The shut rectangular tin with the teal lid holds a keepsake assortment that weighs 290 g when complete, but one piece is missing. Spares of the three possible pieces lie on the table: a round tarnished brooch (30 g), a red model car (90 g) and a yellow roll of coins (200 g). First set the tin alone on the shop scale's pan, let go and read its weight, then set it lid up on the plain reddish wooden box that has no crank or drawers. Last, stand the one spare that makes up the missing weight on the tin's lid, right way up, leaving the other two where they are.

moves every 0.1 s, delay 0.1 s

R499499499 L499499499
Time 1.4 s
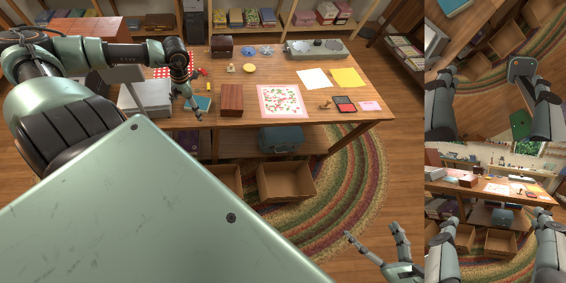C562 R630659253492529595598483514126t500425646i512574647m488574647e579607151 L475636365500600500574500432126t500575645i512426647m488426647e404559334 E542561

hold
L500499498499499499500
L502500496498498498500
L503501495497496497500
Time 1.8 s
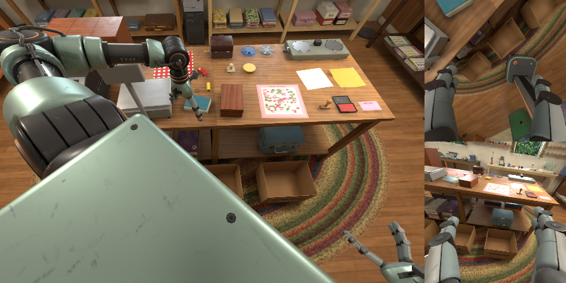C562 R630659253492529595598483514126t500425646i512574647m488574647e579607151 L475636365501600499574499433126t500575645i512426647m488426647e404559334 E542561

L505502493496495496500
L507502492494493495500
L510502489492492494500
L512501489491490493500
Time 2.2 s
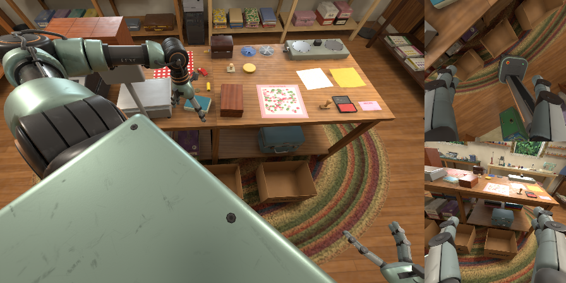C562 R630659253492529595598483514126t500425646i512574647m488574647e579607151 L479638361509599490580487441126t500575645i512426647m488426647e404563333 E542561

L514500488490489491500
L515499487488487490500
L518498487486486490500
L521496488485484489500
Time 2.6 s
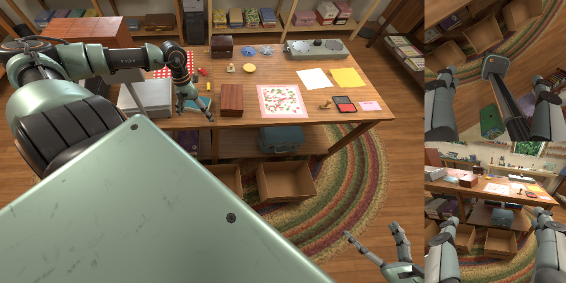C562 R630659253492529595598483514126t500425646i512574647m488574647e579607151 L485638357522595479586471458126t500575645i512426647m488426647e403564333 E542561

L524494488484483488500
L524492490482482487500
L526489492480481486500
L526485495479479486500
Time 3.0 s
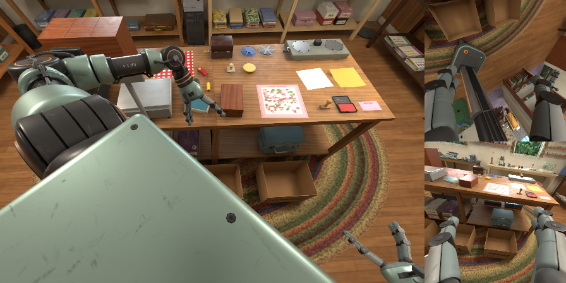C562 R630659253492529595598483514126t500425646i512574647m488574647e579607151 L497634352548579463584446495126t500575645i512426647m488426647e404573330 E542561

L527482498477478486500
L526480503475478486500
L525477508474478485500
L524475513472476484500
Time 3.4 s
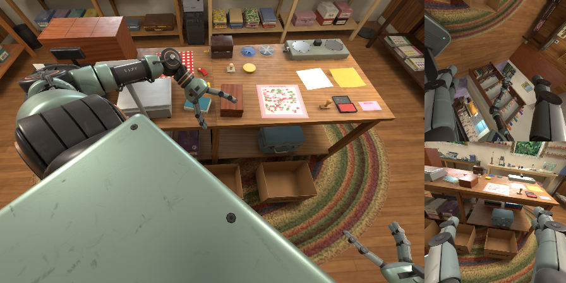C562 R630659253492529595598483514126t500425646i512574647m488574647e579607151 L509625353575552459566438542126t500575645i512426647m488426647e405580327 E542561

L520474519470476484500
L517473526468476484500
L514472537466474483500
L511471550464471482500
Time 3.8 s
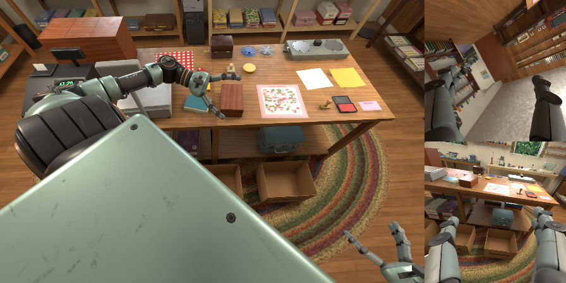C562 R630659253492529595598483514126t500425646i512574647m488574647e579607151 L517615362594520471535453581126t500575645i512426647m488426647e406586324 E542561

L505471565460468482500
L499473577458466482500
L491477582458467483500
L485482580459469483500
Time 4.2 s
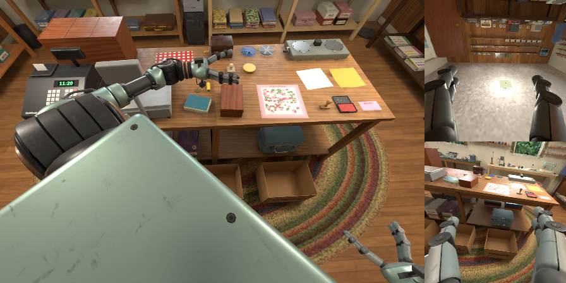C562 R630659253492529595598483514126t500425646i512574647m488574647e579607151 L519603392599491515486506599126t500575645i512426647m488426647e411594323 E542561

L479487575460470482500
L474493570460472480500
L471499563460473477500
L469505556460474476500
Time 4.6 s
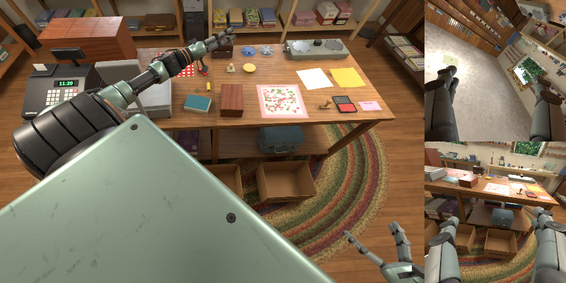C562 R630659253492529595598483514126t500425646i512574647m488574647e579607151 L508599428577490564461572558126t500575645i512426647m488426647e417597326 E542561

L469511549461475475500
L469516542462476474500
L473518533464478474500
L475517526465478473500
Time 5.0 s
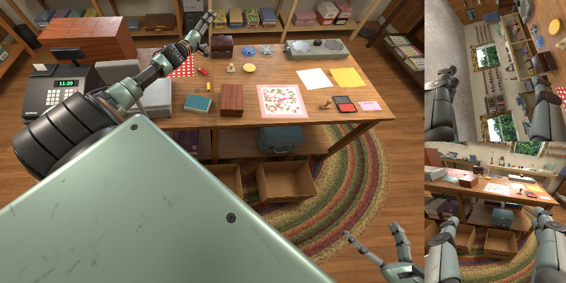C562 R630659253492529595598483514126t500425646i512574647m488574647e579607151 L495606447550511586485599497126t500575645i512426647m488426647e423598329 E542561

L479514519469479475500
L481510514471479476500
L483505510473480478500
L485501506475480479500
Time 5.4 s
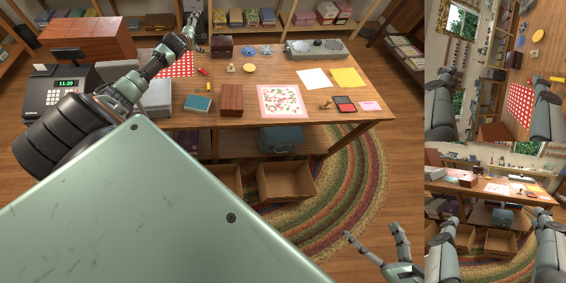C562 R629659253492529595598483514126t500425646i512574647m488574647e579607151 L486612454532535588526586456126t500575645i512426647m488426647e428597333 E542561

L487498503478481481500
L489496499479481482500
L490495497480482483500
L491495494482483485500
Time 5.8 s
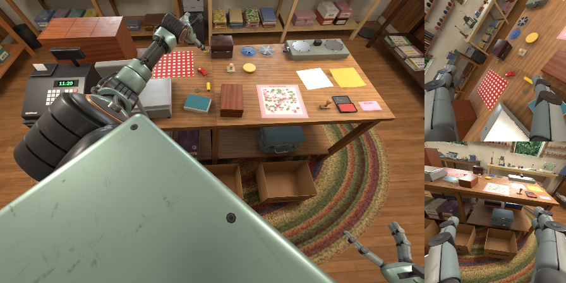C562 R629659253492529595598483514126t500425646i512574647m488574647e579607151 L482612454522553582556562445126t500575645i512426647m488426647e431594337 E542561

L492494492483483486500
L493493490484484487500
L495493489485485488500
L496493489486486489500
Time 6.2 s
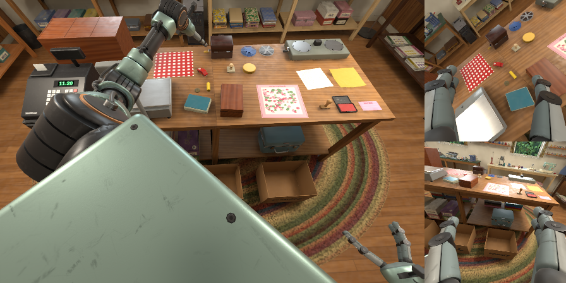C562 R629659253492529595598483514126t500425646i512574647m488574647e579607151 L479610451515569571579534450126t500575645i512426647m488426647e434591340 E542561

L497493489487487490500
L497493488488488492500
L497493488489489493500
L497493489490491494500
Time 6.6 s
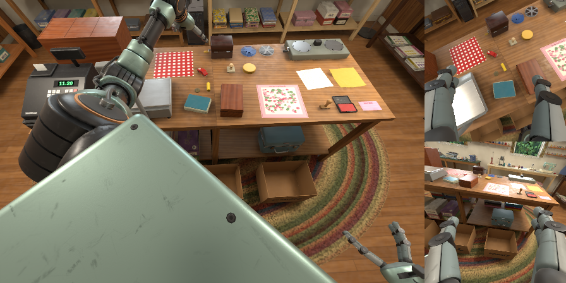C562 R629659253492529595598483514126t500425646i512574647m488574647e579607151 L478608446513579560591515461126t500575645i512426647m488426647e436588343 E542561

L498494490491492495500
L499494491493493496500
L499495492494494496500
L499496493496496497500
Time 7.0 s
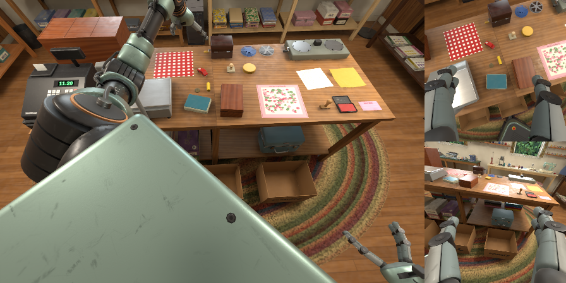C562 R629659253492529595598483514126t500425646i512574647m488574647e579607151 L477606442513585552596504471126t500575645i512426647m488426647e438586345 E542561

L498497495497497498500
L499497496498498499500
hold
hold
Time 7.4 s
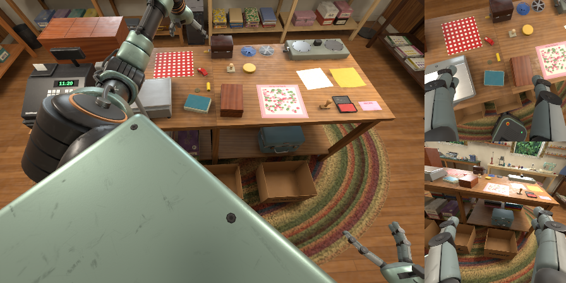C562 R629659253492529595598483514126t500425646i512574647m488574647e579607151 L477605441513587548597500475126t500575645i512426647m488426647e438585345 E542561

hold
L499499499
hold
L498498498
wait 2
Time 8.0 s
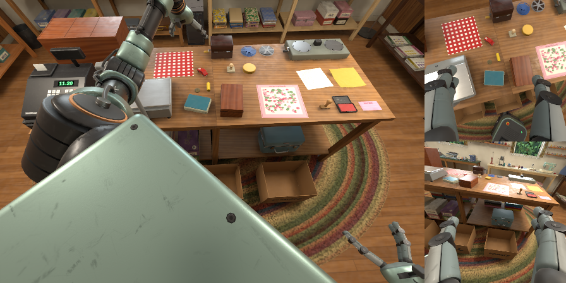C562 R629659253492529595598483514126t500425646i512574647m488574647e579607151 L477605441513587548597500475126t500575645i512426647m488426647e438585345 E542561

hold
R500500499
R500502499 L499501499
R500505499e500507501 L499505498e502506500
R499508499e501510500 L499509498e502511501
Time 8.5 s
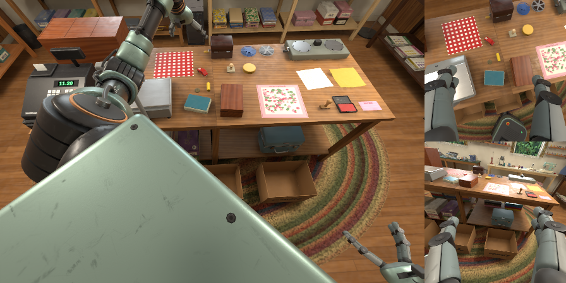C562 R630659253492529595598483514126t500425646i512574647m488574647e579608151 L477606441513587548597500475126t500575645i512426647m488426647e438585345 E542561

R499511499e501514499 L499511499e502514501
R500514499e500516500 L500513499e502515501
R500518499e500519501 L500517499e502519500
R500521499e500522502 L500521498e502521500
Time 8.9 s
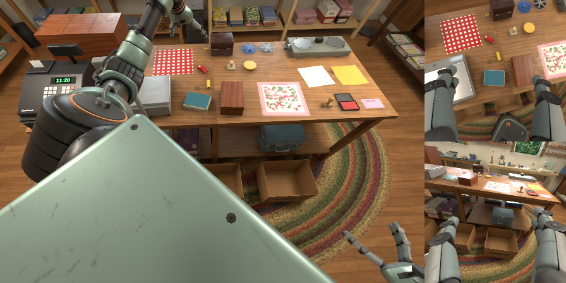C562 R630659253492529595598483514126t500425646i512574647m488574647e579606151 L477605441513587548597500475126t500575645i512426647m488426647e438584345 E542561

R499524499e499524503 L499524499e501523500
R499525499e499525504 L499525499e501523499
R499524499e499524503 L499523499e501523500
R500522499e500523502 L499521498e501522500
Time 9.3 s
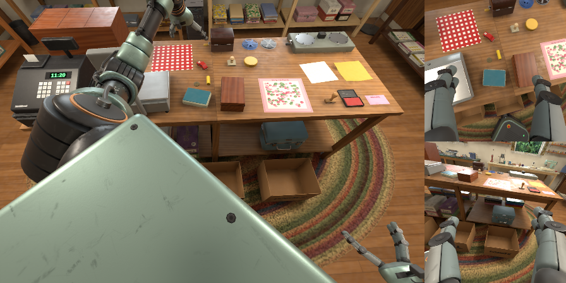C562 R629661253492529595598483514126t500425646i512574647m488574647e578607152 L477607441513587548597500475126t500575645i512426647m488426647e438584345 E542561

R500520499e500522501 L500520498e502522500
R500519499e500521501 L500520499e502521500
R499518499e500520500 L499518499e502520501
R499519499e500521501 L499518499e501520501
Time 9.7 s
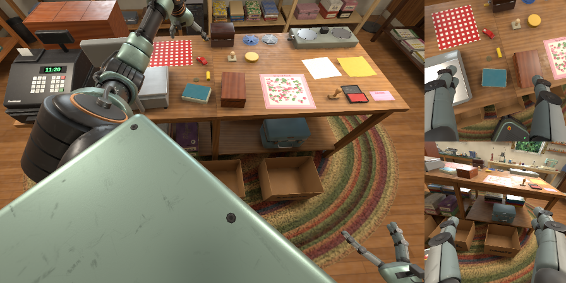C562 R630661253492529595598483514126t500425646i512574647m488574647e578609152 L477607441513587548597500475126t500575645i512426647m488426647e438585345 E542561

R499520499e500521500 L499519498e502521501
R500521499e500522501 L500520498e502522500
R500520499e501521500 L500519499e502521501
R500521499e500523501 L499521499e502522500
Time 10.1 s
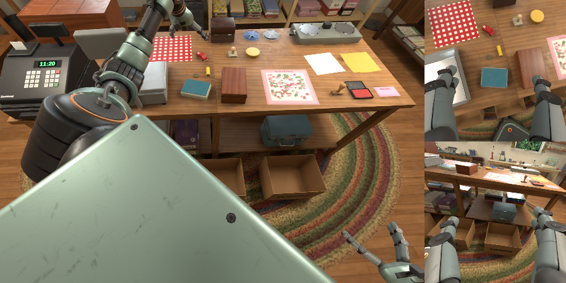C562 R630661253492529595598483514126t500425646i512574647m488574647e578607152 L477607441513587548597500475126t500575645i512426647m488426647e438584345 E542561

R500519499e500521500 L499520499e501521500
R499520499e500521500 L499520499e501521500
R499521499e500522501 L499520499e502521500
R500521499e500523501 L499520499e502522500
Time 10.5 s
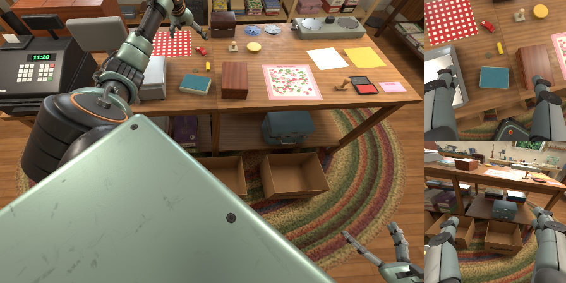C562 R629660253492529595598483514126t500425646i512574647m488574647e579607152 L477607441513587548597500475126t500575645i512426647m488426647e438584345 E542561

R500520499e501522500 L500520499e502522501
R500520500e500522501 L500520499e502522500
R499521499e500522501 L500521498e501522500
R499520499e500522501 L499520498e501522500
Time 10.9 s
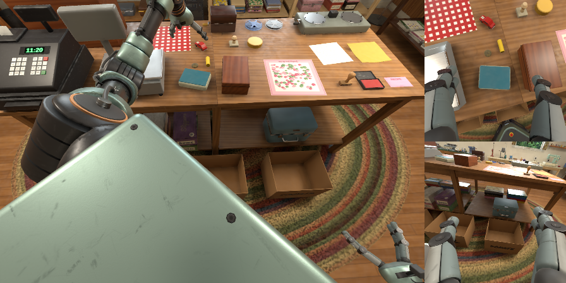C562 R630661253492529595598483514126t500425646i512574647m488574647e579607152 L477607441513587548597500475126t500575645i512426647m488426647e438584345 E542561

R499521499e500522501 L499521499e501522500
R500521499e500522501 L499520499e502521501
R500520499e500522501 L500520499e502521501
R500520499e500521501 L500519499e502521500
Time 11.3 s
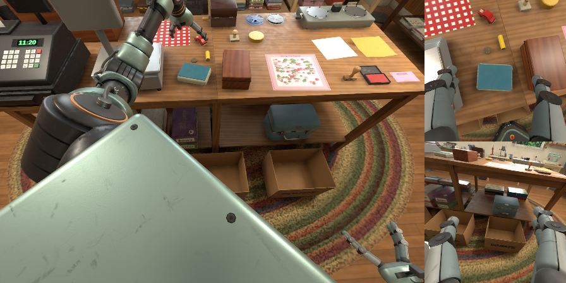C562 R630661253492529595598483514126t500425646i512574647m488574647e578607152 L477607441513587548597500475126t500575645i512426647m488426647e438584345 E542561

R500520499e500521501 L500519499e502521500
R499520499e500522501 L499520499e501521500
R499518500e500521500 L499519499e501521501
R499521499e500522501 L499521499e501522500
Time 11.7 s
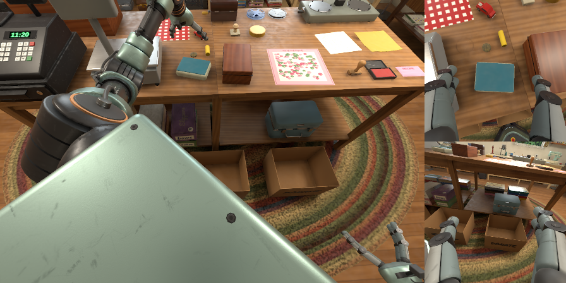C562 R630661253492529595598483514126t500425646i512574647m488574647e578607152 L477607441513587548597500475126t500575645i512426647m488426647e438584345 E542561

R500520499e500521500 L500519499e502521501
R500520499e500521501 L500519499e501521500
R500519500e500521501 L500519499e501520500
R500520499e500521501 L499520498e501521500
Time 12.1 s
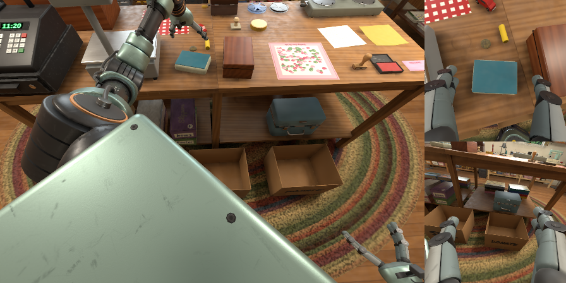C562 R630661253492529595598483514126t500425646i512574647m488574647e579607152 L477607441513587548597500475126t500575645i512426647m488426647e438584345 E542561

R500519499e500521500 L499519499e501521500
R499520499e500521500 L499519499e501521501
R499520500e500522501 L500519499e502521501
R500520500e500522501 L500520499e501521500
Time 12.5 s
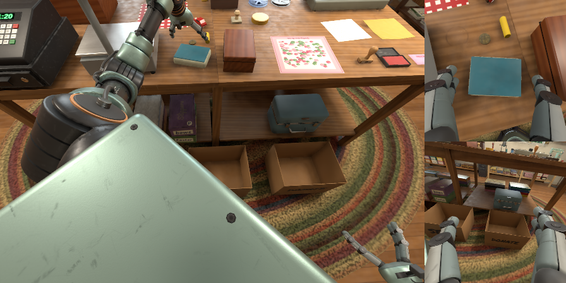C562 R629660253492529595598483514126t500425646i512574647m488574647e579608152 L477607441513587548597500475126t500575645i512426647m488426647e438585345 E542561

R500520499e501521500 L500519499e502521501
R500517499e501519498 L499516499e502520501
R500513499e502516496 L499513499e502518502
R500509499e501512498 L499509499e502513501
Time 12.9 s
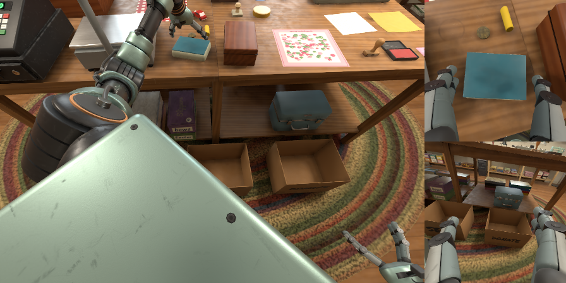C562 R630659253492529595598483514126t500425646i512574647m488574647e579607152 L477606441513587548597500475126t500575645i512426647m488426647e438584345 E542561

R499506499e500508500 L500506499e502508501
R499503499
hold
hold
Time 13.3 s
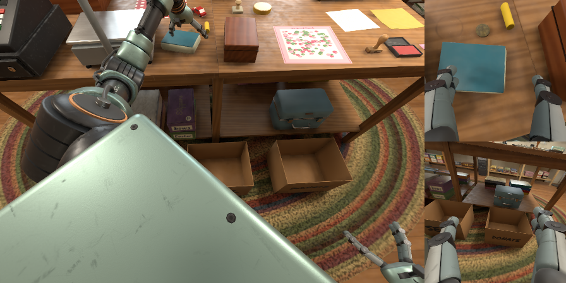C562 R630659253492529595598483514126t500425646i512574647m488574647e579607151 L477605441513587548597500475126t500575645i512426647m488426647e438585346 E542561

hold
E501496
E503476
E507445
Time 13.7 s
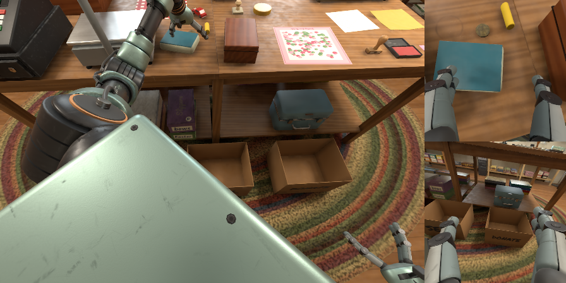C561 R630659252492529595598483514126t500425646i512574647m488574647e579608151 L477605441513587548597500475126t500575645i512426647m488426647e438585346 E542560

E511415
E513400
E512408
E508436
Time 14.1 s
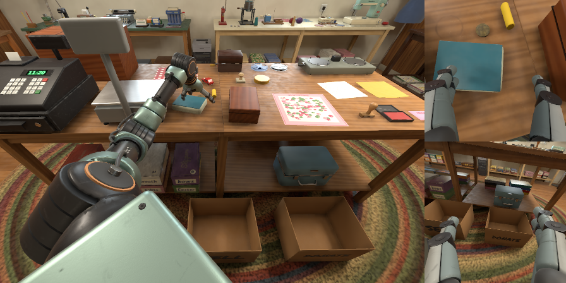C539 R630667241497529596598483509126t500425646i512574647m488574647e575615142 L487613437515587548595500470126t500575645i512426647m488426647e444592344 E545538

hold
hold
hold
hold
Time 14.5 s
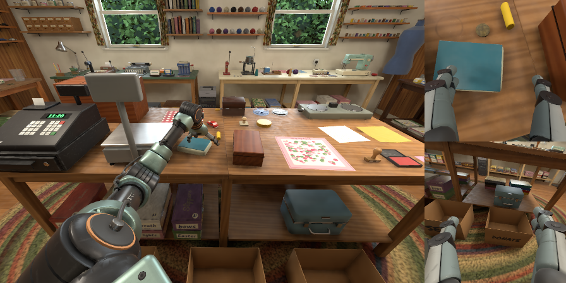C533 R631669239498529596598483507126t500425646i512574647m488574647e574618141 L490616436516587547595500469126t500575645i512426647m488426647e446595344 E546532

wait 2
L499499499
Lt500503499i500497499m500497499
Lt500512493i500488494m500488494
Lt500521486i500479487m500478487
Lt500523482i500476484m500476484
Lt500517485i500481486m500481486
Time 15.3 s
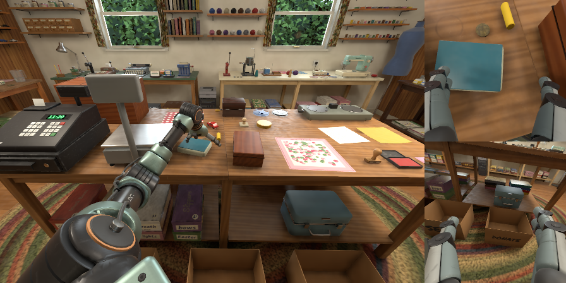C532 R631669239498529596598483507126t500425646i512574647m488574647e574618141 L490616436516587547595500469126t500589637i512413639m488412639e445595343 E546531

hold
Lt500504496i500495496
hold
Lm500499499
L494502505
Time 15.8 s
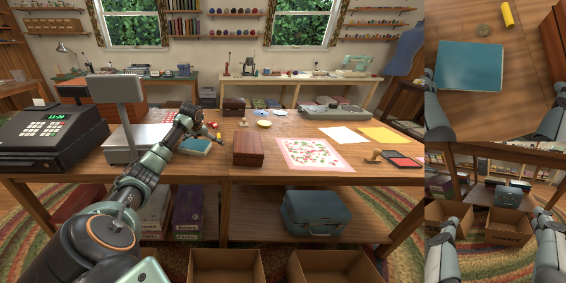C532 R631669239498529596598483507126t500425646i512574647m488574647e574618141 L490616436516587547595500469126t500602626i512398629m488399629e445595343 E546531

L487506513
L480509521
L477512525500501500500
L479515522
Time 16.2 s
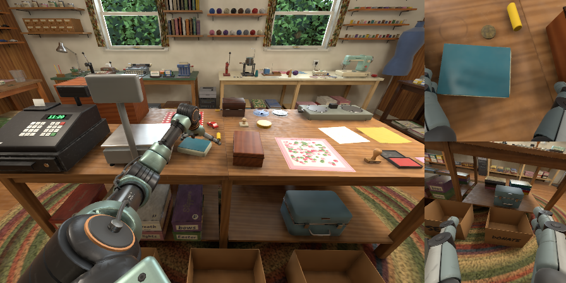C532 R631669239498529596598483507126t500425646i512574647m488574647e574618141 L484619443516587547595500468126t500602626i512398629m488399629e447592345 E546531

L485519515
L492520507
L497519502
L499515500
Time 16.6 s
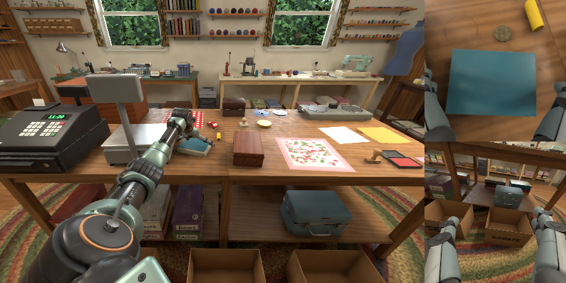C532 R631669239498529596598483507126t500425646i512574647m488574647e574618141 L479627449516587547595500468126t500602626i512398629m488399629e449592346 E546531

L499512499
L499507499
L500502499
hold
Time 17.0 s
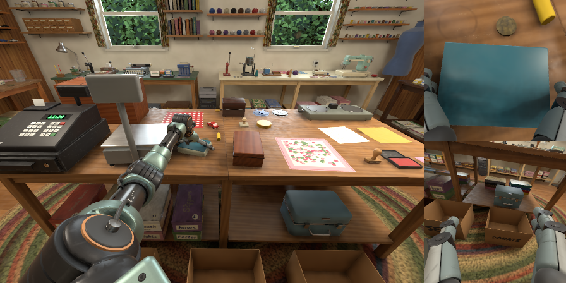C532 R631669239498529596598483507126t500425646i512574647m488574647e574618141 L478631449516587547595500468126t500602626i512398629m488399629e449593345 E546531

R500499500
Lt500498502i500503502
Lt500495504i500506504m500500501
Lm500500501
Lt500495504i500506503m500501500
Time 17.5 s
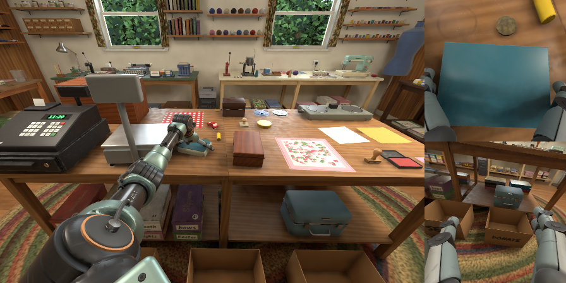C532 R631669239498529596598483507126t500425646i512574647m488574647e574618141 L479632449516587547595500468126t500599628i512401631m488396627e449593345 E546531

Lt500496504i500506503
Li500505503
Lt500497503i500505504
L500500499t500501499i500505504m500498499
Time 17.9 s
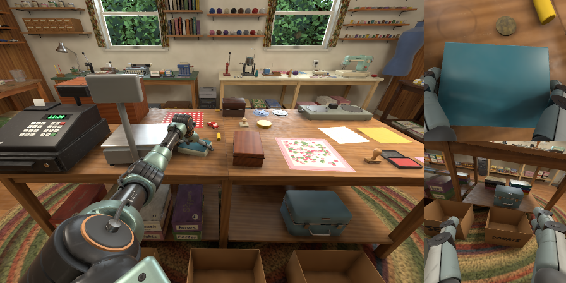C532 R631669239498529596598483507126t500425646i512574647m488574647e574618141 L479632449516587547595500468126t500595631i512408635m488400630e449593345 E546531

Li500506504
Lt500497502i500502501m500503502
Lt500494504i500503501m500509506
L502500497500503500500t500493505i500502501
L504500494500507500500t500495504m500505504
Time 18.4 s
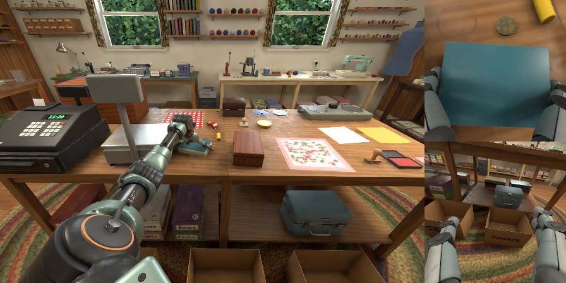C532 R631669239498529596598483507126t500425646i512574647m488574647e574618141 L479631449517587547594500466126t500594632i512410636m488402631e449593345 E546531

L506500490500511500500i500502501m500502501
L507501487500514500500i500503502
L508501486500516500500m500503502
L509501485500517500500
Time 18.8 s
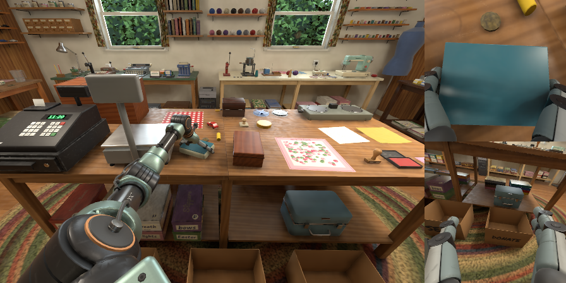C532 R631669239498529596598483507126t500425646i512574647m488574647e574618141 L482631445524587544588500452126t500594633i512410636m488403632e446594344 E546531

L509501486500517500500m500500501
L508501487500515500500
L507501488500513500500
L505501490500512500500t500497502m500505504
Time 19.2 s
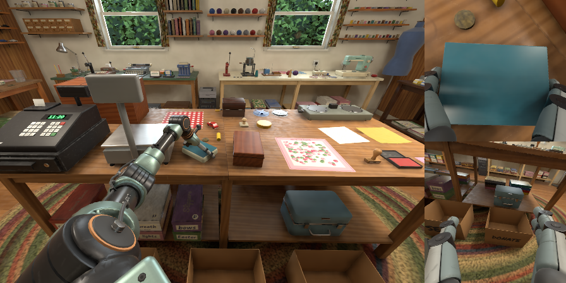C532 R631669239498529596598483507126t500425646i512574647m488574647e574618141 L486631439533587538575500434126t500593633i512410636m488400630e442594343 E546531

L504501492500510500500
L503501494500507500500
L502502496
hold
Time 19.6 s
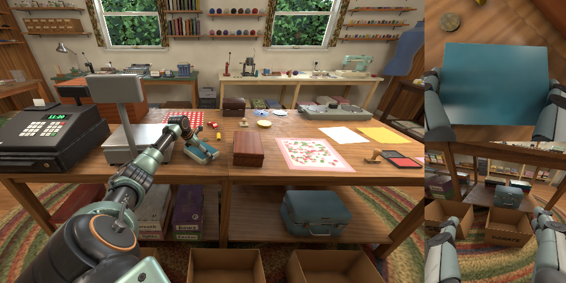C532 R631669239498529596598483507126t500425646i512574647m488574647e574618141 L488631437537587533567500426126t500593633i512410636m488401631e441594343 E546531

hold
Lt500498501i500502501m500503502
Lt500499500i500501500m500501500
Lt500501499i500499499m500498499
Lt500503498i500497498
Lt500504497i500495497m500498499
L500500499t500507494i500490494
Lt500508493i500490494
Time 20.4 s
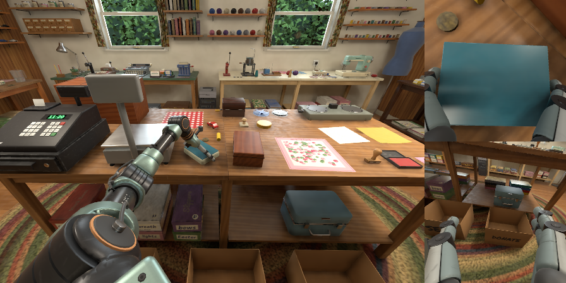C532 R631669239498529596598483507126t500425646i512574647m488574647e574618141 L488632436537587533567500426126t500596631i512407634m488397628e441594343 E546531

Lt500505495
Lt500502498
hold
L499495499
L499485498
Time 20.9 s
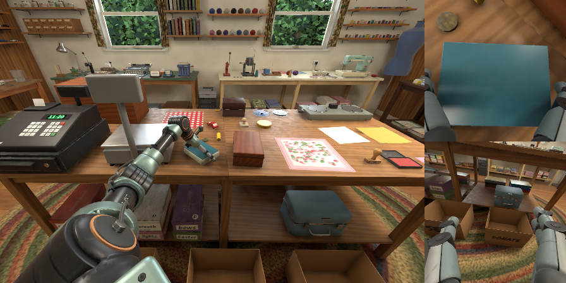C532 R631669239498529596598483507126t500425646i512574647m488574647e574618141 L488632436537587533567500426126t500602626i512397628m488397628e441594343 E546531

L499474498501499500500
L499469497501494500500m500500499
L499472496501489500500m500500499
L501483495502486499500m500499499
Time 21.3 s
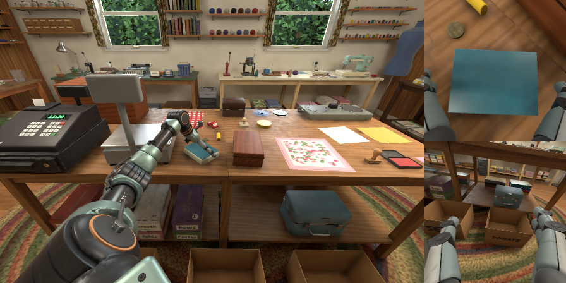C532 R631669239498529596598483507126t500425646i512574647m488574647e574618141 L487623436536587535569501428126t500602626i512397628m488399629e439592343 E546531

L502492496502484499500
L502497497502483500500
L503498496502483500500
L503499496502483500500
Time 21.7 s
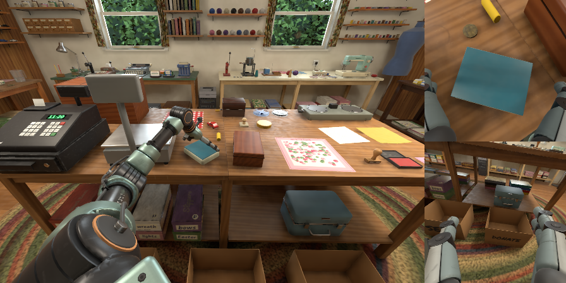C532 R631669239498529596598483507126t500425646i512574647m488574647e574618141 L488618435527585544584502445126t500602626i512397628m488398629e437593342 E546531

L502498497503483500500
L502498497503483500500
L502498497502483500500
L502497497502483500500
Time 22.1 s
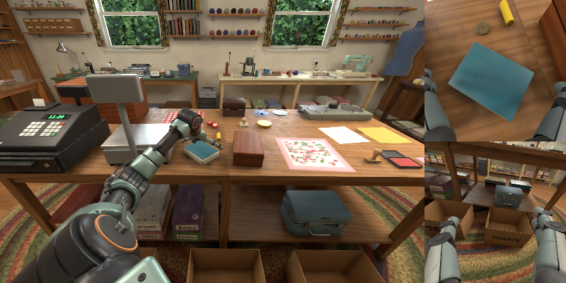C532 R631669239498529596598483507126t500425646i512574647m488574647e574618141 L489618434515583553595503468126t500602626i512397628m488398629e438596341 E546531

L503498497502483500500
L503498497502483500500
L503498497502483500500
L502498497503483500500
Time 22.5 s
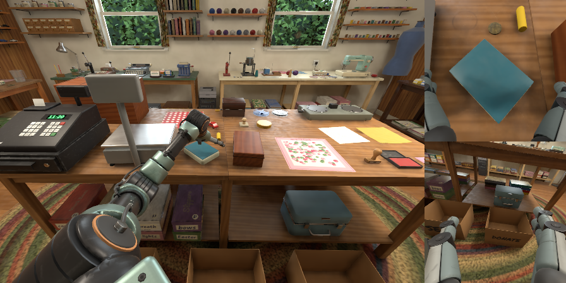C532 R631669239498529596598483507126t500425646i512574647m488574647e574618141 L490618433499582557600504496126t500602626i512397628m488398629e448601340 E546531

L502498497503483500500
L502498497502482500500
L503498497502482500500
L503498498502483500500
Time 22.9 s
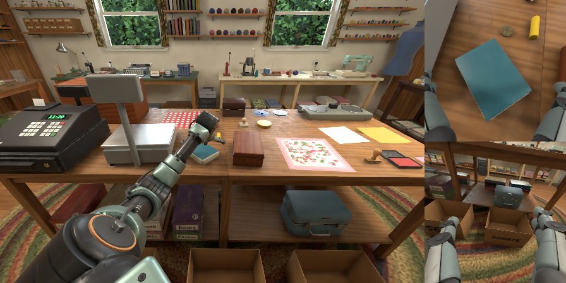C532 R631669239498529596598483507126t500425646i512574647m488574647e574618141 L490617432485580558598503522126t500602626i512397628m488398629e458604340 E546531

L502498498502483500500
L502498498502483500500
L502498497502483500500
L502498497503484500500
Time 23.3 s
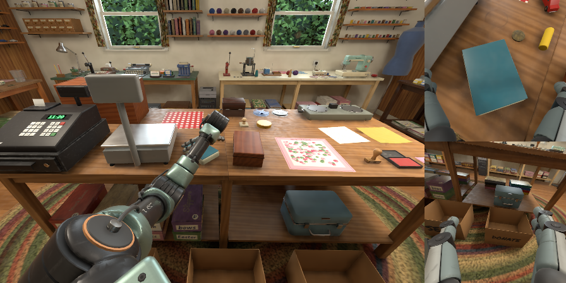C532 R631669239498529596598483507126t500425646i512574647m488574647e574618141 L491617431470578555589502545126t500602626i512397628m488398629e469604340 E546531

L502498498502486500500
L502498499502488500500
L501498499501490500500
L500499498501493500500
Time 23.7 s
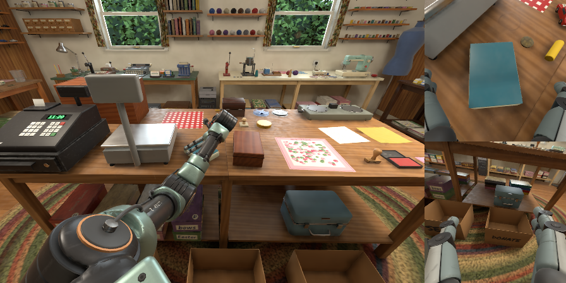C532 R630669239498529596598483507126t500425646i512574647m488574647e573618141 L492616431461577550579500561126t500602626i512397628m488398629e474602340 E546531

L500499499501496500500
L499499499
hold
hold
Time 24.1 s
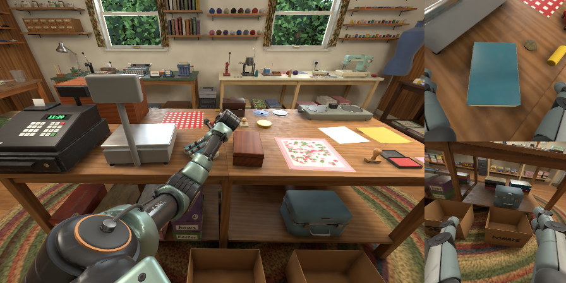C532 R630669239498529596598483507126t500425646i512574647m488574647e573618141 L492616430457577548575500566126t500602626i512397628m488398629e477601340 E546531

hold
Lt500500501i500501501m500500501
Lt500495505i500507505m500506504
Lt500485513i500516512m500516512
Lt500477517i500524516m500524516
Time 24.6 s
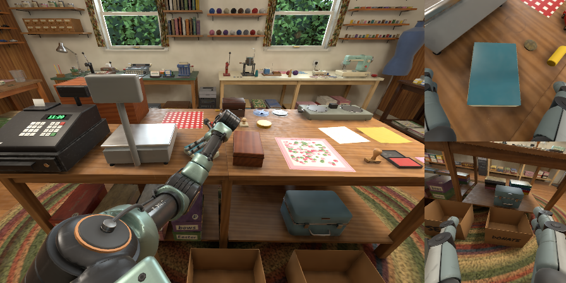C532 R630669239498529596598483507126t500425646i512574647m488574647e573618141 L492616430457576548575500566126t500597630i512403633m488403633e477601340 E546531

Lt500478515i500523513m500523513
hold
Li500508504m500508504
hold
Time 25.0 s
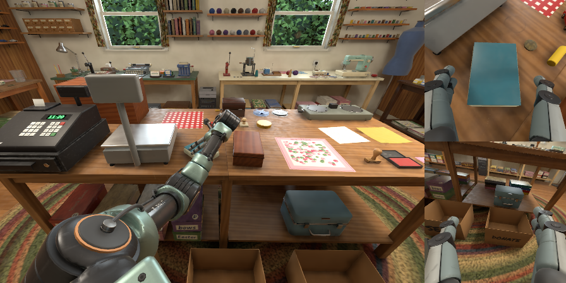C532 R630669239498529596598483507126t500425646i512574647m488574647e573618141 L492616430457576548575500566126t500577645i512424645m488425646e477601340 E546531

hold
L497510502500498500500
L495521504500497500500
L495525504
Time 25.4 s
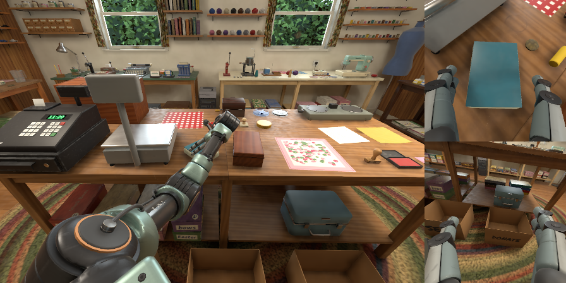C532 R630669239498529596598483507126t500425646i512574647m488574647e573618141 L491619431456576547574500568126t500575645i512426647m488426647e477602340 E546531

L497523502
L498518500
L499514499
L499507500
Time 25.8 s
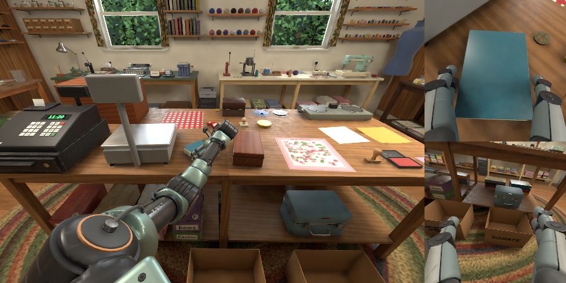C532 R630669239498529596598483507126t500425646i512574647m488574647e573618141 L490628432456576547573500568126t500575645i512426647m488426647e476604339 E546531

Lm500501500
hold
hold
Li500505500
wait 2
Li500504500
Li500504500
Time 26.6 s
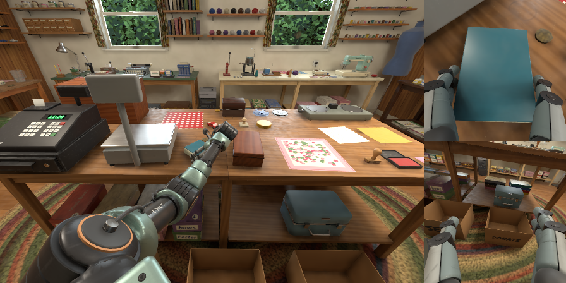C532 R630669239498529596598483507126t500425646i512574647m488574647e573618141 L490630432456577547573500568126t500576645i512433647m488425646e476604339 E546531

Li500504500
Li500504500
Lt500493503i500503501m500505502
Lt500480506i500512503m500515505
Lt500467507i500523503m500525506
L499494499t500464506i500528503m500528506
L499483499i500529502m500527505
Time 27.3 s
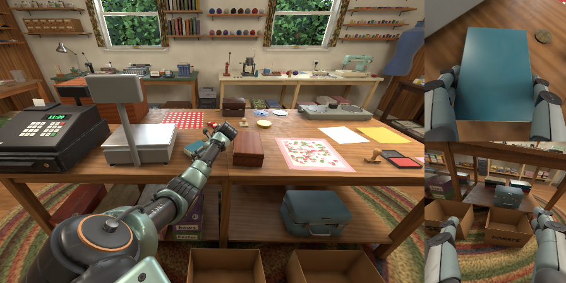C532 R630669239498529596598483507126t500425646i512574647m488574647e573618141 L490629432456577547573500568120t500570647i512435647m488430647e476604339 E546531

L500473500t500469504i500530502
L500467500i500530502m500521504
L499470499
L499478499
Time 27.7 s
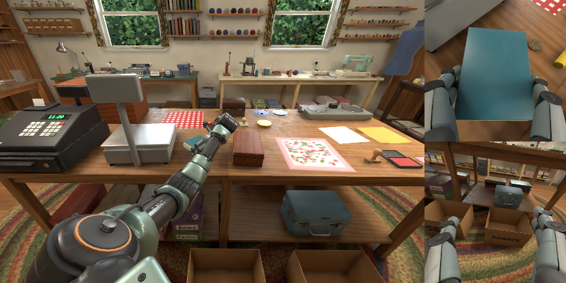C532 R630669239498529596598483507126t500425646i512574647m488574647e573618140 L490618432456577547573500568116t500568647i512436647m488434648e477600341 E546531

L500486500
hold
hold
hold
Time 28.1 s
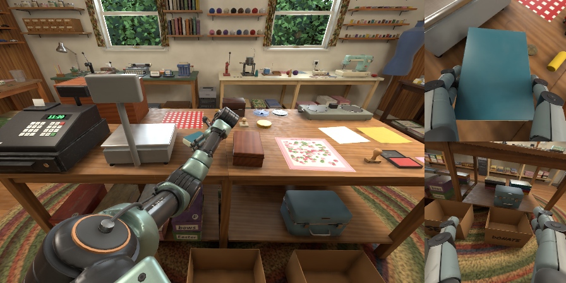C532 R630669239498529596598483507126t500425646i512574647m488574647e573618140 L490615432456577547573500568116t500568647i512436647m488434648e478599341 E546531

hold
L495487500500499500500
L490475502500498500500
L482463505500497500500
L473459506500496500500
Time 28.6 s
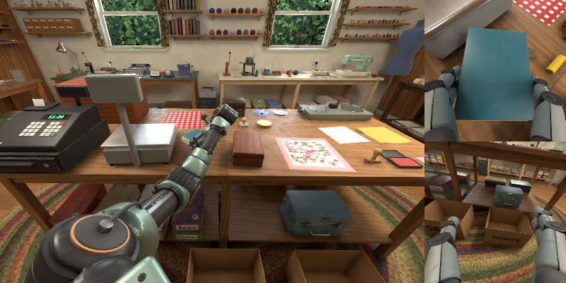C532 R630669239498529596598483507126t500425646i512574647m488574647e573618140 L489610433456577546572500569116t500568647i512436647m488434648e477597343 E546531

L463463508500496500500
L455471509500496500500
L450484509500496500500
L447492509500496500500
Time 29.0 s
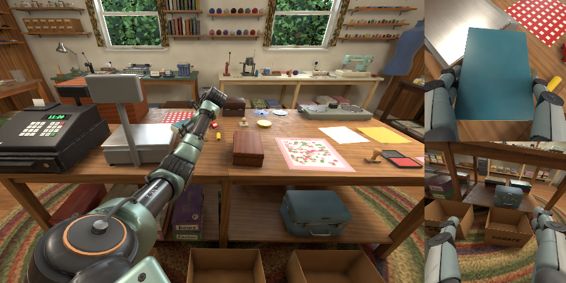C532 R630669239498529596598483507126t500425646i512574647m488574647e573618140 L472595437453577543568500574116t500568647i512436647m488434648e468587348 E546531

L447498508500496500500
L447500508500496500500
L446501508501496500500i500531502m500519504
L446500508501496500500
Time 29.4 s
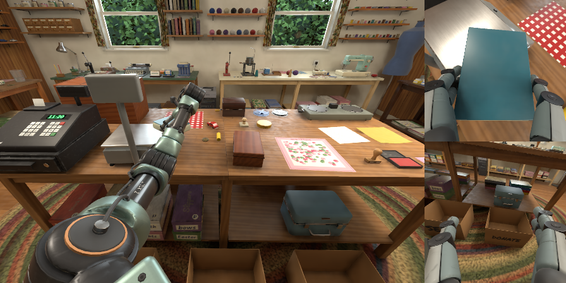C532 R631669239498529596598483507126t500425646i512574647m488574647e574618140 L452595440451577540564501577116t500568647i512436647m488434648e458585349 E546531

L449500507500497500500
L456502506500497500500
L470509504
L483515502
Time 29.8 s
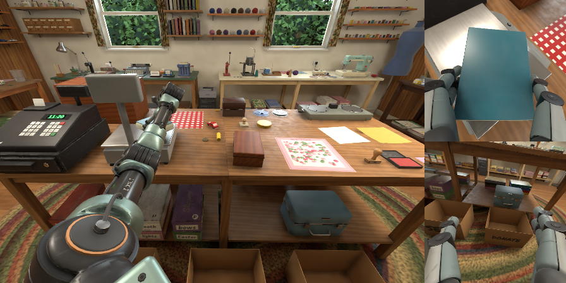C532 R631669239498529596598483507126t500425646i512574647m488574647e574618140 L429597445449577537559500581116t500568647i512436647m488434648e447580349 E546531

L493515500
L498512499
L500506498
hold
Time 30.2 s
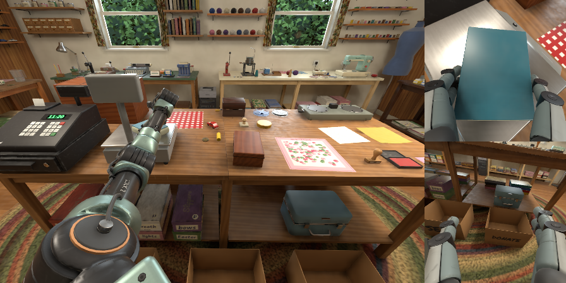C532 R631669239498529596598483507126t500425646i512574647m488574647e574618141 L426602446449577538559499581116t500568647i512436647m488434648e444582349 E546531

hold
hold
L500503499498500501500t500485504i500516503m500509503
Lt500501500i500501500m500500501
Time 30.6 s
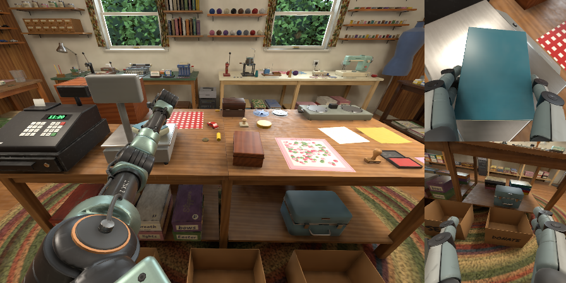C532 R631669239498529596598483507126t500425646i512574647m488574647e574618141 L426602446449577539559499581116t500568647i512436647m488434648e444582349 E546531

Lt500501500i500498500m500499500
Lt500502500i500497500m500499500
L501503499t500501501i500496501m500499501
Lt500501501m500500501
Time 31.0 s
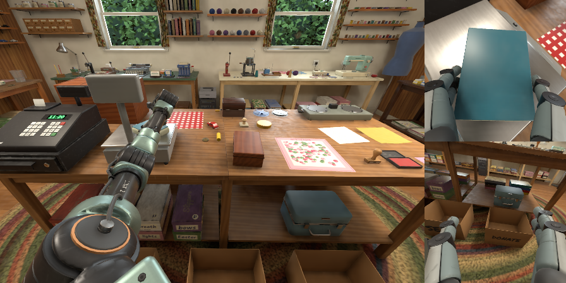C532 R631669239498529596598483507126t500425646i512574647m488574647e574618141 L426603446449577538559499581124t500572646i512433647m488430647e444582349 E546531

Li500499500
Lm500504502
L501495498t500497501m500505502
L501484498t500497502
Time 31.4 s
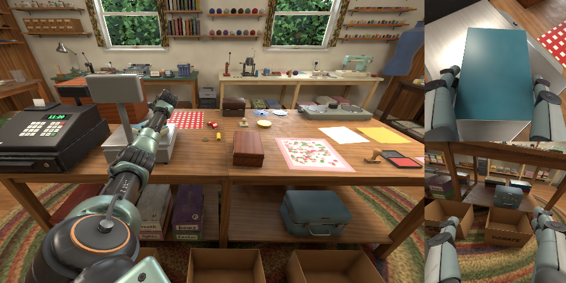C532 R631669239498529596598483507126t500425646i512574647m488574647e574618141 L426603445449577538559500581126t500575646i512431648m488427647e445582349 E546531

L502471498500500502500t500497502m500505502
L504460498499501504500t500499500i500497500m500501500
L506455498498503508500t500501499i500496500m500497499
L507458500496504512500i500496499m500495498
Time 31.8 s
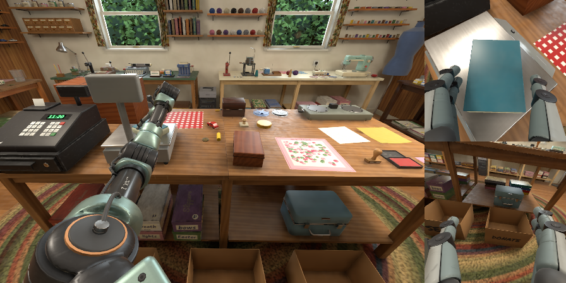C532 R631669239498529596598483507126t500425646i512574647m488574647e574618141 L427592445447576537560502580124t500572647i512431647m488432649e448578350 E546531

L507461501495505515500t500502498
L507463501495505516500t500502499
L507463501496506516500i500499500m500498499
L507463501496506516500i500499500
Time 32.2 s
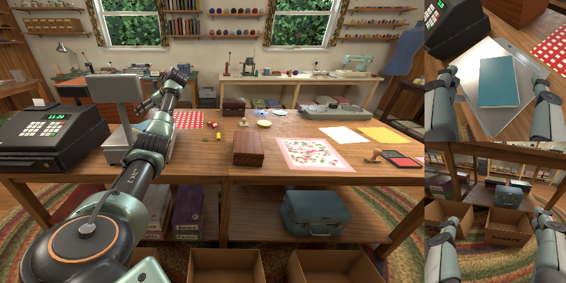C532 R631669239498529596598483507126t500425646i512574647m488574647e574618141 L430575445435567537563520575126t500574646i512427647m488427647e458571353 E546531

L506464501495505516500
L506465501495505515500
L507464501495506516500
L506464501496506516500
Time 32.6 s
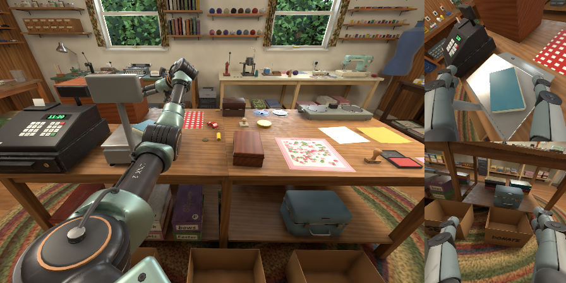C532 R630669239498529596598483507126t500425646i512574647m488574647e574618140 L433558447424552539562542567126t500575645i512426647m488426647e468563353 E546531

L505465501496505515500
L506465501496505515500
L506465501495506516500
L506467500496505515500
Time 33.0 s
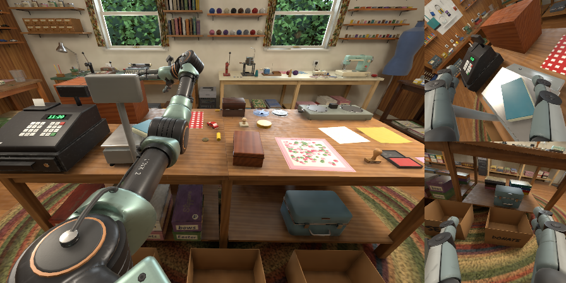C532 R631669239498529596598483507126t500425646i512574647m488574647e574618140 L435545448418538542557557560126t500575645i512426647m488426647e472558353 E546531

L504470500497504512500
L503475500497504510500
L502480500498503508500
L502486500499502506500
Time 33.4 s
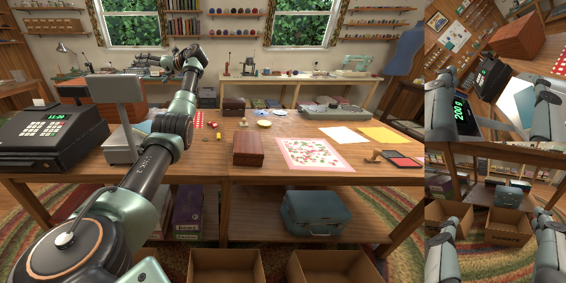C532 R630669239498529596598483507126t500425646i512574647m488574647e573618140 L437532448415525546549570552126t500575645i512426647m488426647e475555353 E546531

L501492499499501504500
hold
L499498499
L499499499
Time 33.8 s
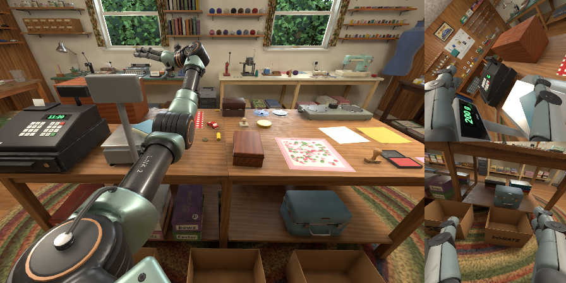C532 R630669239498529596598483507126t500425646i512574647m488574647e574618140 L438528448414520547545574550126t500575645i512426647m488426647e475555352 E546531

hold
hold
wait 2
R500502499e500504500 L499502499e500503500
R500507499e500509500 L499507499e500508500
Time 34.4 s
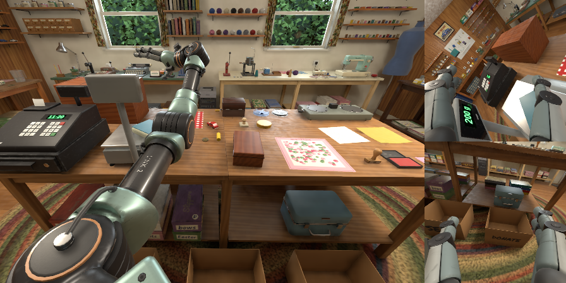C532 R630669239498529596598483507126t500425646i512574647m488574647e574618140 L438528449414520547545574550126t500575645i512426647m488426647e476555352 E546531

R500513500e500514500 L499513499e500514500
R499518500e500519501 L500518498e500519500
R499522500e499523502 L500522498e500524500
R500526499e499526504 L499526499e499527500
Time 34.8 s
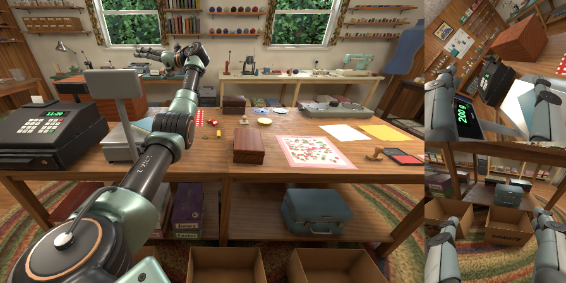C532 R630670239498529596598483507126t500425646i512574647m488574647e573618141 L438529449414520547545574550126t500575645i512426647m488426647e475555353 E546531

R500524499e499524503 L499524499e499524500
R500521499e500522501 L499520499e500521500
R499519500e500521500 L499519498e501520500
R499520500e500522501 L499520498e500521500
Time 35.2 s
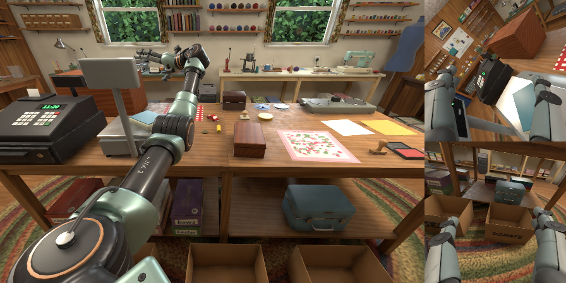C532 R631671239498529596598483507126t500425646i512574647m488574647e573619142 L438530449414520547545574550126t500575645i512426647m488426647e475556353 E546531

R500520499e500521501 L499519499e500520500
R500518499e501519500 L499517499e501518500
R500519499e500521500 L500519498e501520500
R500520500e500522501 L500520498e501521500
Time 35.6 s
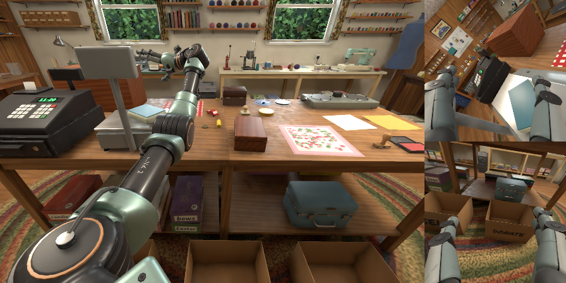C532 R631671239498529596598483507126t500425646i512574647m488574647e573619142 L438530449414520547545574550126t500575645i512426647m488426647e475556353 E546531

R500520500e500521500 L500519499e501520500
R499521500e500523501 L499521499e500521500
R499521499e500522500 L499521499e500521500
R500521499e500522501 L499521499e500522500
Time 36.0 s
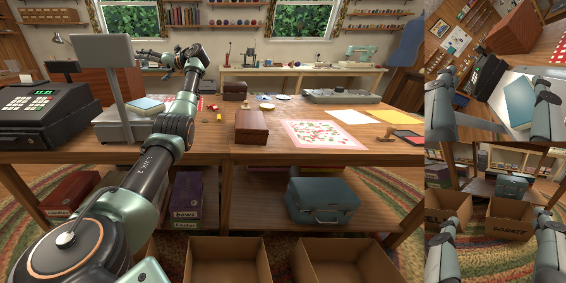C532 R630671239498529596598483507126t500425646i512574647m488574647e573619142 L438530448414520547545574550126t500575645i512426647m488426647e475556353 E546531

R500519499e500520500 L499518499e500519500
R500518500e500520500 L499517499e501518500
R499519500e500521500 L499519499e501520500
R500519500e500521500 L500519499e501520500
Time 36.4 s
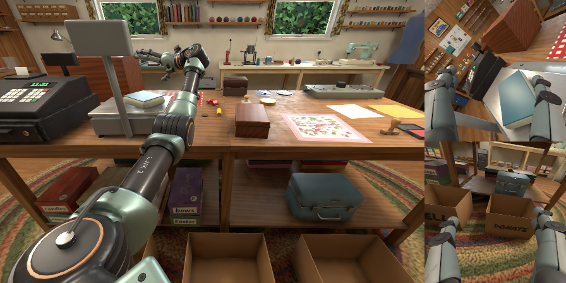C532 R631671239498529596598483507126t500425646i512574647m488574647e573620142 L438530449414520547545574550126t500575645i512426647m488426647e475557353 E546531

R500516499e501519498 L500517499e501517500
R500512499e502515496 L500511499e502512499
L499505498
hold
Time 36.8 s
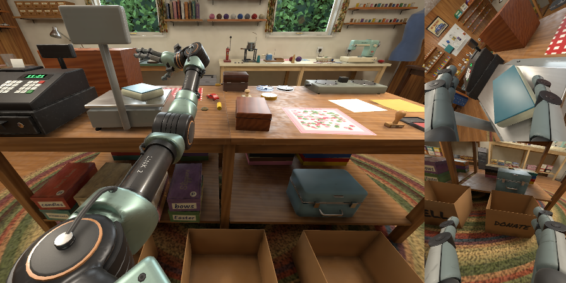C532 R631669239498529596598483507126t500425646i512574647m488574647e574618141 L438529449414520547545574550126t500575645i512426647m488426647e476555352 E546531

L499500499
hold
hold
L500500498501500499500
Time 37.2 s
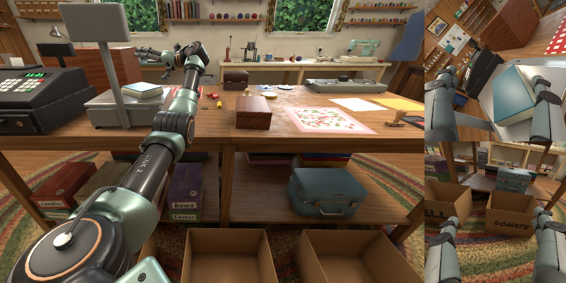C532 R631669239498529596598483507126t500425646i512574647m488574647e574618140 L438528449414520547545574550126t500575645i512426647m488426647e476554353 E546531

L500502496504501498500
L500505494508500497500
L500509493512500496500
L501511491515500494500
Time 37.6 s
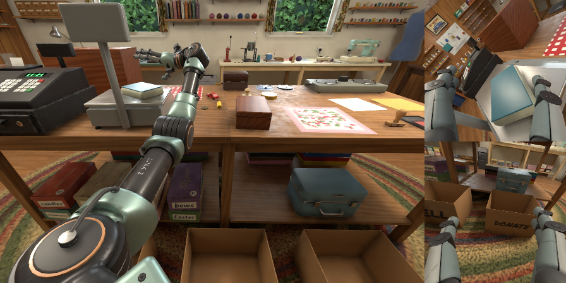C532 R631669239498529596598483507126t500425646i512574647m488574647e574618141 L438530447415520548547569554126t500575645i512426647m488426647e474560353 E546531

L501512489517500493500
L501512489518500493500
L501512489517500494500
L501512489517500494500
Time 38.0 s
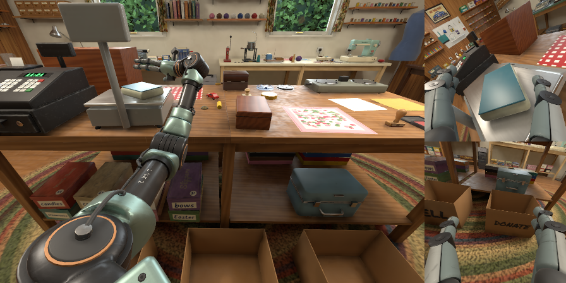C532 R631669239498529596598483507126t500425646i512574647m488574647e574618141 L439535443417515554554547570126t500575645i512426647m488426647e467576352 E546531

L501512489517500493500
L501512490517500493500
L501512490516500493500
L500514490517500494500
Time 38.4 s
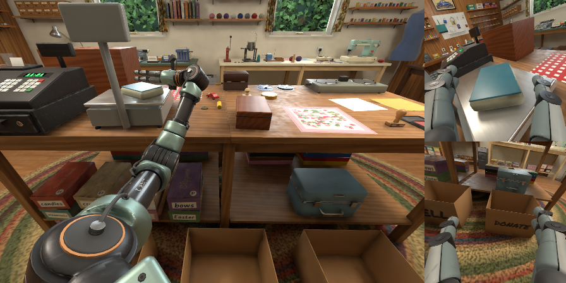C532 R631669239498529596598483507126t500425646i512574647m488574647e574618141 L440540440418510557557526578126t500575645i512426647m488426647e461583350 E546531

L498517493516500494500
L495519496513499495500
L493519500508499497500
L491518503
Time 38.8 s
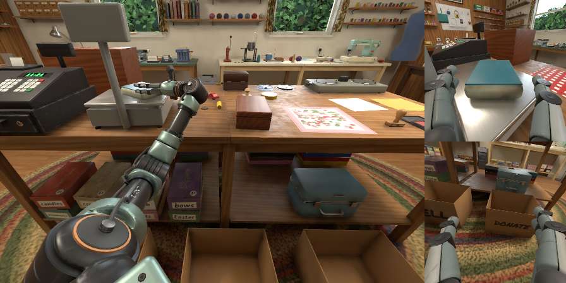C532 R631669239498529596598483507126t500425646i512574647m488574647e574618141 L439547437419504558558503581126t500575645i512426647m488426647e453590347 E546531

L491515504501500499500
L492511504
L495506502
hold
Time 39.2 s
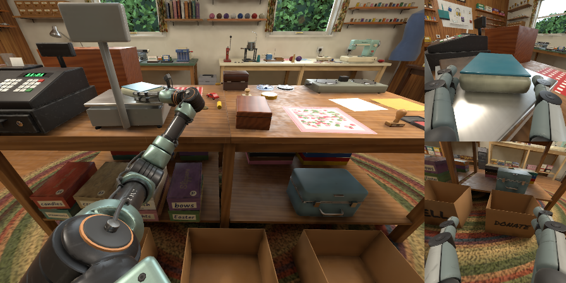C532 R631669239498529596598483507126t500425646i512574647m488574647e574618141 L436554439418503558558500582126t500575645i512426647m488426647e449592346 E546531

hold
Lt500495500i500504500m500504500
Li500505500m500505500
Lt500495500i500505500m500505500
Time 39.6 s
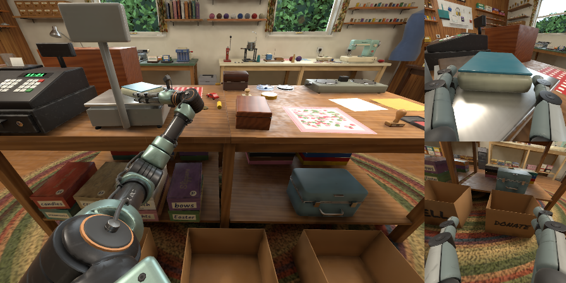C532 R631669239498529596598483507126t500425646i512574647m488574647e574618141 L436554439418503558558500582126t500574646i512427647m488427647e448592346 E546531

Lt500496500i500505500m500505500
Lt500496500i500505500m500505500
Lt500501500i500499500m500505500
Lt500501500i500501500m500501500
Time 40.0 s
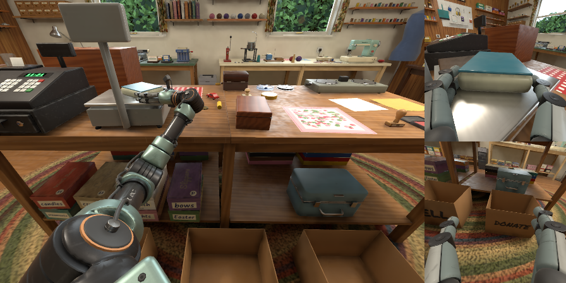C532 R631669239498529596598483507126t500425646i512574647m488574647e574618141 L436554439418503558558500582119t500569645i512433646m488433646e448592346 E546531

Lt500488503i500510502m500509502
Lt500473505i500521504m500519504
Lt500463504i500528504m500527504
L500498499t500466503m500528504
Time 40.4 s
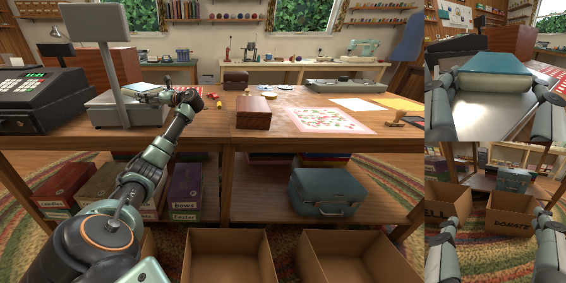C532 R631669239498529596598483507126t500425646i512574647m488574647e574618141 L436554439419503558558500582116t500566646i512434647m488434646e448592346 E546531

L500492499t500467502i500530503m500529503
L499485499m500530503
L499481499
R500500499 L499482499
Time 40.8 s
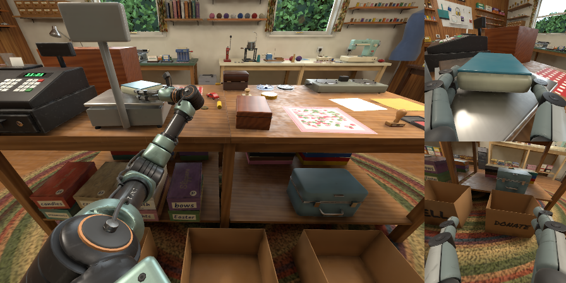C532 R631669239498529596598483507126t500425646i512574647m488574647e574618140 L436551439419504558558500582114t500565646i512434647m488434646e449591346 E546531

L500485499
L500488499
hold
L499497498
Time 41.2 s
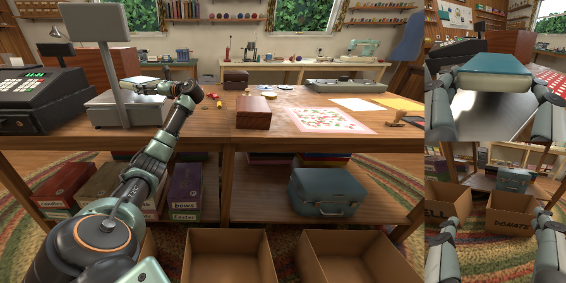C532 R631669239498529596598483507126t500425646i512574647m488574647e574618141 L436546439419504558558500582114t500565646i512434647m488434646e452588348 E546531

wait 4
L500498499
hold
hold
L500498499
hold
hold
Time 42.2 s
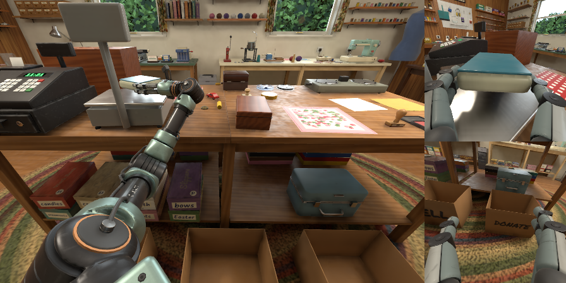C532 R631669239498529596598483507126t500425646i512574647m488574647e574618141 L436546439419504558558500582114t500565646i512434647m488434646e452588348 E546531

L506498503499504502500
L513499508498508504500
L520500514497512506500
L524500518497514507500
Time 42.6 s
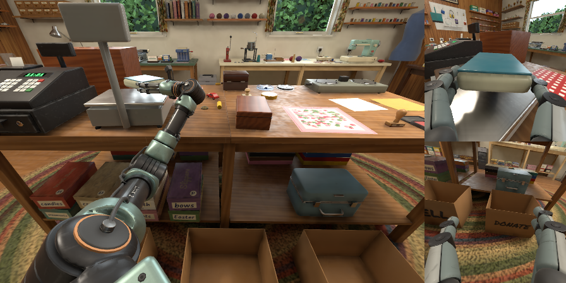C532 R631669239498529596598483507126t500425646i512574647m488574647e574618141 L440546442423502564564504577114t500565646i512434647m488434646e452589347 E546531

L527500520496515508500
L527500520496516508500
L527499520496516507500
L527499520496516507500
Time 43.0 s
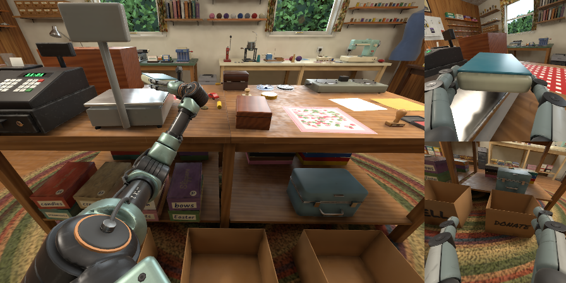C532 R631669239498529596598483507126t500425646i512574647m488574647e574618141 L453546452441499581580517558114t500565646i512434647m488434646e454590347 E546531

L526500519496516508500
L526500519496517508500
L525501519496517507500
L525500519496516507500
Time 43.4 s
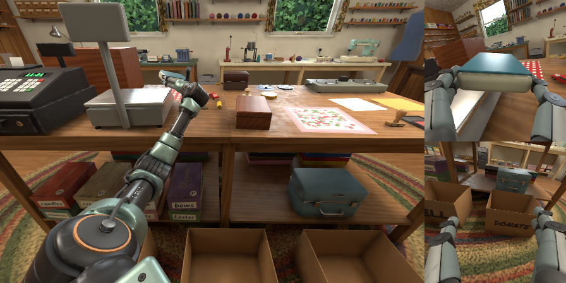C532 R631669239498529596598483507126t500425646i512574647m488574647e574618141 L465547461462500593588529536114t500565646i512434647m488434646e455590347 E546531

L524501519496516507500
L524501519495516507500
L523501518495516507500
L523500517496516507500
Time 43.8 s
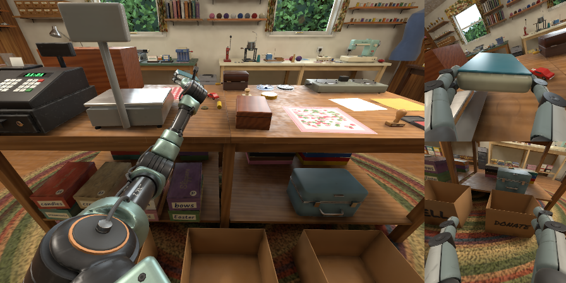C532 R631669239498529596598483507126t500425646i512574647m488574647e574618141 L476549470484505599591540513114t500565646i512434647m488434646e458586349 E546531

L522501517496516507500
L521501516496515507500
L518500514497512505500
L514500510498510504500
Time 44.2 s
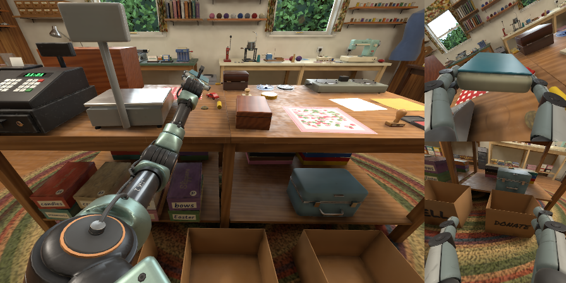C532 R631669239498529596598483507126t500425646i512574647m488574647e574618140 L485550477504510599587549492114t500565646i512434647m488434646e462580351 E546531

L509499507498507503500
L506499504499505502500
L504498501
hold
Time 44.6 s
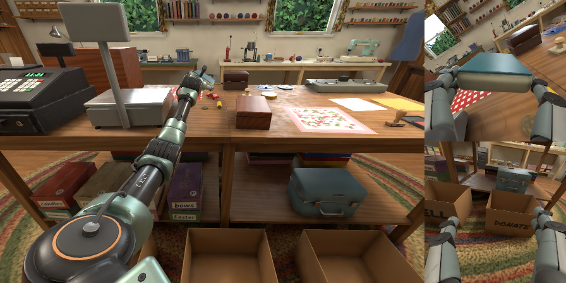C532 R631669239498529596598483507126t500425646i512574647m488574647e574618141 L488551479511512599584551484114t500565646i512434647m488434646e464577352 E546531

hold
L499498499
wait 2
L510504500500500500500
L520510502
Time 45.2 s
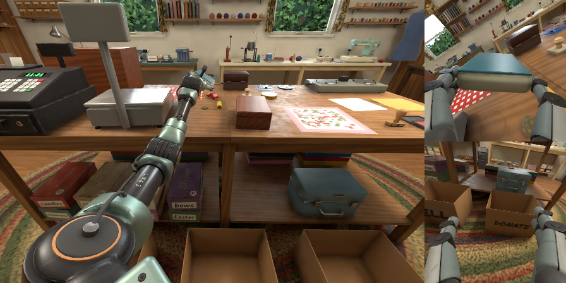C532 R631669239498529596598483507126t500425646i512574647m488574647e574618141 L490551480511513599584551484114t500565646i512434647m488434646e466577352 E546531

L529514503
L529514504
L525516506
L518515507502500500500
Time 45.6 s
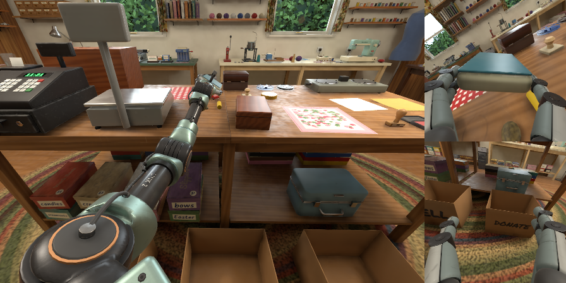C532 R631669239498530596598483507126t500425646i512574647m488574647e574618140 L501558482511513599584551484114t500565646i512434647m488434646e474575351 E546531

L509515509503500499500
L503513509503500499500
L497509506
L495505503501501500500
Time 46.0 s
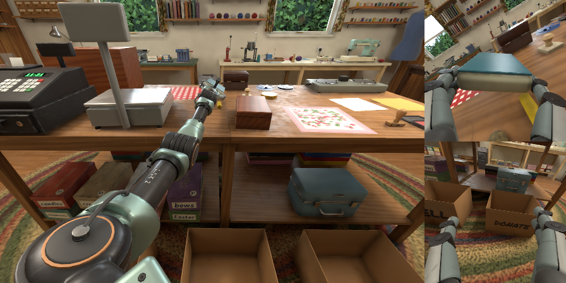C532 R631669238498529596598483507126t500425646i512574647m488574647e574618140 L504564486511510599585551485114t500565646i512434647m488434646e478570351 E546531

L493503502
L491500501
L490499500500499500500
L490497499499499499500
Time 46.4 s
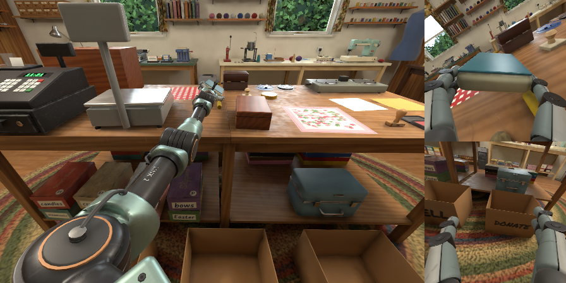C532 R631669238498529596598483507126t500425646i512574647m488574647e574618140 L501566487512510599584551485114t500565646i512434647m488434646e477567352 E546531

L491494497496498497500
L491491495493496497500
L491489493491495496500
L491489492490494495500
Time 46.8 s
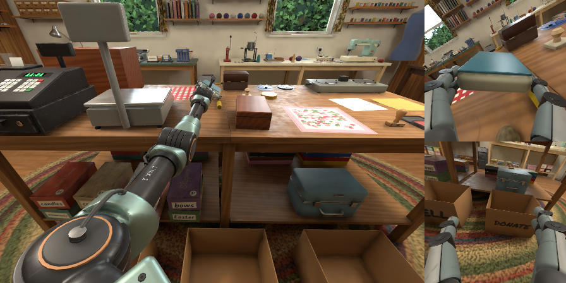C532 R631669239498529596598483507126t500425646i512574647m488574647e574618140 L498564486509517598587547484114t500565646i512434647m488434647e476567352 E546531

L490490491491495496500t500468502m500531503
L490491489492496497500
L490495487495497498500
L490497485
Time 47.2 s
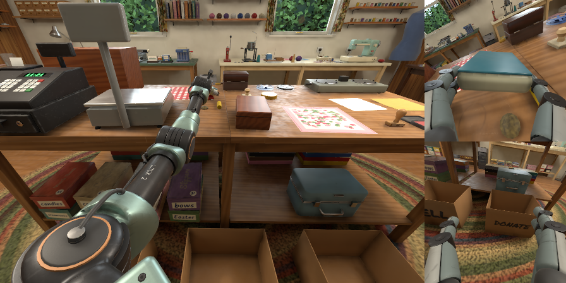C532 R631669239498529596598483507126t500425646i512574647m488574647e574618141 L493561482503529596591540485114t500566646i512434647m488434647e474568352 E546531

L490499485
L489499484
L489499484
L489498483
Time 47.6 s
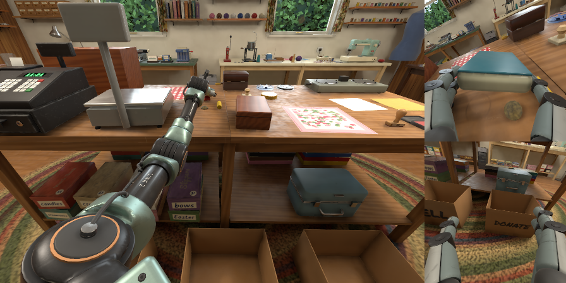C532 R631669239498529596598483507126t500425646i512574647m488574647e574618141 L489561476503529596591539485114t500566646i512434647m488434647e467578351 E546531

L491496484
L493493488
L499488496499499496500
L504485504499497491500
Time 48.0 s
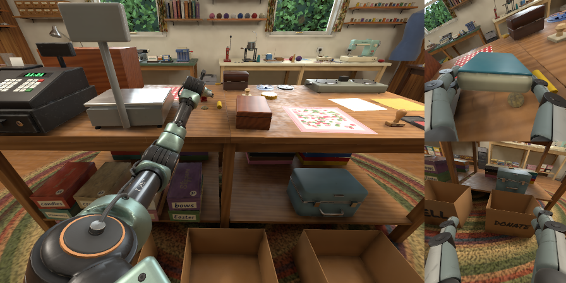C532 R631669239498529596598483507126t500425646i512574647m488574647e574618141 L486560471503529596591539485114t500566646i512434647m488434647e462582350 E546531

L508484508499496487500
L508487509499496486500
L505489508499496487500
L504492506500497489500
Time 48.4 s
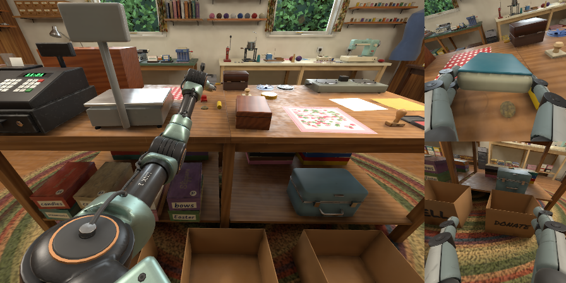C532 R631669239498529596598483507126t500425646i512574647m488574647e574618141 L489554476503532595598519490114t500566646i512434647m488434647e470573352 E546531

L503493504500497492500
L502495502500498494500
hold
hold
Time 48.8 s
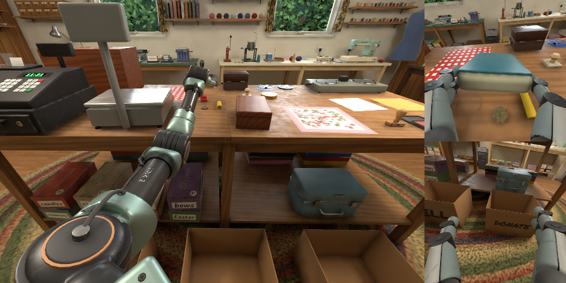C532 R631669239498529596598483507126t500425646i512574647m488574647e574618141 L491553477504532595599510493114t500566646i512434647m488434647e472569352 E546531

hold
L497505507500501501500
L495512515498502503500
L495515515498503503500
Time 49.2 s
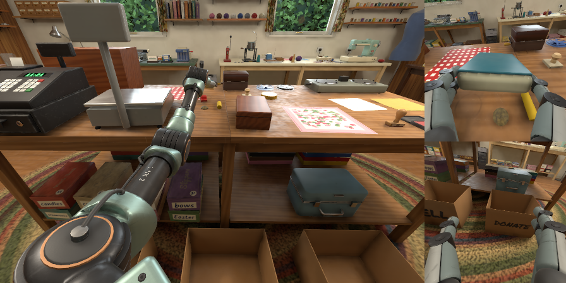C532 R631669239498529596598483507126t500425646i512574647m488574647e574618141 L490555479504533594599511492114t500566646i512434647m488434647e472568353 E546531

L497513510498502502500
L497510504
L497505498499500500500
L494500494497499500500
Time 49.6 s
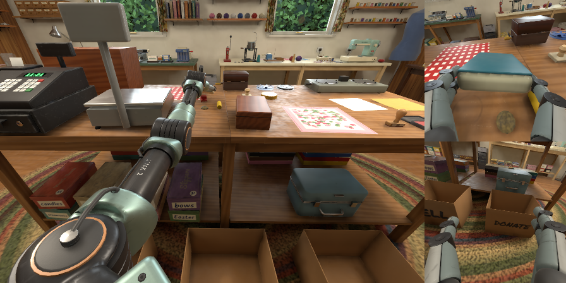C532 R631669239498529596598483507126t500425646i512574647m488574647e574618141 L489561483505536593598514489114t500566646i512434647m488434647e473561353 E546531

L492495491495499500500
L491491489494498499500
L490491488493498499500
L489491486492497499500
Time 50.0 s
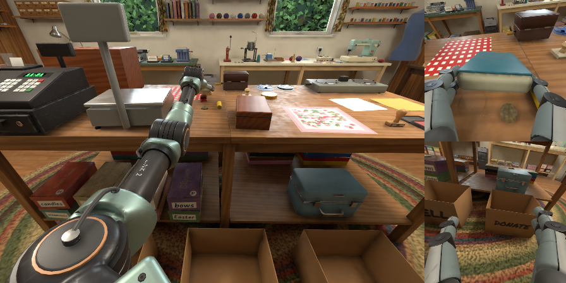C532 R631669239498529596598483507126t500425646i512574647m488574647e574618141 L486559480504543590599512490114t500566646i512434647m488434647e472561353 E546531

L488493482492496499500
L487495478494496499500
L487498474497496499500
L488499471498496499500
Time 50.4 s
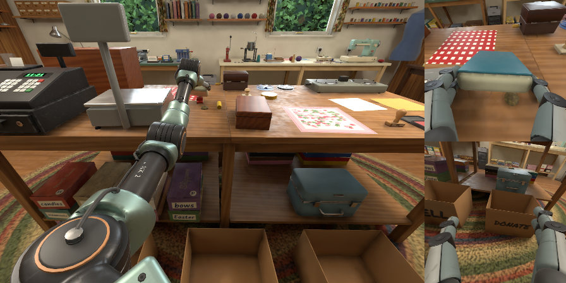C532 R631669239498529596598483507126t500425646i512574647m488574647e574618141 L480557473500551586599510494114t500566646i512434647m488434647e469563353 E546531

L491499470499496499500
L493499469499496499500
L494500468499496498500
L496500467500496498500
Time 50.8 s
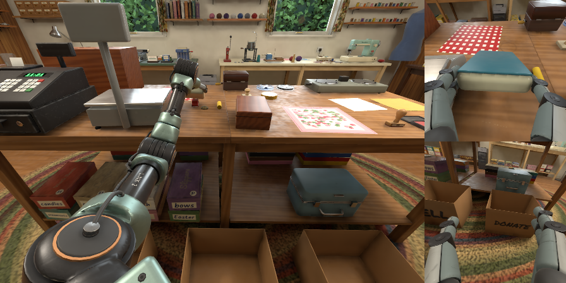C532 R631669239498529596598483507126t500425646i512574647m488574647e574618141 L477557460496552586600508500114t500566646i512434647m488434647e460576352 E546531

L497499467500497499500
L499499468499497499500
L500499470499497498500
L501500471499497499500
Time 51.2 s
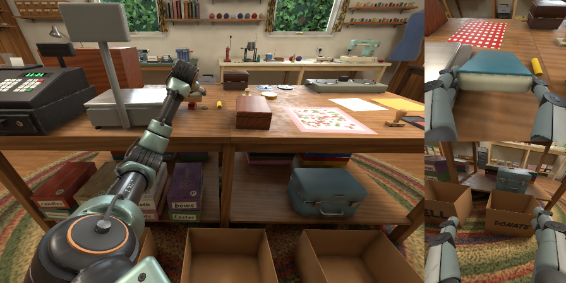C532 R631669239498529596598483507126t500425646i512574647m488574647e574618141 L476557445493551586600505505114t500566646i512434647m488434647e448583349 E546531

L501498473499497499500
L501492480
L500485489499498499500
L500477495
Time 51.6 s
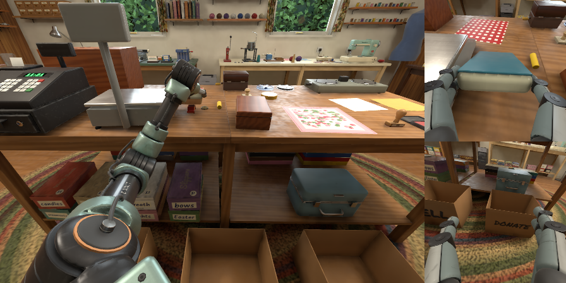C532 R631669239498529596598483507126t500425646i512574647m488574647e574618141 L476556437491552585600504508114t500566646i512434647m488434647e444584348 E546531

L500472498
L500474499
L500481499
L500489499
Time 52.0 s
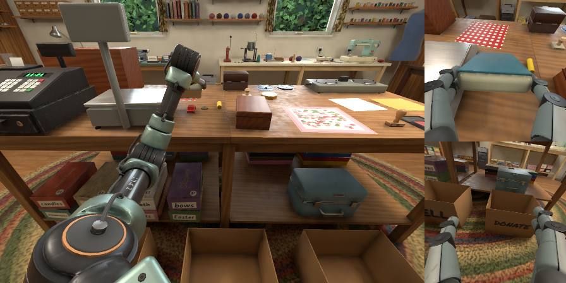C532 R631669239498529596598483507126t500425646i512574647m488574647e574618141 L476546437490553585599504509114t500566646i512434647m488434647e454579351 E546531

hold
L499498499
hold
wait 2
L505500497505502500500
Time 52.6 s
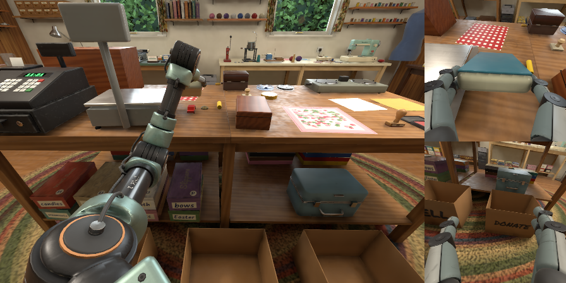C532 R631669239498529596598483507126t500425646i512574647m488574647e574618141 L477545437490552585599504509114t500566646i512434647m488434647e454579351 E546531

L513502495509504499500
L522504493513505499500
L530505491516506499500
L540506489516507499500
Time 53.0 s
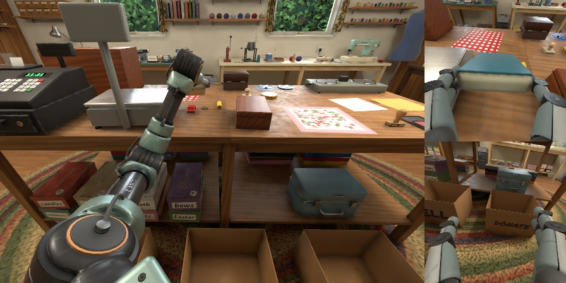C532 R631669239498529596598483507126t500425646i512574647m488574647e574618141 L483546435495540591600502504114t500566646i512434647m488434647e449586348 E546531

L548506487515506499500
L552505486512505499500
L554505485509504499500
L554504485508503499500
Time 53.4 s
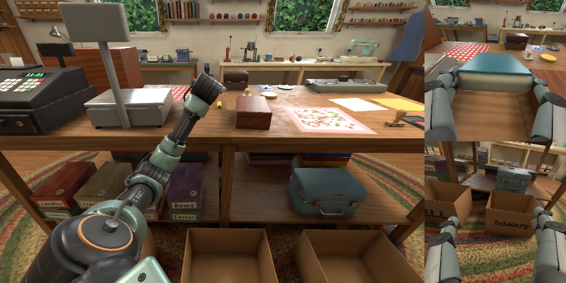C532 R631669239498530596598483507126t500425646i512574647m488574647e574618141 L501549431503524597600501497114t500566646i512434647m488434647e458596345 E546531

L554504485508503499500
L553505486508503500500
L553505486508503500500
L551505487508503499500
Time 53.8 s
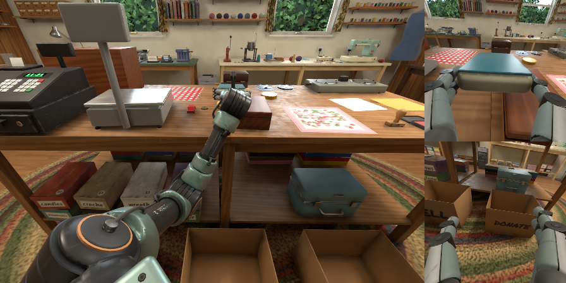C532 R631669239498529596598483507126t500425646i512574647m488574647e574618141 L524551425507513599600500493114t500566646i512434647m488434647e482606336 E546531

L545505488507502499500
L531511491505502499500
L519517494
L507519498502501500500
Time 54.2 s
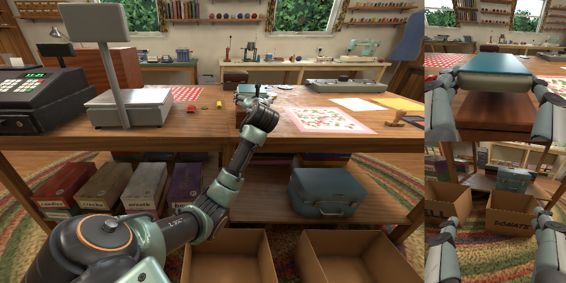C532 R630669239498529596598483507126t500425646i512574647m488574647e573618141 L543554420510504599599500490114t500566646i512434647m488434647e497610325 E546531

L501513499
L499507500
hold
hold
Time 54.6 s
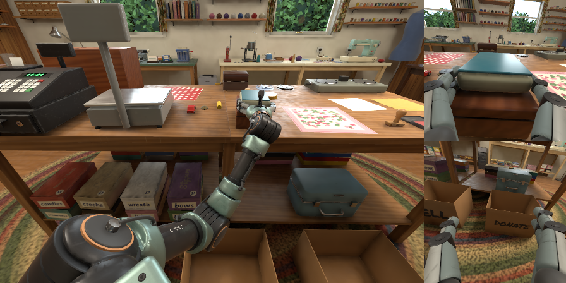C532 R630669239498529596598483507126t500425646i512574647m488574647e573618141 L546560419511503599599500489114t500566646i512434647m488434647e497613322 E546531

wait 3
L498499500
hold
L498499500
hold
hold
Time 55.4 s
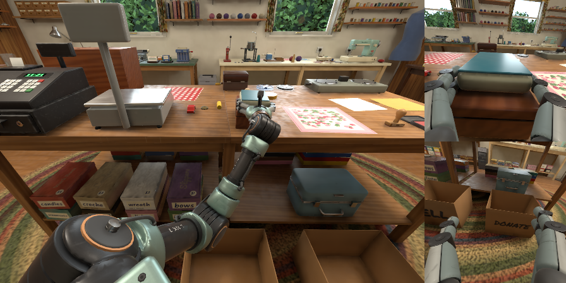C532 R630669239498529596598483507126t500425646i512574647m488574647e573618141 L545561420511503599599500489115t500566646i512434647m488434647e496613322 E546531

L499499500500500500500t500476503i500522503m500523503
Lt500492502i500507502m500508502
Lt500501500i500499500m500499500
Lt500502500i500498500m500498500
Lt500503500i500497500m500497500
Lt500503501i500497501m500496501
Lt500505501i500495501m500494501
Lt500506500i500496500m500496500
Lt500505499
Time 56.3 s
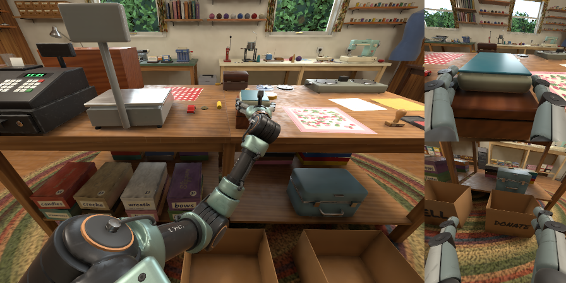C532 R630669239498529596598483507126t500425646i512574647m488574647e573618141 L545560420511503599599500489126t500572646i512428647m488427647e496613322 E546531

Lt500502500
L499498499t500499500
L498492494
L498484488
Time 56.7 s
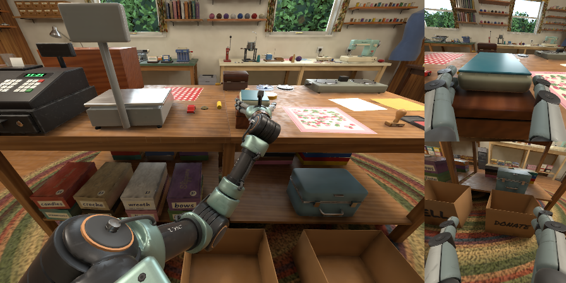C532 R630669239498529596598483507126t500425646i512574647m488574647e573618141 L545559419511503599599501489126t500575646i512426647m488426647e497613322 E546531

L498480485
L498480485
L497484489
L498489492
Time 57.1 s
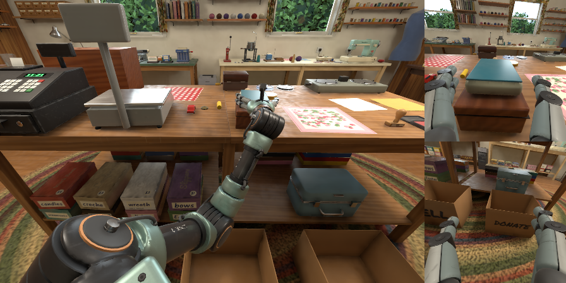C532 R630669239498529596598483507126t500425646i512574647m488574647e573618141 L544552413511503599599501489126t500575645i512426647m488426646e500612321 E546531

L499494496
hold
hold
hold
L489497506497499500500t500491500i500509500m500509500
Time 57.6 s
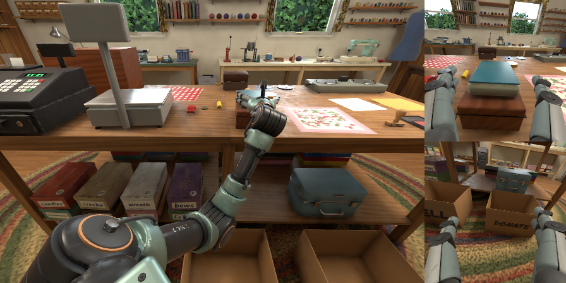C532 R630669239498529596598483507126t500425646i512574647m488574647e573618141 L544551412511503599599501489126t500575645i512426647m488426646e501611321 E546531

L479494513494499500500t500488500i500512500m500512500
L468491520492499500500t500489500i500512500m500512500
L461492525490499500500t500491500i500511500m500511500
L457492528489499500500t500493500i500511500m500511500
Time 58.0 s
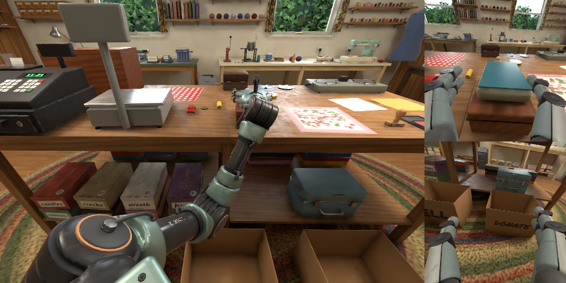C532 R630669239498529596598483507126t500425646i512574647m488574647e573618141 L535549419510511599600500490108t500563646i512438647m488438647e492605333 E546531

L457495529488499500500t500494500i500511500m500511500
R499499500 L456497530487499500500t500494500i500511500m500511500
L456499530487499500500t500494500i500511500m500511500
L456502530487498500500t500493500i500504500m500504500
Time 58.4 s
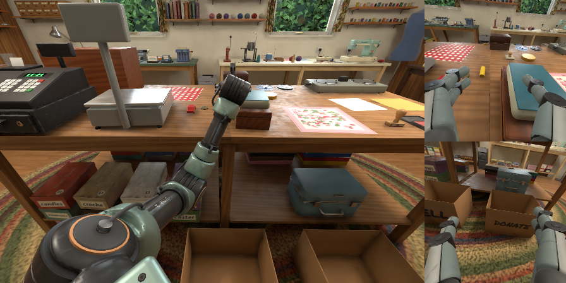C532 R630669239498529596598483507126t500425646i512574647m488574647e573618141 L517547431508529595600498492088t500556646i512451647m488451647e476593345 E546531

L457506530487498501500t500492500i500504500m500505500
L458509530487499501500t500491500i500503500m500503500
L459511530487499501500t500501500
L461513529488498501500t500491499i500512499m500511499
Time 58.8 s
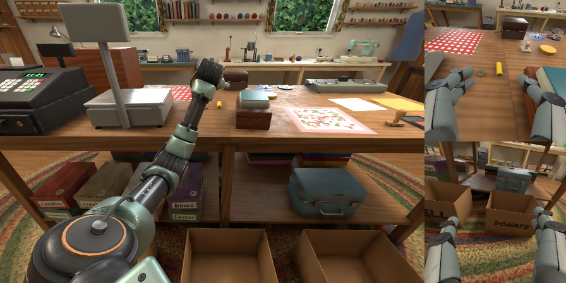C532 R630669239498529596598483507126t500425646i512574647m488574647e574618141 L501551443506544589600498494075t500548646i512456647m488456647e467585349 E546531

L461515529488498501500t500498500i500501500m500501500
L463515528488499501500t500496500
L466514525489499501500i500496500
L471511520491499501500
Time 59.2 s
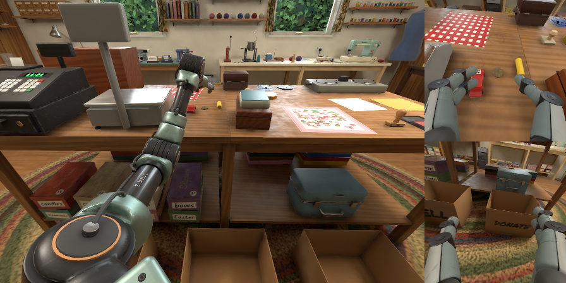C532 R630669239498529596598483507126t500425646i512574647m488574647e574618141 L486557455504560580600499496066t500544646i512460647m488460647e464575352 E546531

L477509516494499501500
L484506512495499501500
L490504508497499501500
L495501503
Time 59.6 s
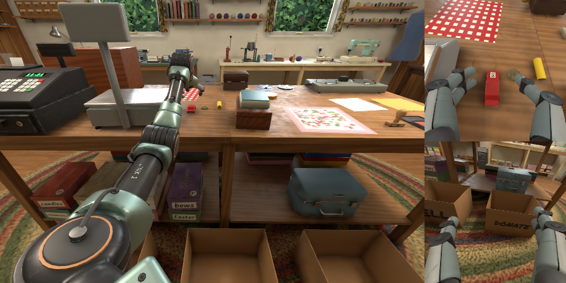C532 R631669239498529596598483507126t500425646i512574647m488574647e574618141 L476562463502569573600500497068t500543646i512458647m488458647e465564354 E546531

hold
hold
hold
hold
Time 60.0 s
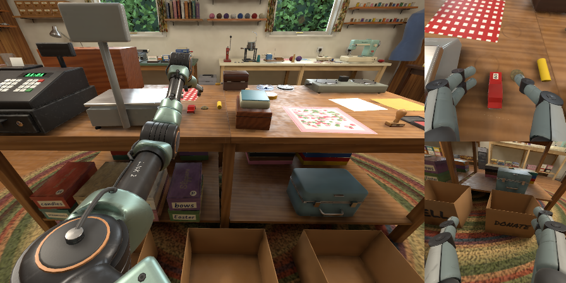C532 R630669239498529596598483507126t500425646i512574647m488574647e574618141 L474563464501569572600500498068t500543646i512458647m488458647e465563354 E546531

hold
hold
L501498498
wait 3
L500508497498500500500t500495500i500505500m500505500
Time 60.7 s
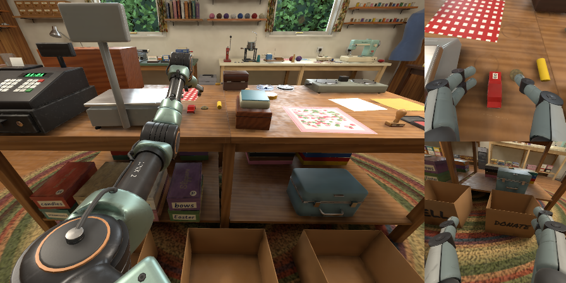C532 R630669239498529596598483507126t500425646i512574647m488574647e574618141 L475563463501569572600500498068t500543646i512458647m488458647e465563354 E546531

L501518494496500500500
L502525493495500500500i500505500
L502525494496501500500t500495500i500505500m500505500
L501523496t500496499i500503500m500503500
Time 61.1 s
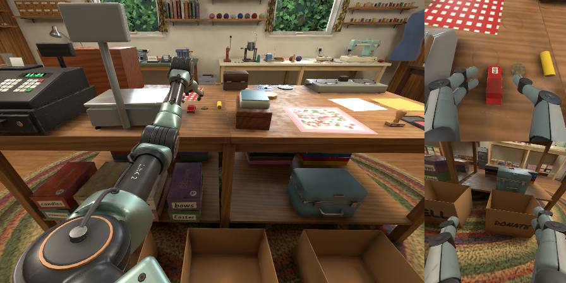C532 R630669239498529596598483507126t500425646i512574647m488574647e574618141 L475571461501573568600500498059t500539646i512463647m488463647e463568353 E546531

L500519497499500500500t500488498i500508499m500509499
L500514498t500496499i500502499m500503499
L499510499t500491499i500508499m500508499
L499506499t500504501i500498501m500498501
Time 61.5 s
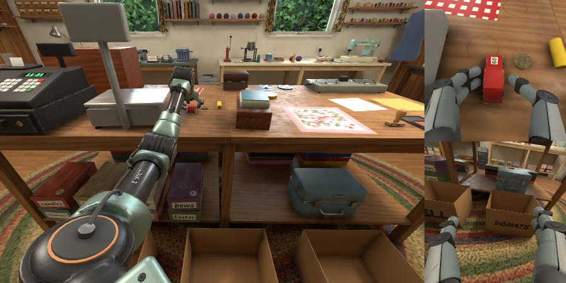C532 R631669239498529596598483507126t500425646i512574647m488574647e574618141 L476578461501574567600500498045t500531645i512468646m488469646e462573353 E546531

Li500498501m500497501
hold
Lm500496500
Lm500496500
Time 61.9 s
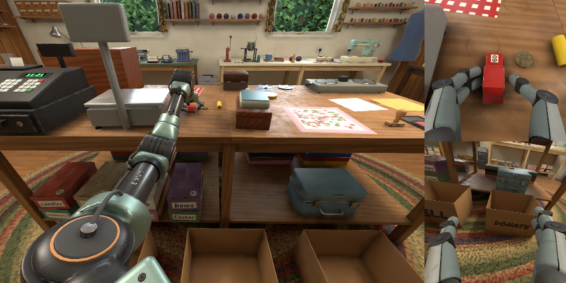C532 R630669239498529596598483507126t500425646i512574647m488574647e574618141 L476580461501574567600500498048t500534646i512467647m488469647e461574353 E546531

Lm500495500
Lt500496500i500504500m500503501
Lt500495500i500505500
Lt500495500i500505500m500504500
L500500500t500495500i500505500m500505500
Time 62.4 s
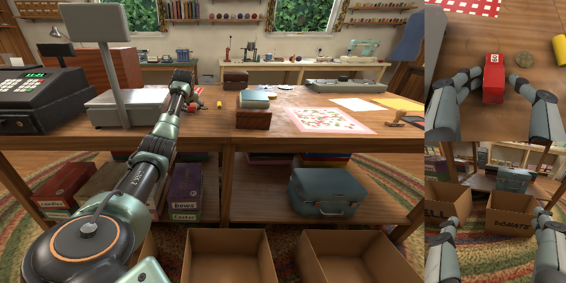C532 R631669239498529596598483507126t500425646i512574647m488574647e574618141 L475580461501574567600501498044t500531646i512470647m488469647e461574353 E546531

Lt500494500i500505500m500506500
Lt500494500i500505500
Lt500494500i500505500m500505500
Lt500500499i500500499m500506500
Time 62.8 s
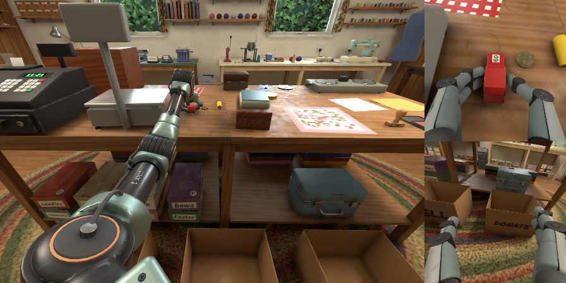C532 R631669239498529596598483507126t500425646i512574647m488574647e574618141 L475580461501574567600501498036t500526646i512474647m488472647e461574353 E546531

Li500500499
Lt500495499i500504499m500503499
Lt500489497i500508498m500505498
Lt500485496i500511498m500509497
L501499499t500486496i500511497m500510497
L501492499
L500484500t500489497i500510498m500509498
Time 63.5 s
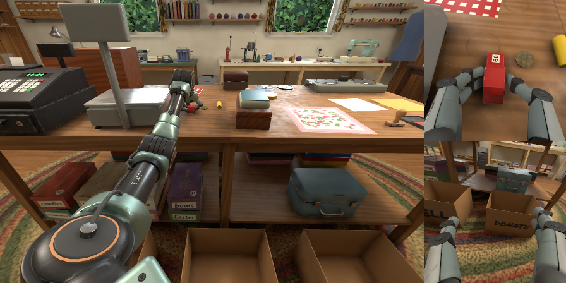C532 R631669239498529596598483507126t500425646i512574647m488574647e574618141 L475580461501574567600501498033t500524645i512474647m488473647e461574353 E546531

L499478500500500499500t500491497i500509498m500507498
L499477499
L500482498t500490497i500510498m500508498
L500488499t500488496m500509498
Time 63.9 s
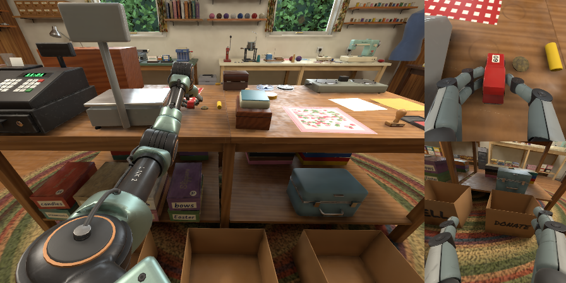C532 R630669239498529596598483507126t500425646i512574647m488574647e574618141 L476572461502574567600500498033t500524645i512474647m488474646e464567353 E546531

L500494499t500487496i500511497
hold
hold
hold
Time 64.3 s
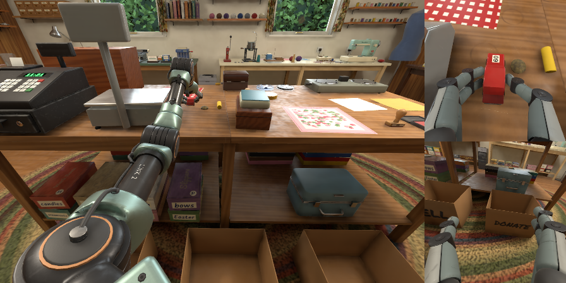C532 R630669239498529596598483507126t500425646i512574647m488574647e574618141 L476570461502574567600500498033t500524645i512474647m488474646e464566353 E546531

L509494496500501500500
L520488492500502500500
L532483488500504500500
L539480485500504500500
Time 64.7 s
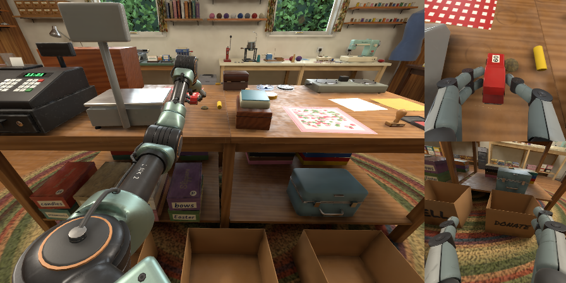C532 R630669239498529596598483507126t500425646i512574647m488574647e574618141 L481567459503574567600500496033t500524645i512474647m488474646e467566353 E546531

L543478484500505500500
L545478484500506500500
L544479484500506500500
L545480483501507500500
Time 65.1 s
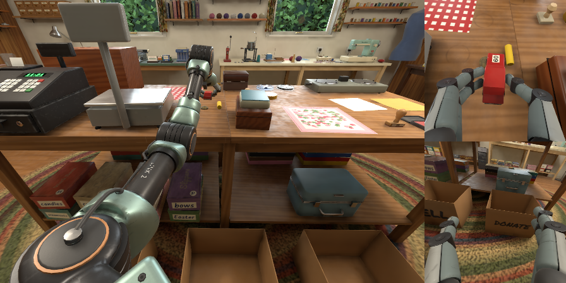C532 R630669239498529596598483507126t500425646i512574647m488574647e574618141 L502558451509575566599500486033t500524645i512474647m488474646e479562352 E546531

L545480483500508500500
L546481483500509500500
L545482483500510500500
L546483482500511499500
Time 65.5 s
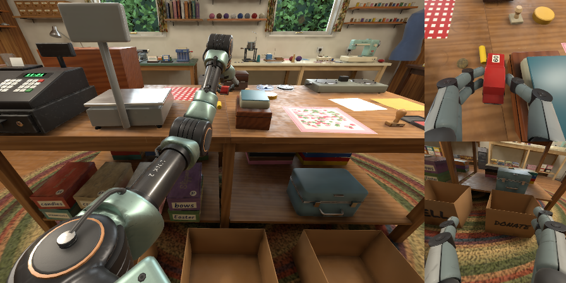C532 R630669239498529596598483507126t500425646i512574647m488574647e573618141 L519551445516574565597500476033t500524645i512474647m488474646e487558350 E546531

L545482482500512499500
L544483483500512500500
L540488484500511500500
L534494487501509500500
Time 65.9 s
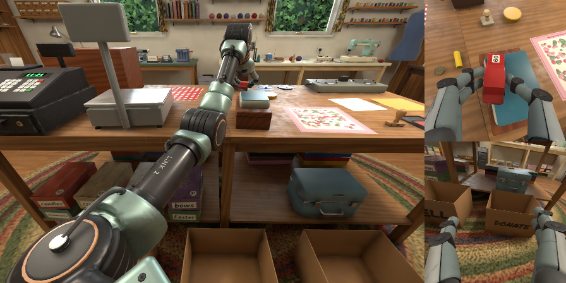C532 R630669239498529596598483507126t500425646i512574647m488574647e573618141 L539545438527575561592500460033t500524645i512474647m488474646e495551346 E546531

L521504492501506500500
L509512496
L501514499
L498511499500500499500
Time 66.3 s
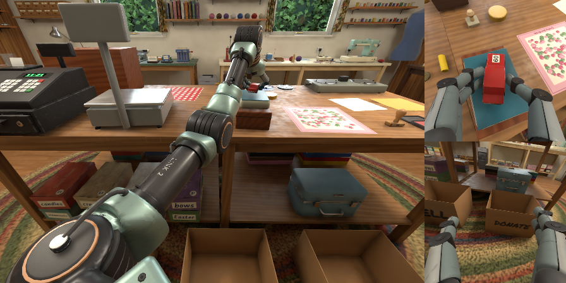C532 R630669239498529596598483507126t500425646i512574647m488574647e573618141 L547547435531574560589501454033t500524645i512474647m488474646e499551344 E546531

L498506499
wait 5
L498500500i500512496
hold
hold
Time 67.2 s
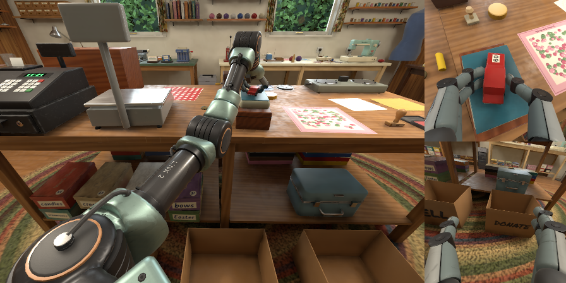C532 R630669239498529596598483507126t500425646i512574647m488574647e573618141 L547550435531574560589500453033t500524645i512475646m488474646e499555345 E546531

L499500500
hold
Lt500491498i500509498m500507499
Lt500497499i500503499m500502499
Lt500501500i500499500m500499500
Lt500502500i500498500m500498500
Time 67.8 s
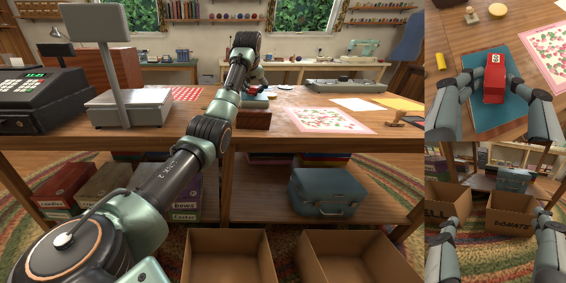C532 R630669239498529596598483507126t500425646i512574647m488574647e573618141 L546550435531574560589500454034t500525646i512474646m488474646e499555345 E546531

Lt500503500i500497500m500496500
Lt500504500i500496500m500495500
Lt500513499i500488500m500486500
Lt500514500i500488500m500481500
Lm500481500
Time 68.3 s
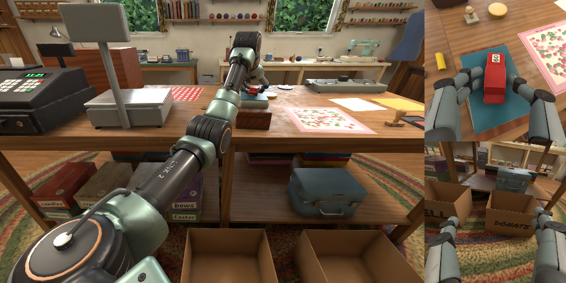C532 R630669239498529596598483507126t500425646i512574647m488574647e573618141 L547550435531574559589500453045t500531646i512469646m488470646e499555345 E546531

L499500500m500485500
Lm500490500
hold
L499498500m500498500
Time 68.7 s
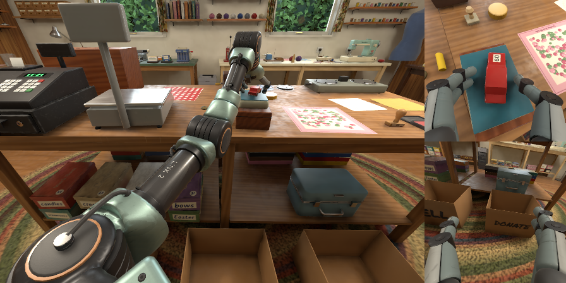C532 R630669239498529596598483507126t500425646i512574647m488574647e573618141 L547550435531574560589500453069t500542646i512460646m488452646e499555345 E546531

L498491498m500501500
L496481495m500503500
L493473488m500508501
L490471482m500508501
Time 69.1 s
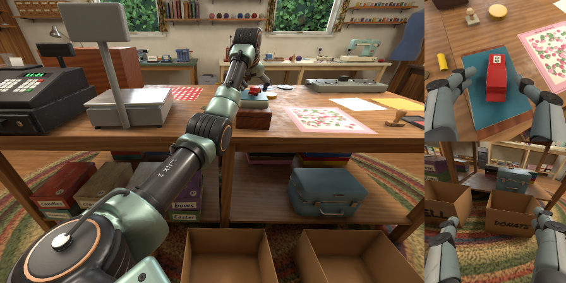C532 R630669239498529596598483507126t500425646i512574647m488574647e573618140 L546547434531574559589500454070t500542646i512460646m488450646e499552344 E546531

L487473476m500507500
L486478474
L487484476
L489487480
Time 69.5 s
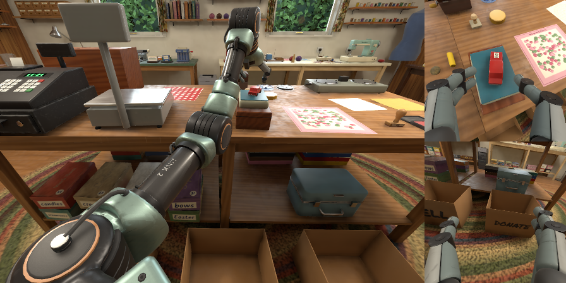C532 R630669239498529596598483507126t500425646i512574647m488574647e573618141 L541536426531574560589500453066t500542646i512460646m488458647e499553345 E546531

L492490485
L494493490
hold
hold
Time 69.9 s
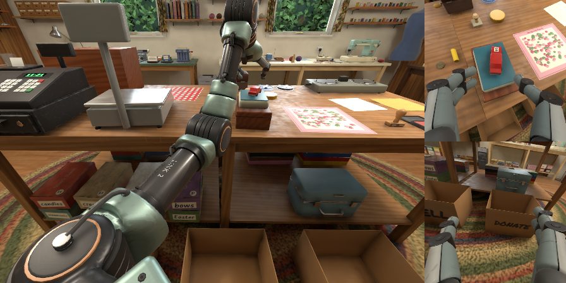C532 R630669239498529596598483507126t500425646i512574647m488574647e573618141 L538531419531574560589500453066t500542646i512460646m488459646e499554345 E546531

L499499500
hold
hold
hold
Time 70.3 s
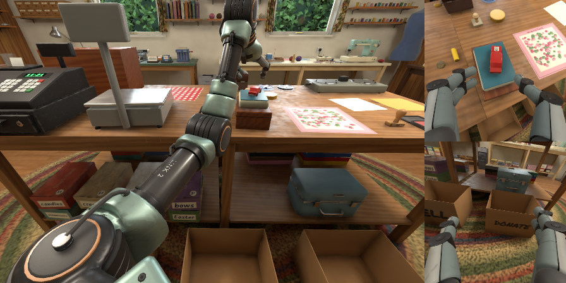C532 R630669239498529596598483507126t500425646i512574647m488574647e573618141 L538531419531574559589500453066t500542646i512460646m488459646e498554345 E546531

hold
hold
hold
hold
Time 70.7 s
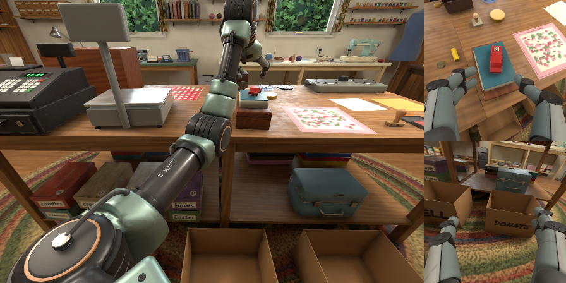C532 R630669239498529596598483507126t500425646i512574647m488574647e573618141 L538531419531574559589500453066t500542646i512460646m488459646e499554345 E546531

hold
hold
hold
hold
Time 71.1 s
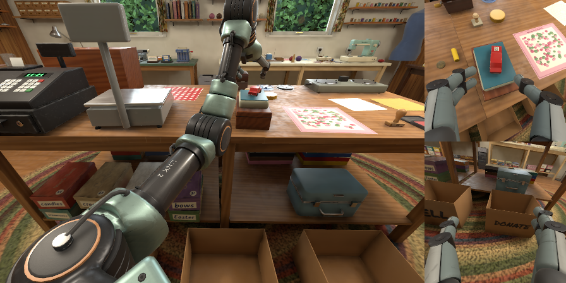C532 R630669239498529596598483507126t500425646i512574647m488574647e573618141 L538531419531574559589500453066t500542646i512460646m488459646e499554345 E546531

done
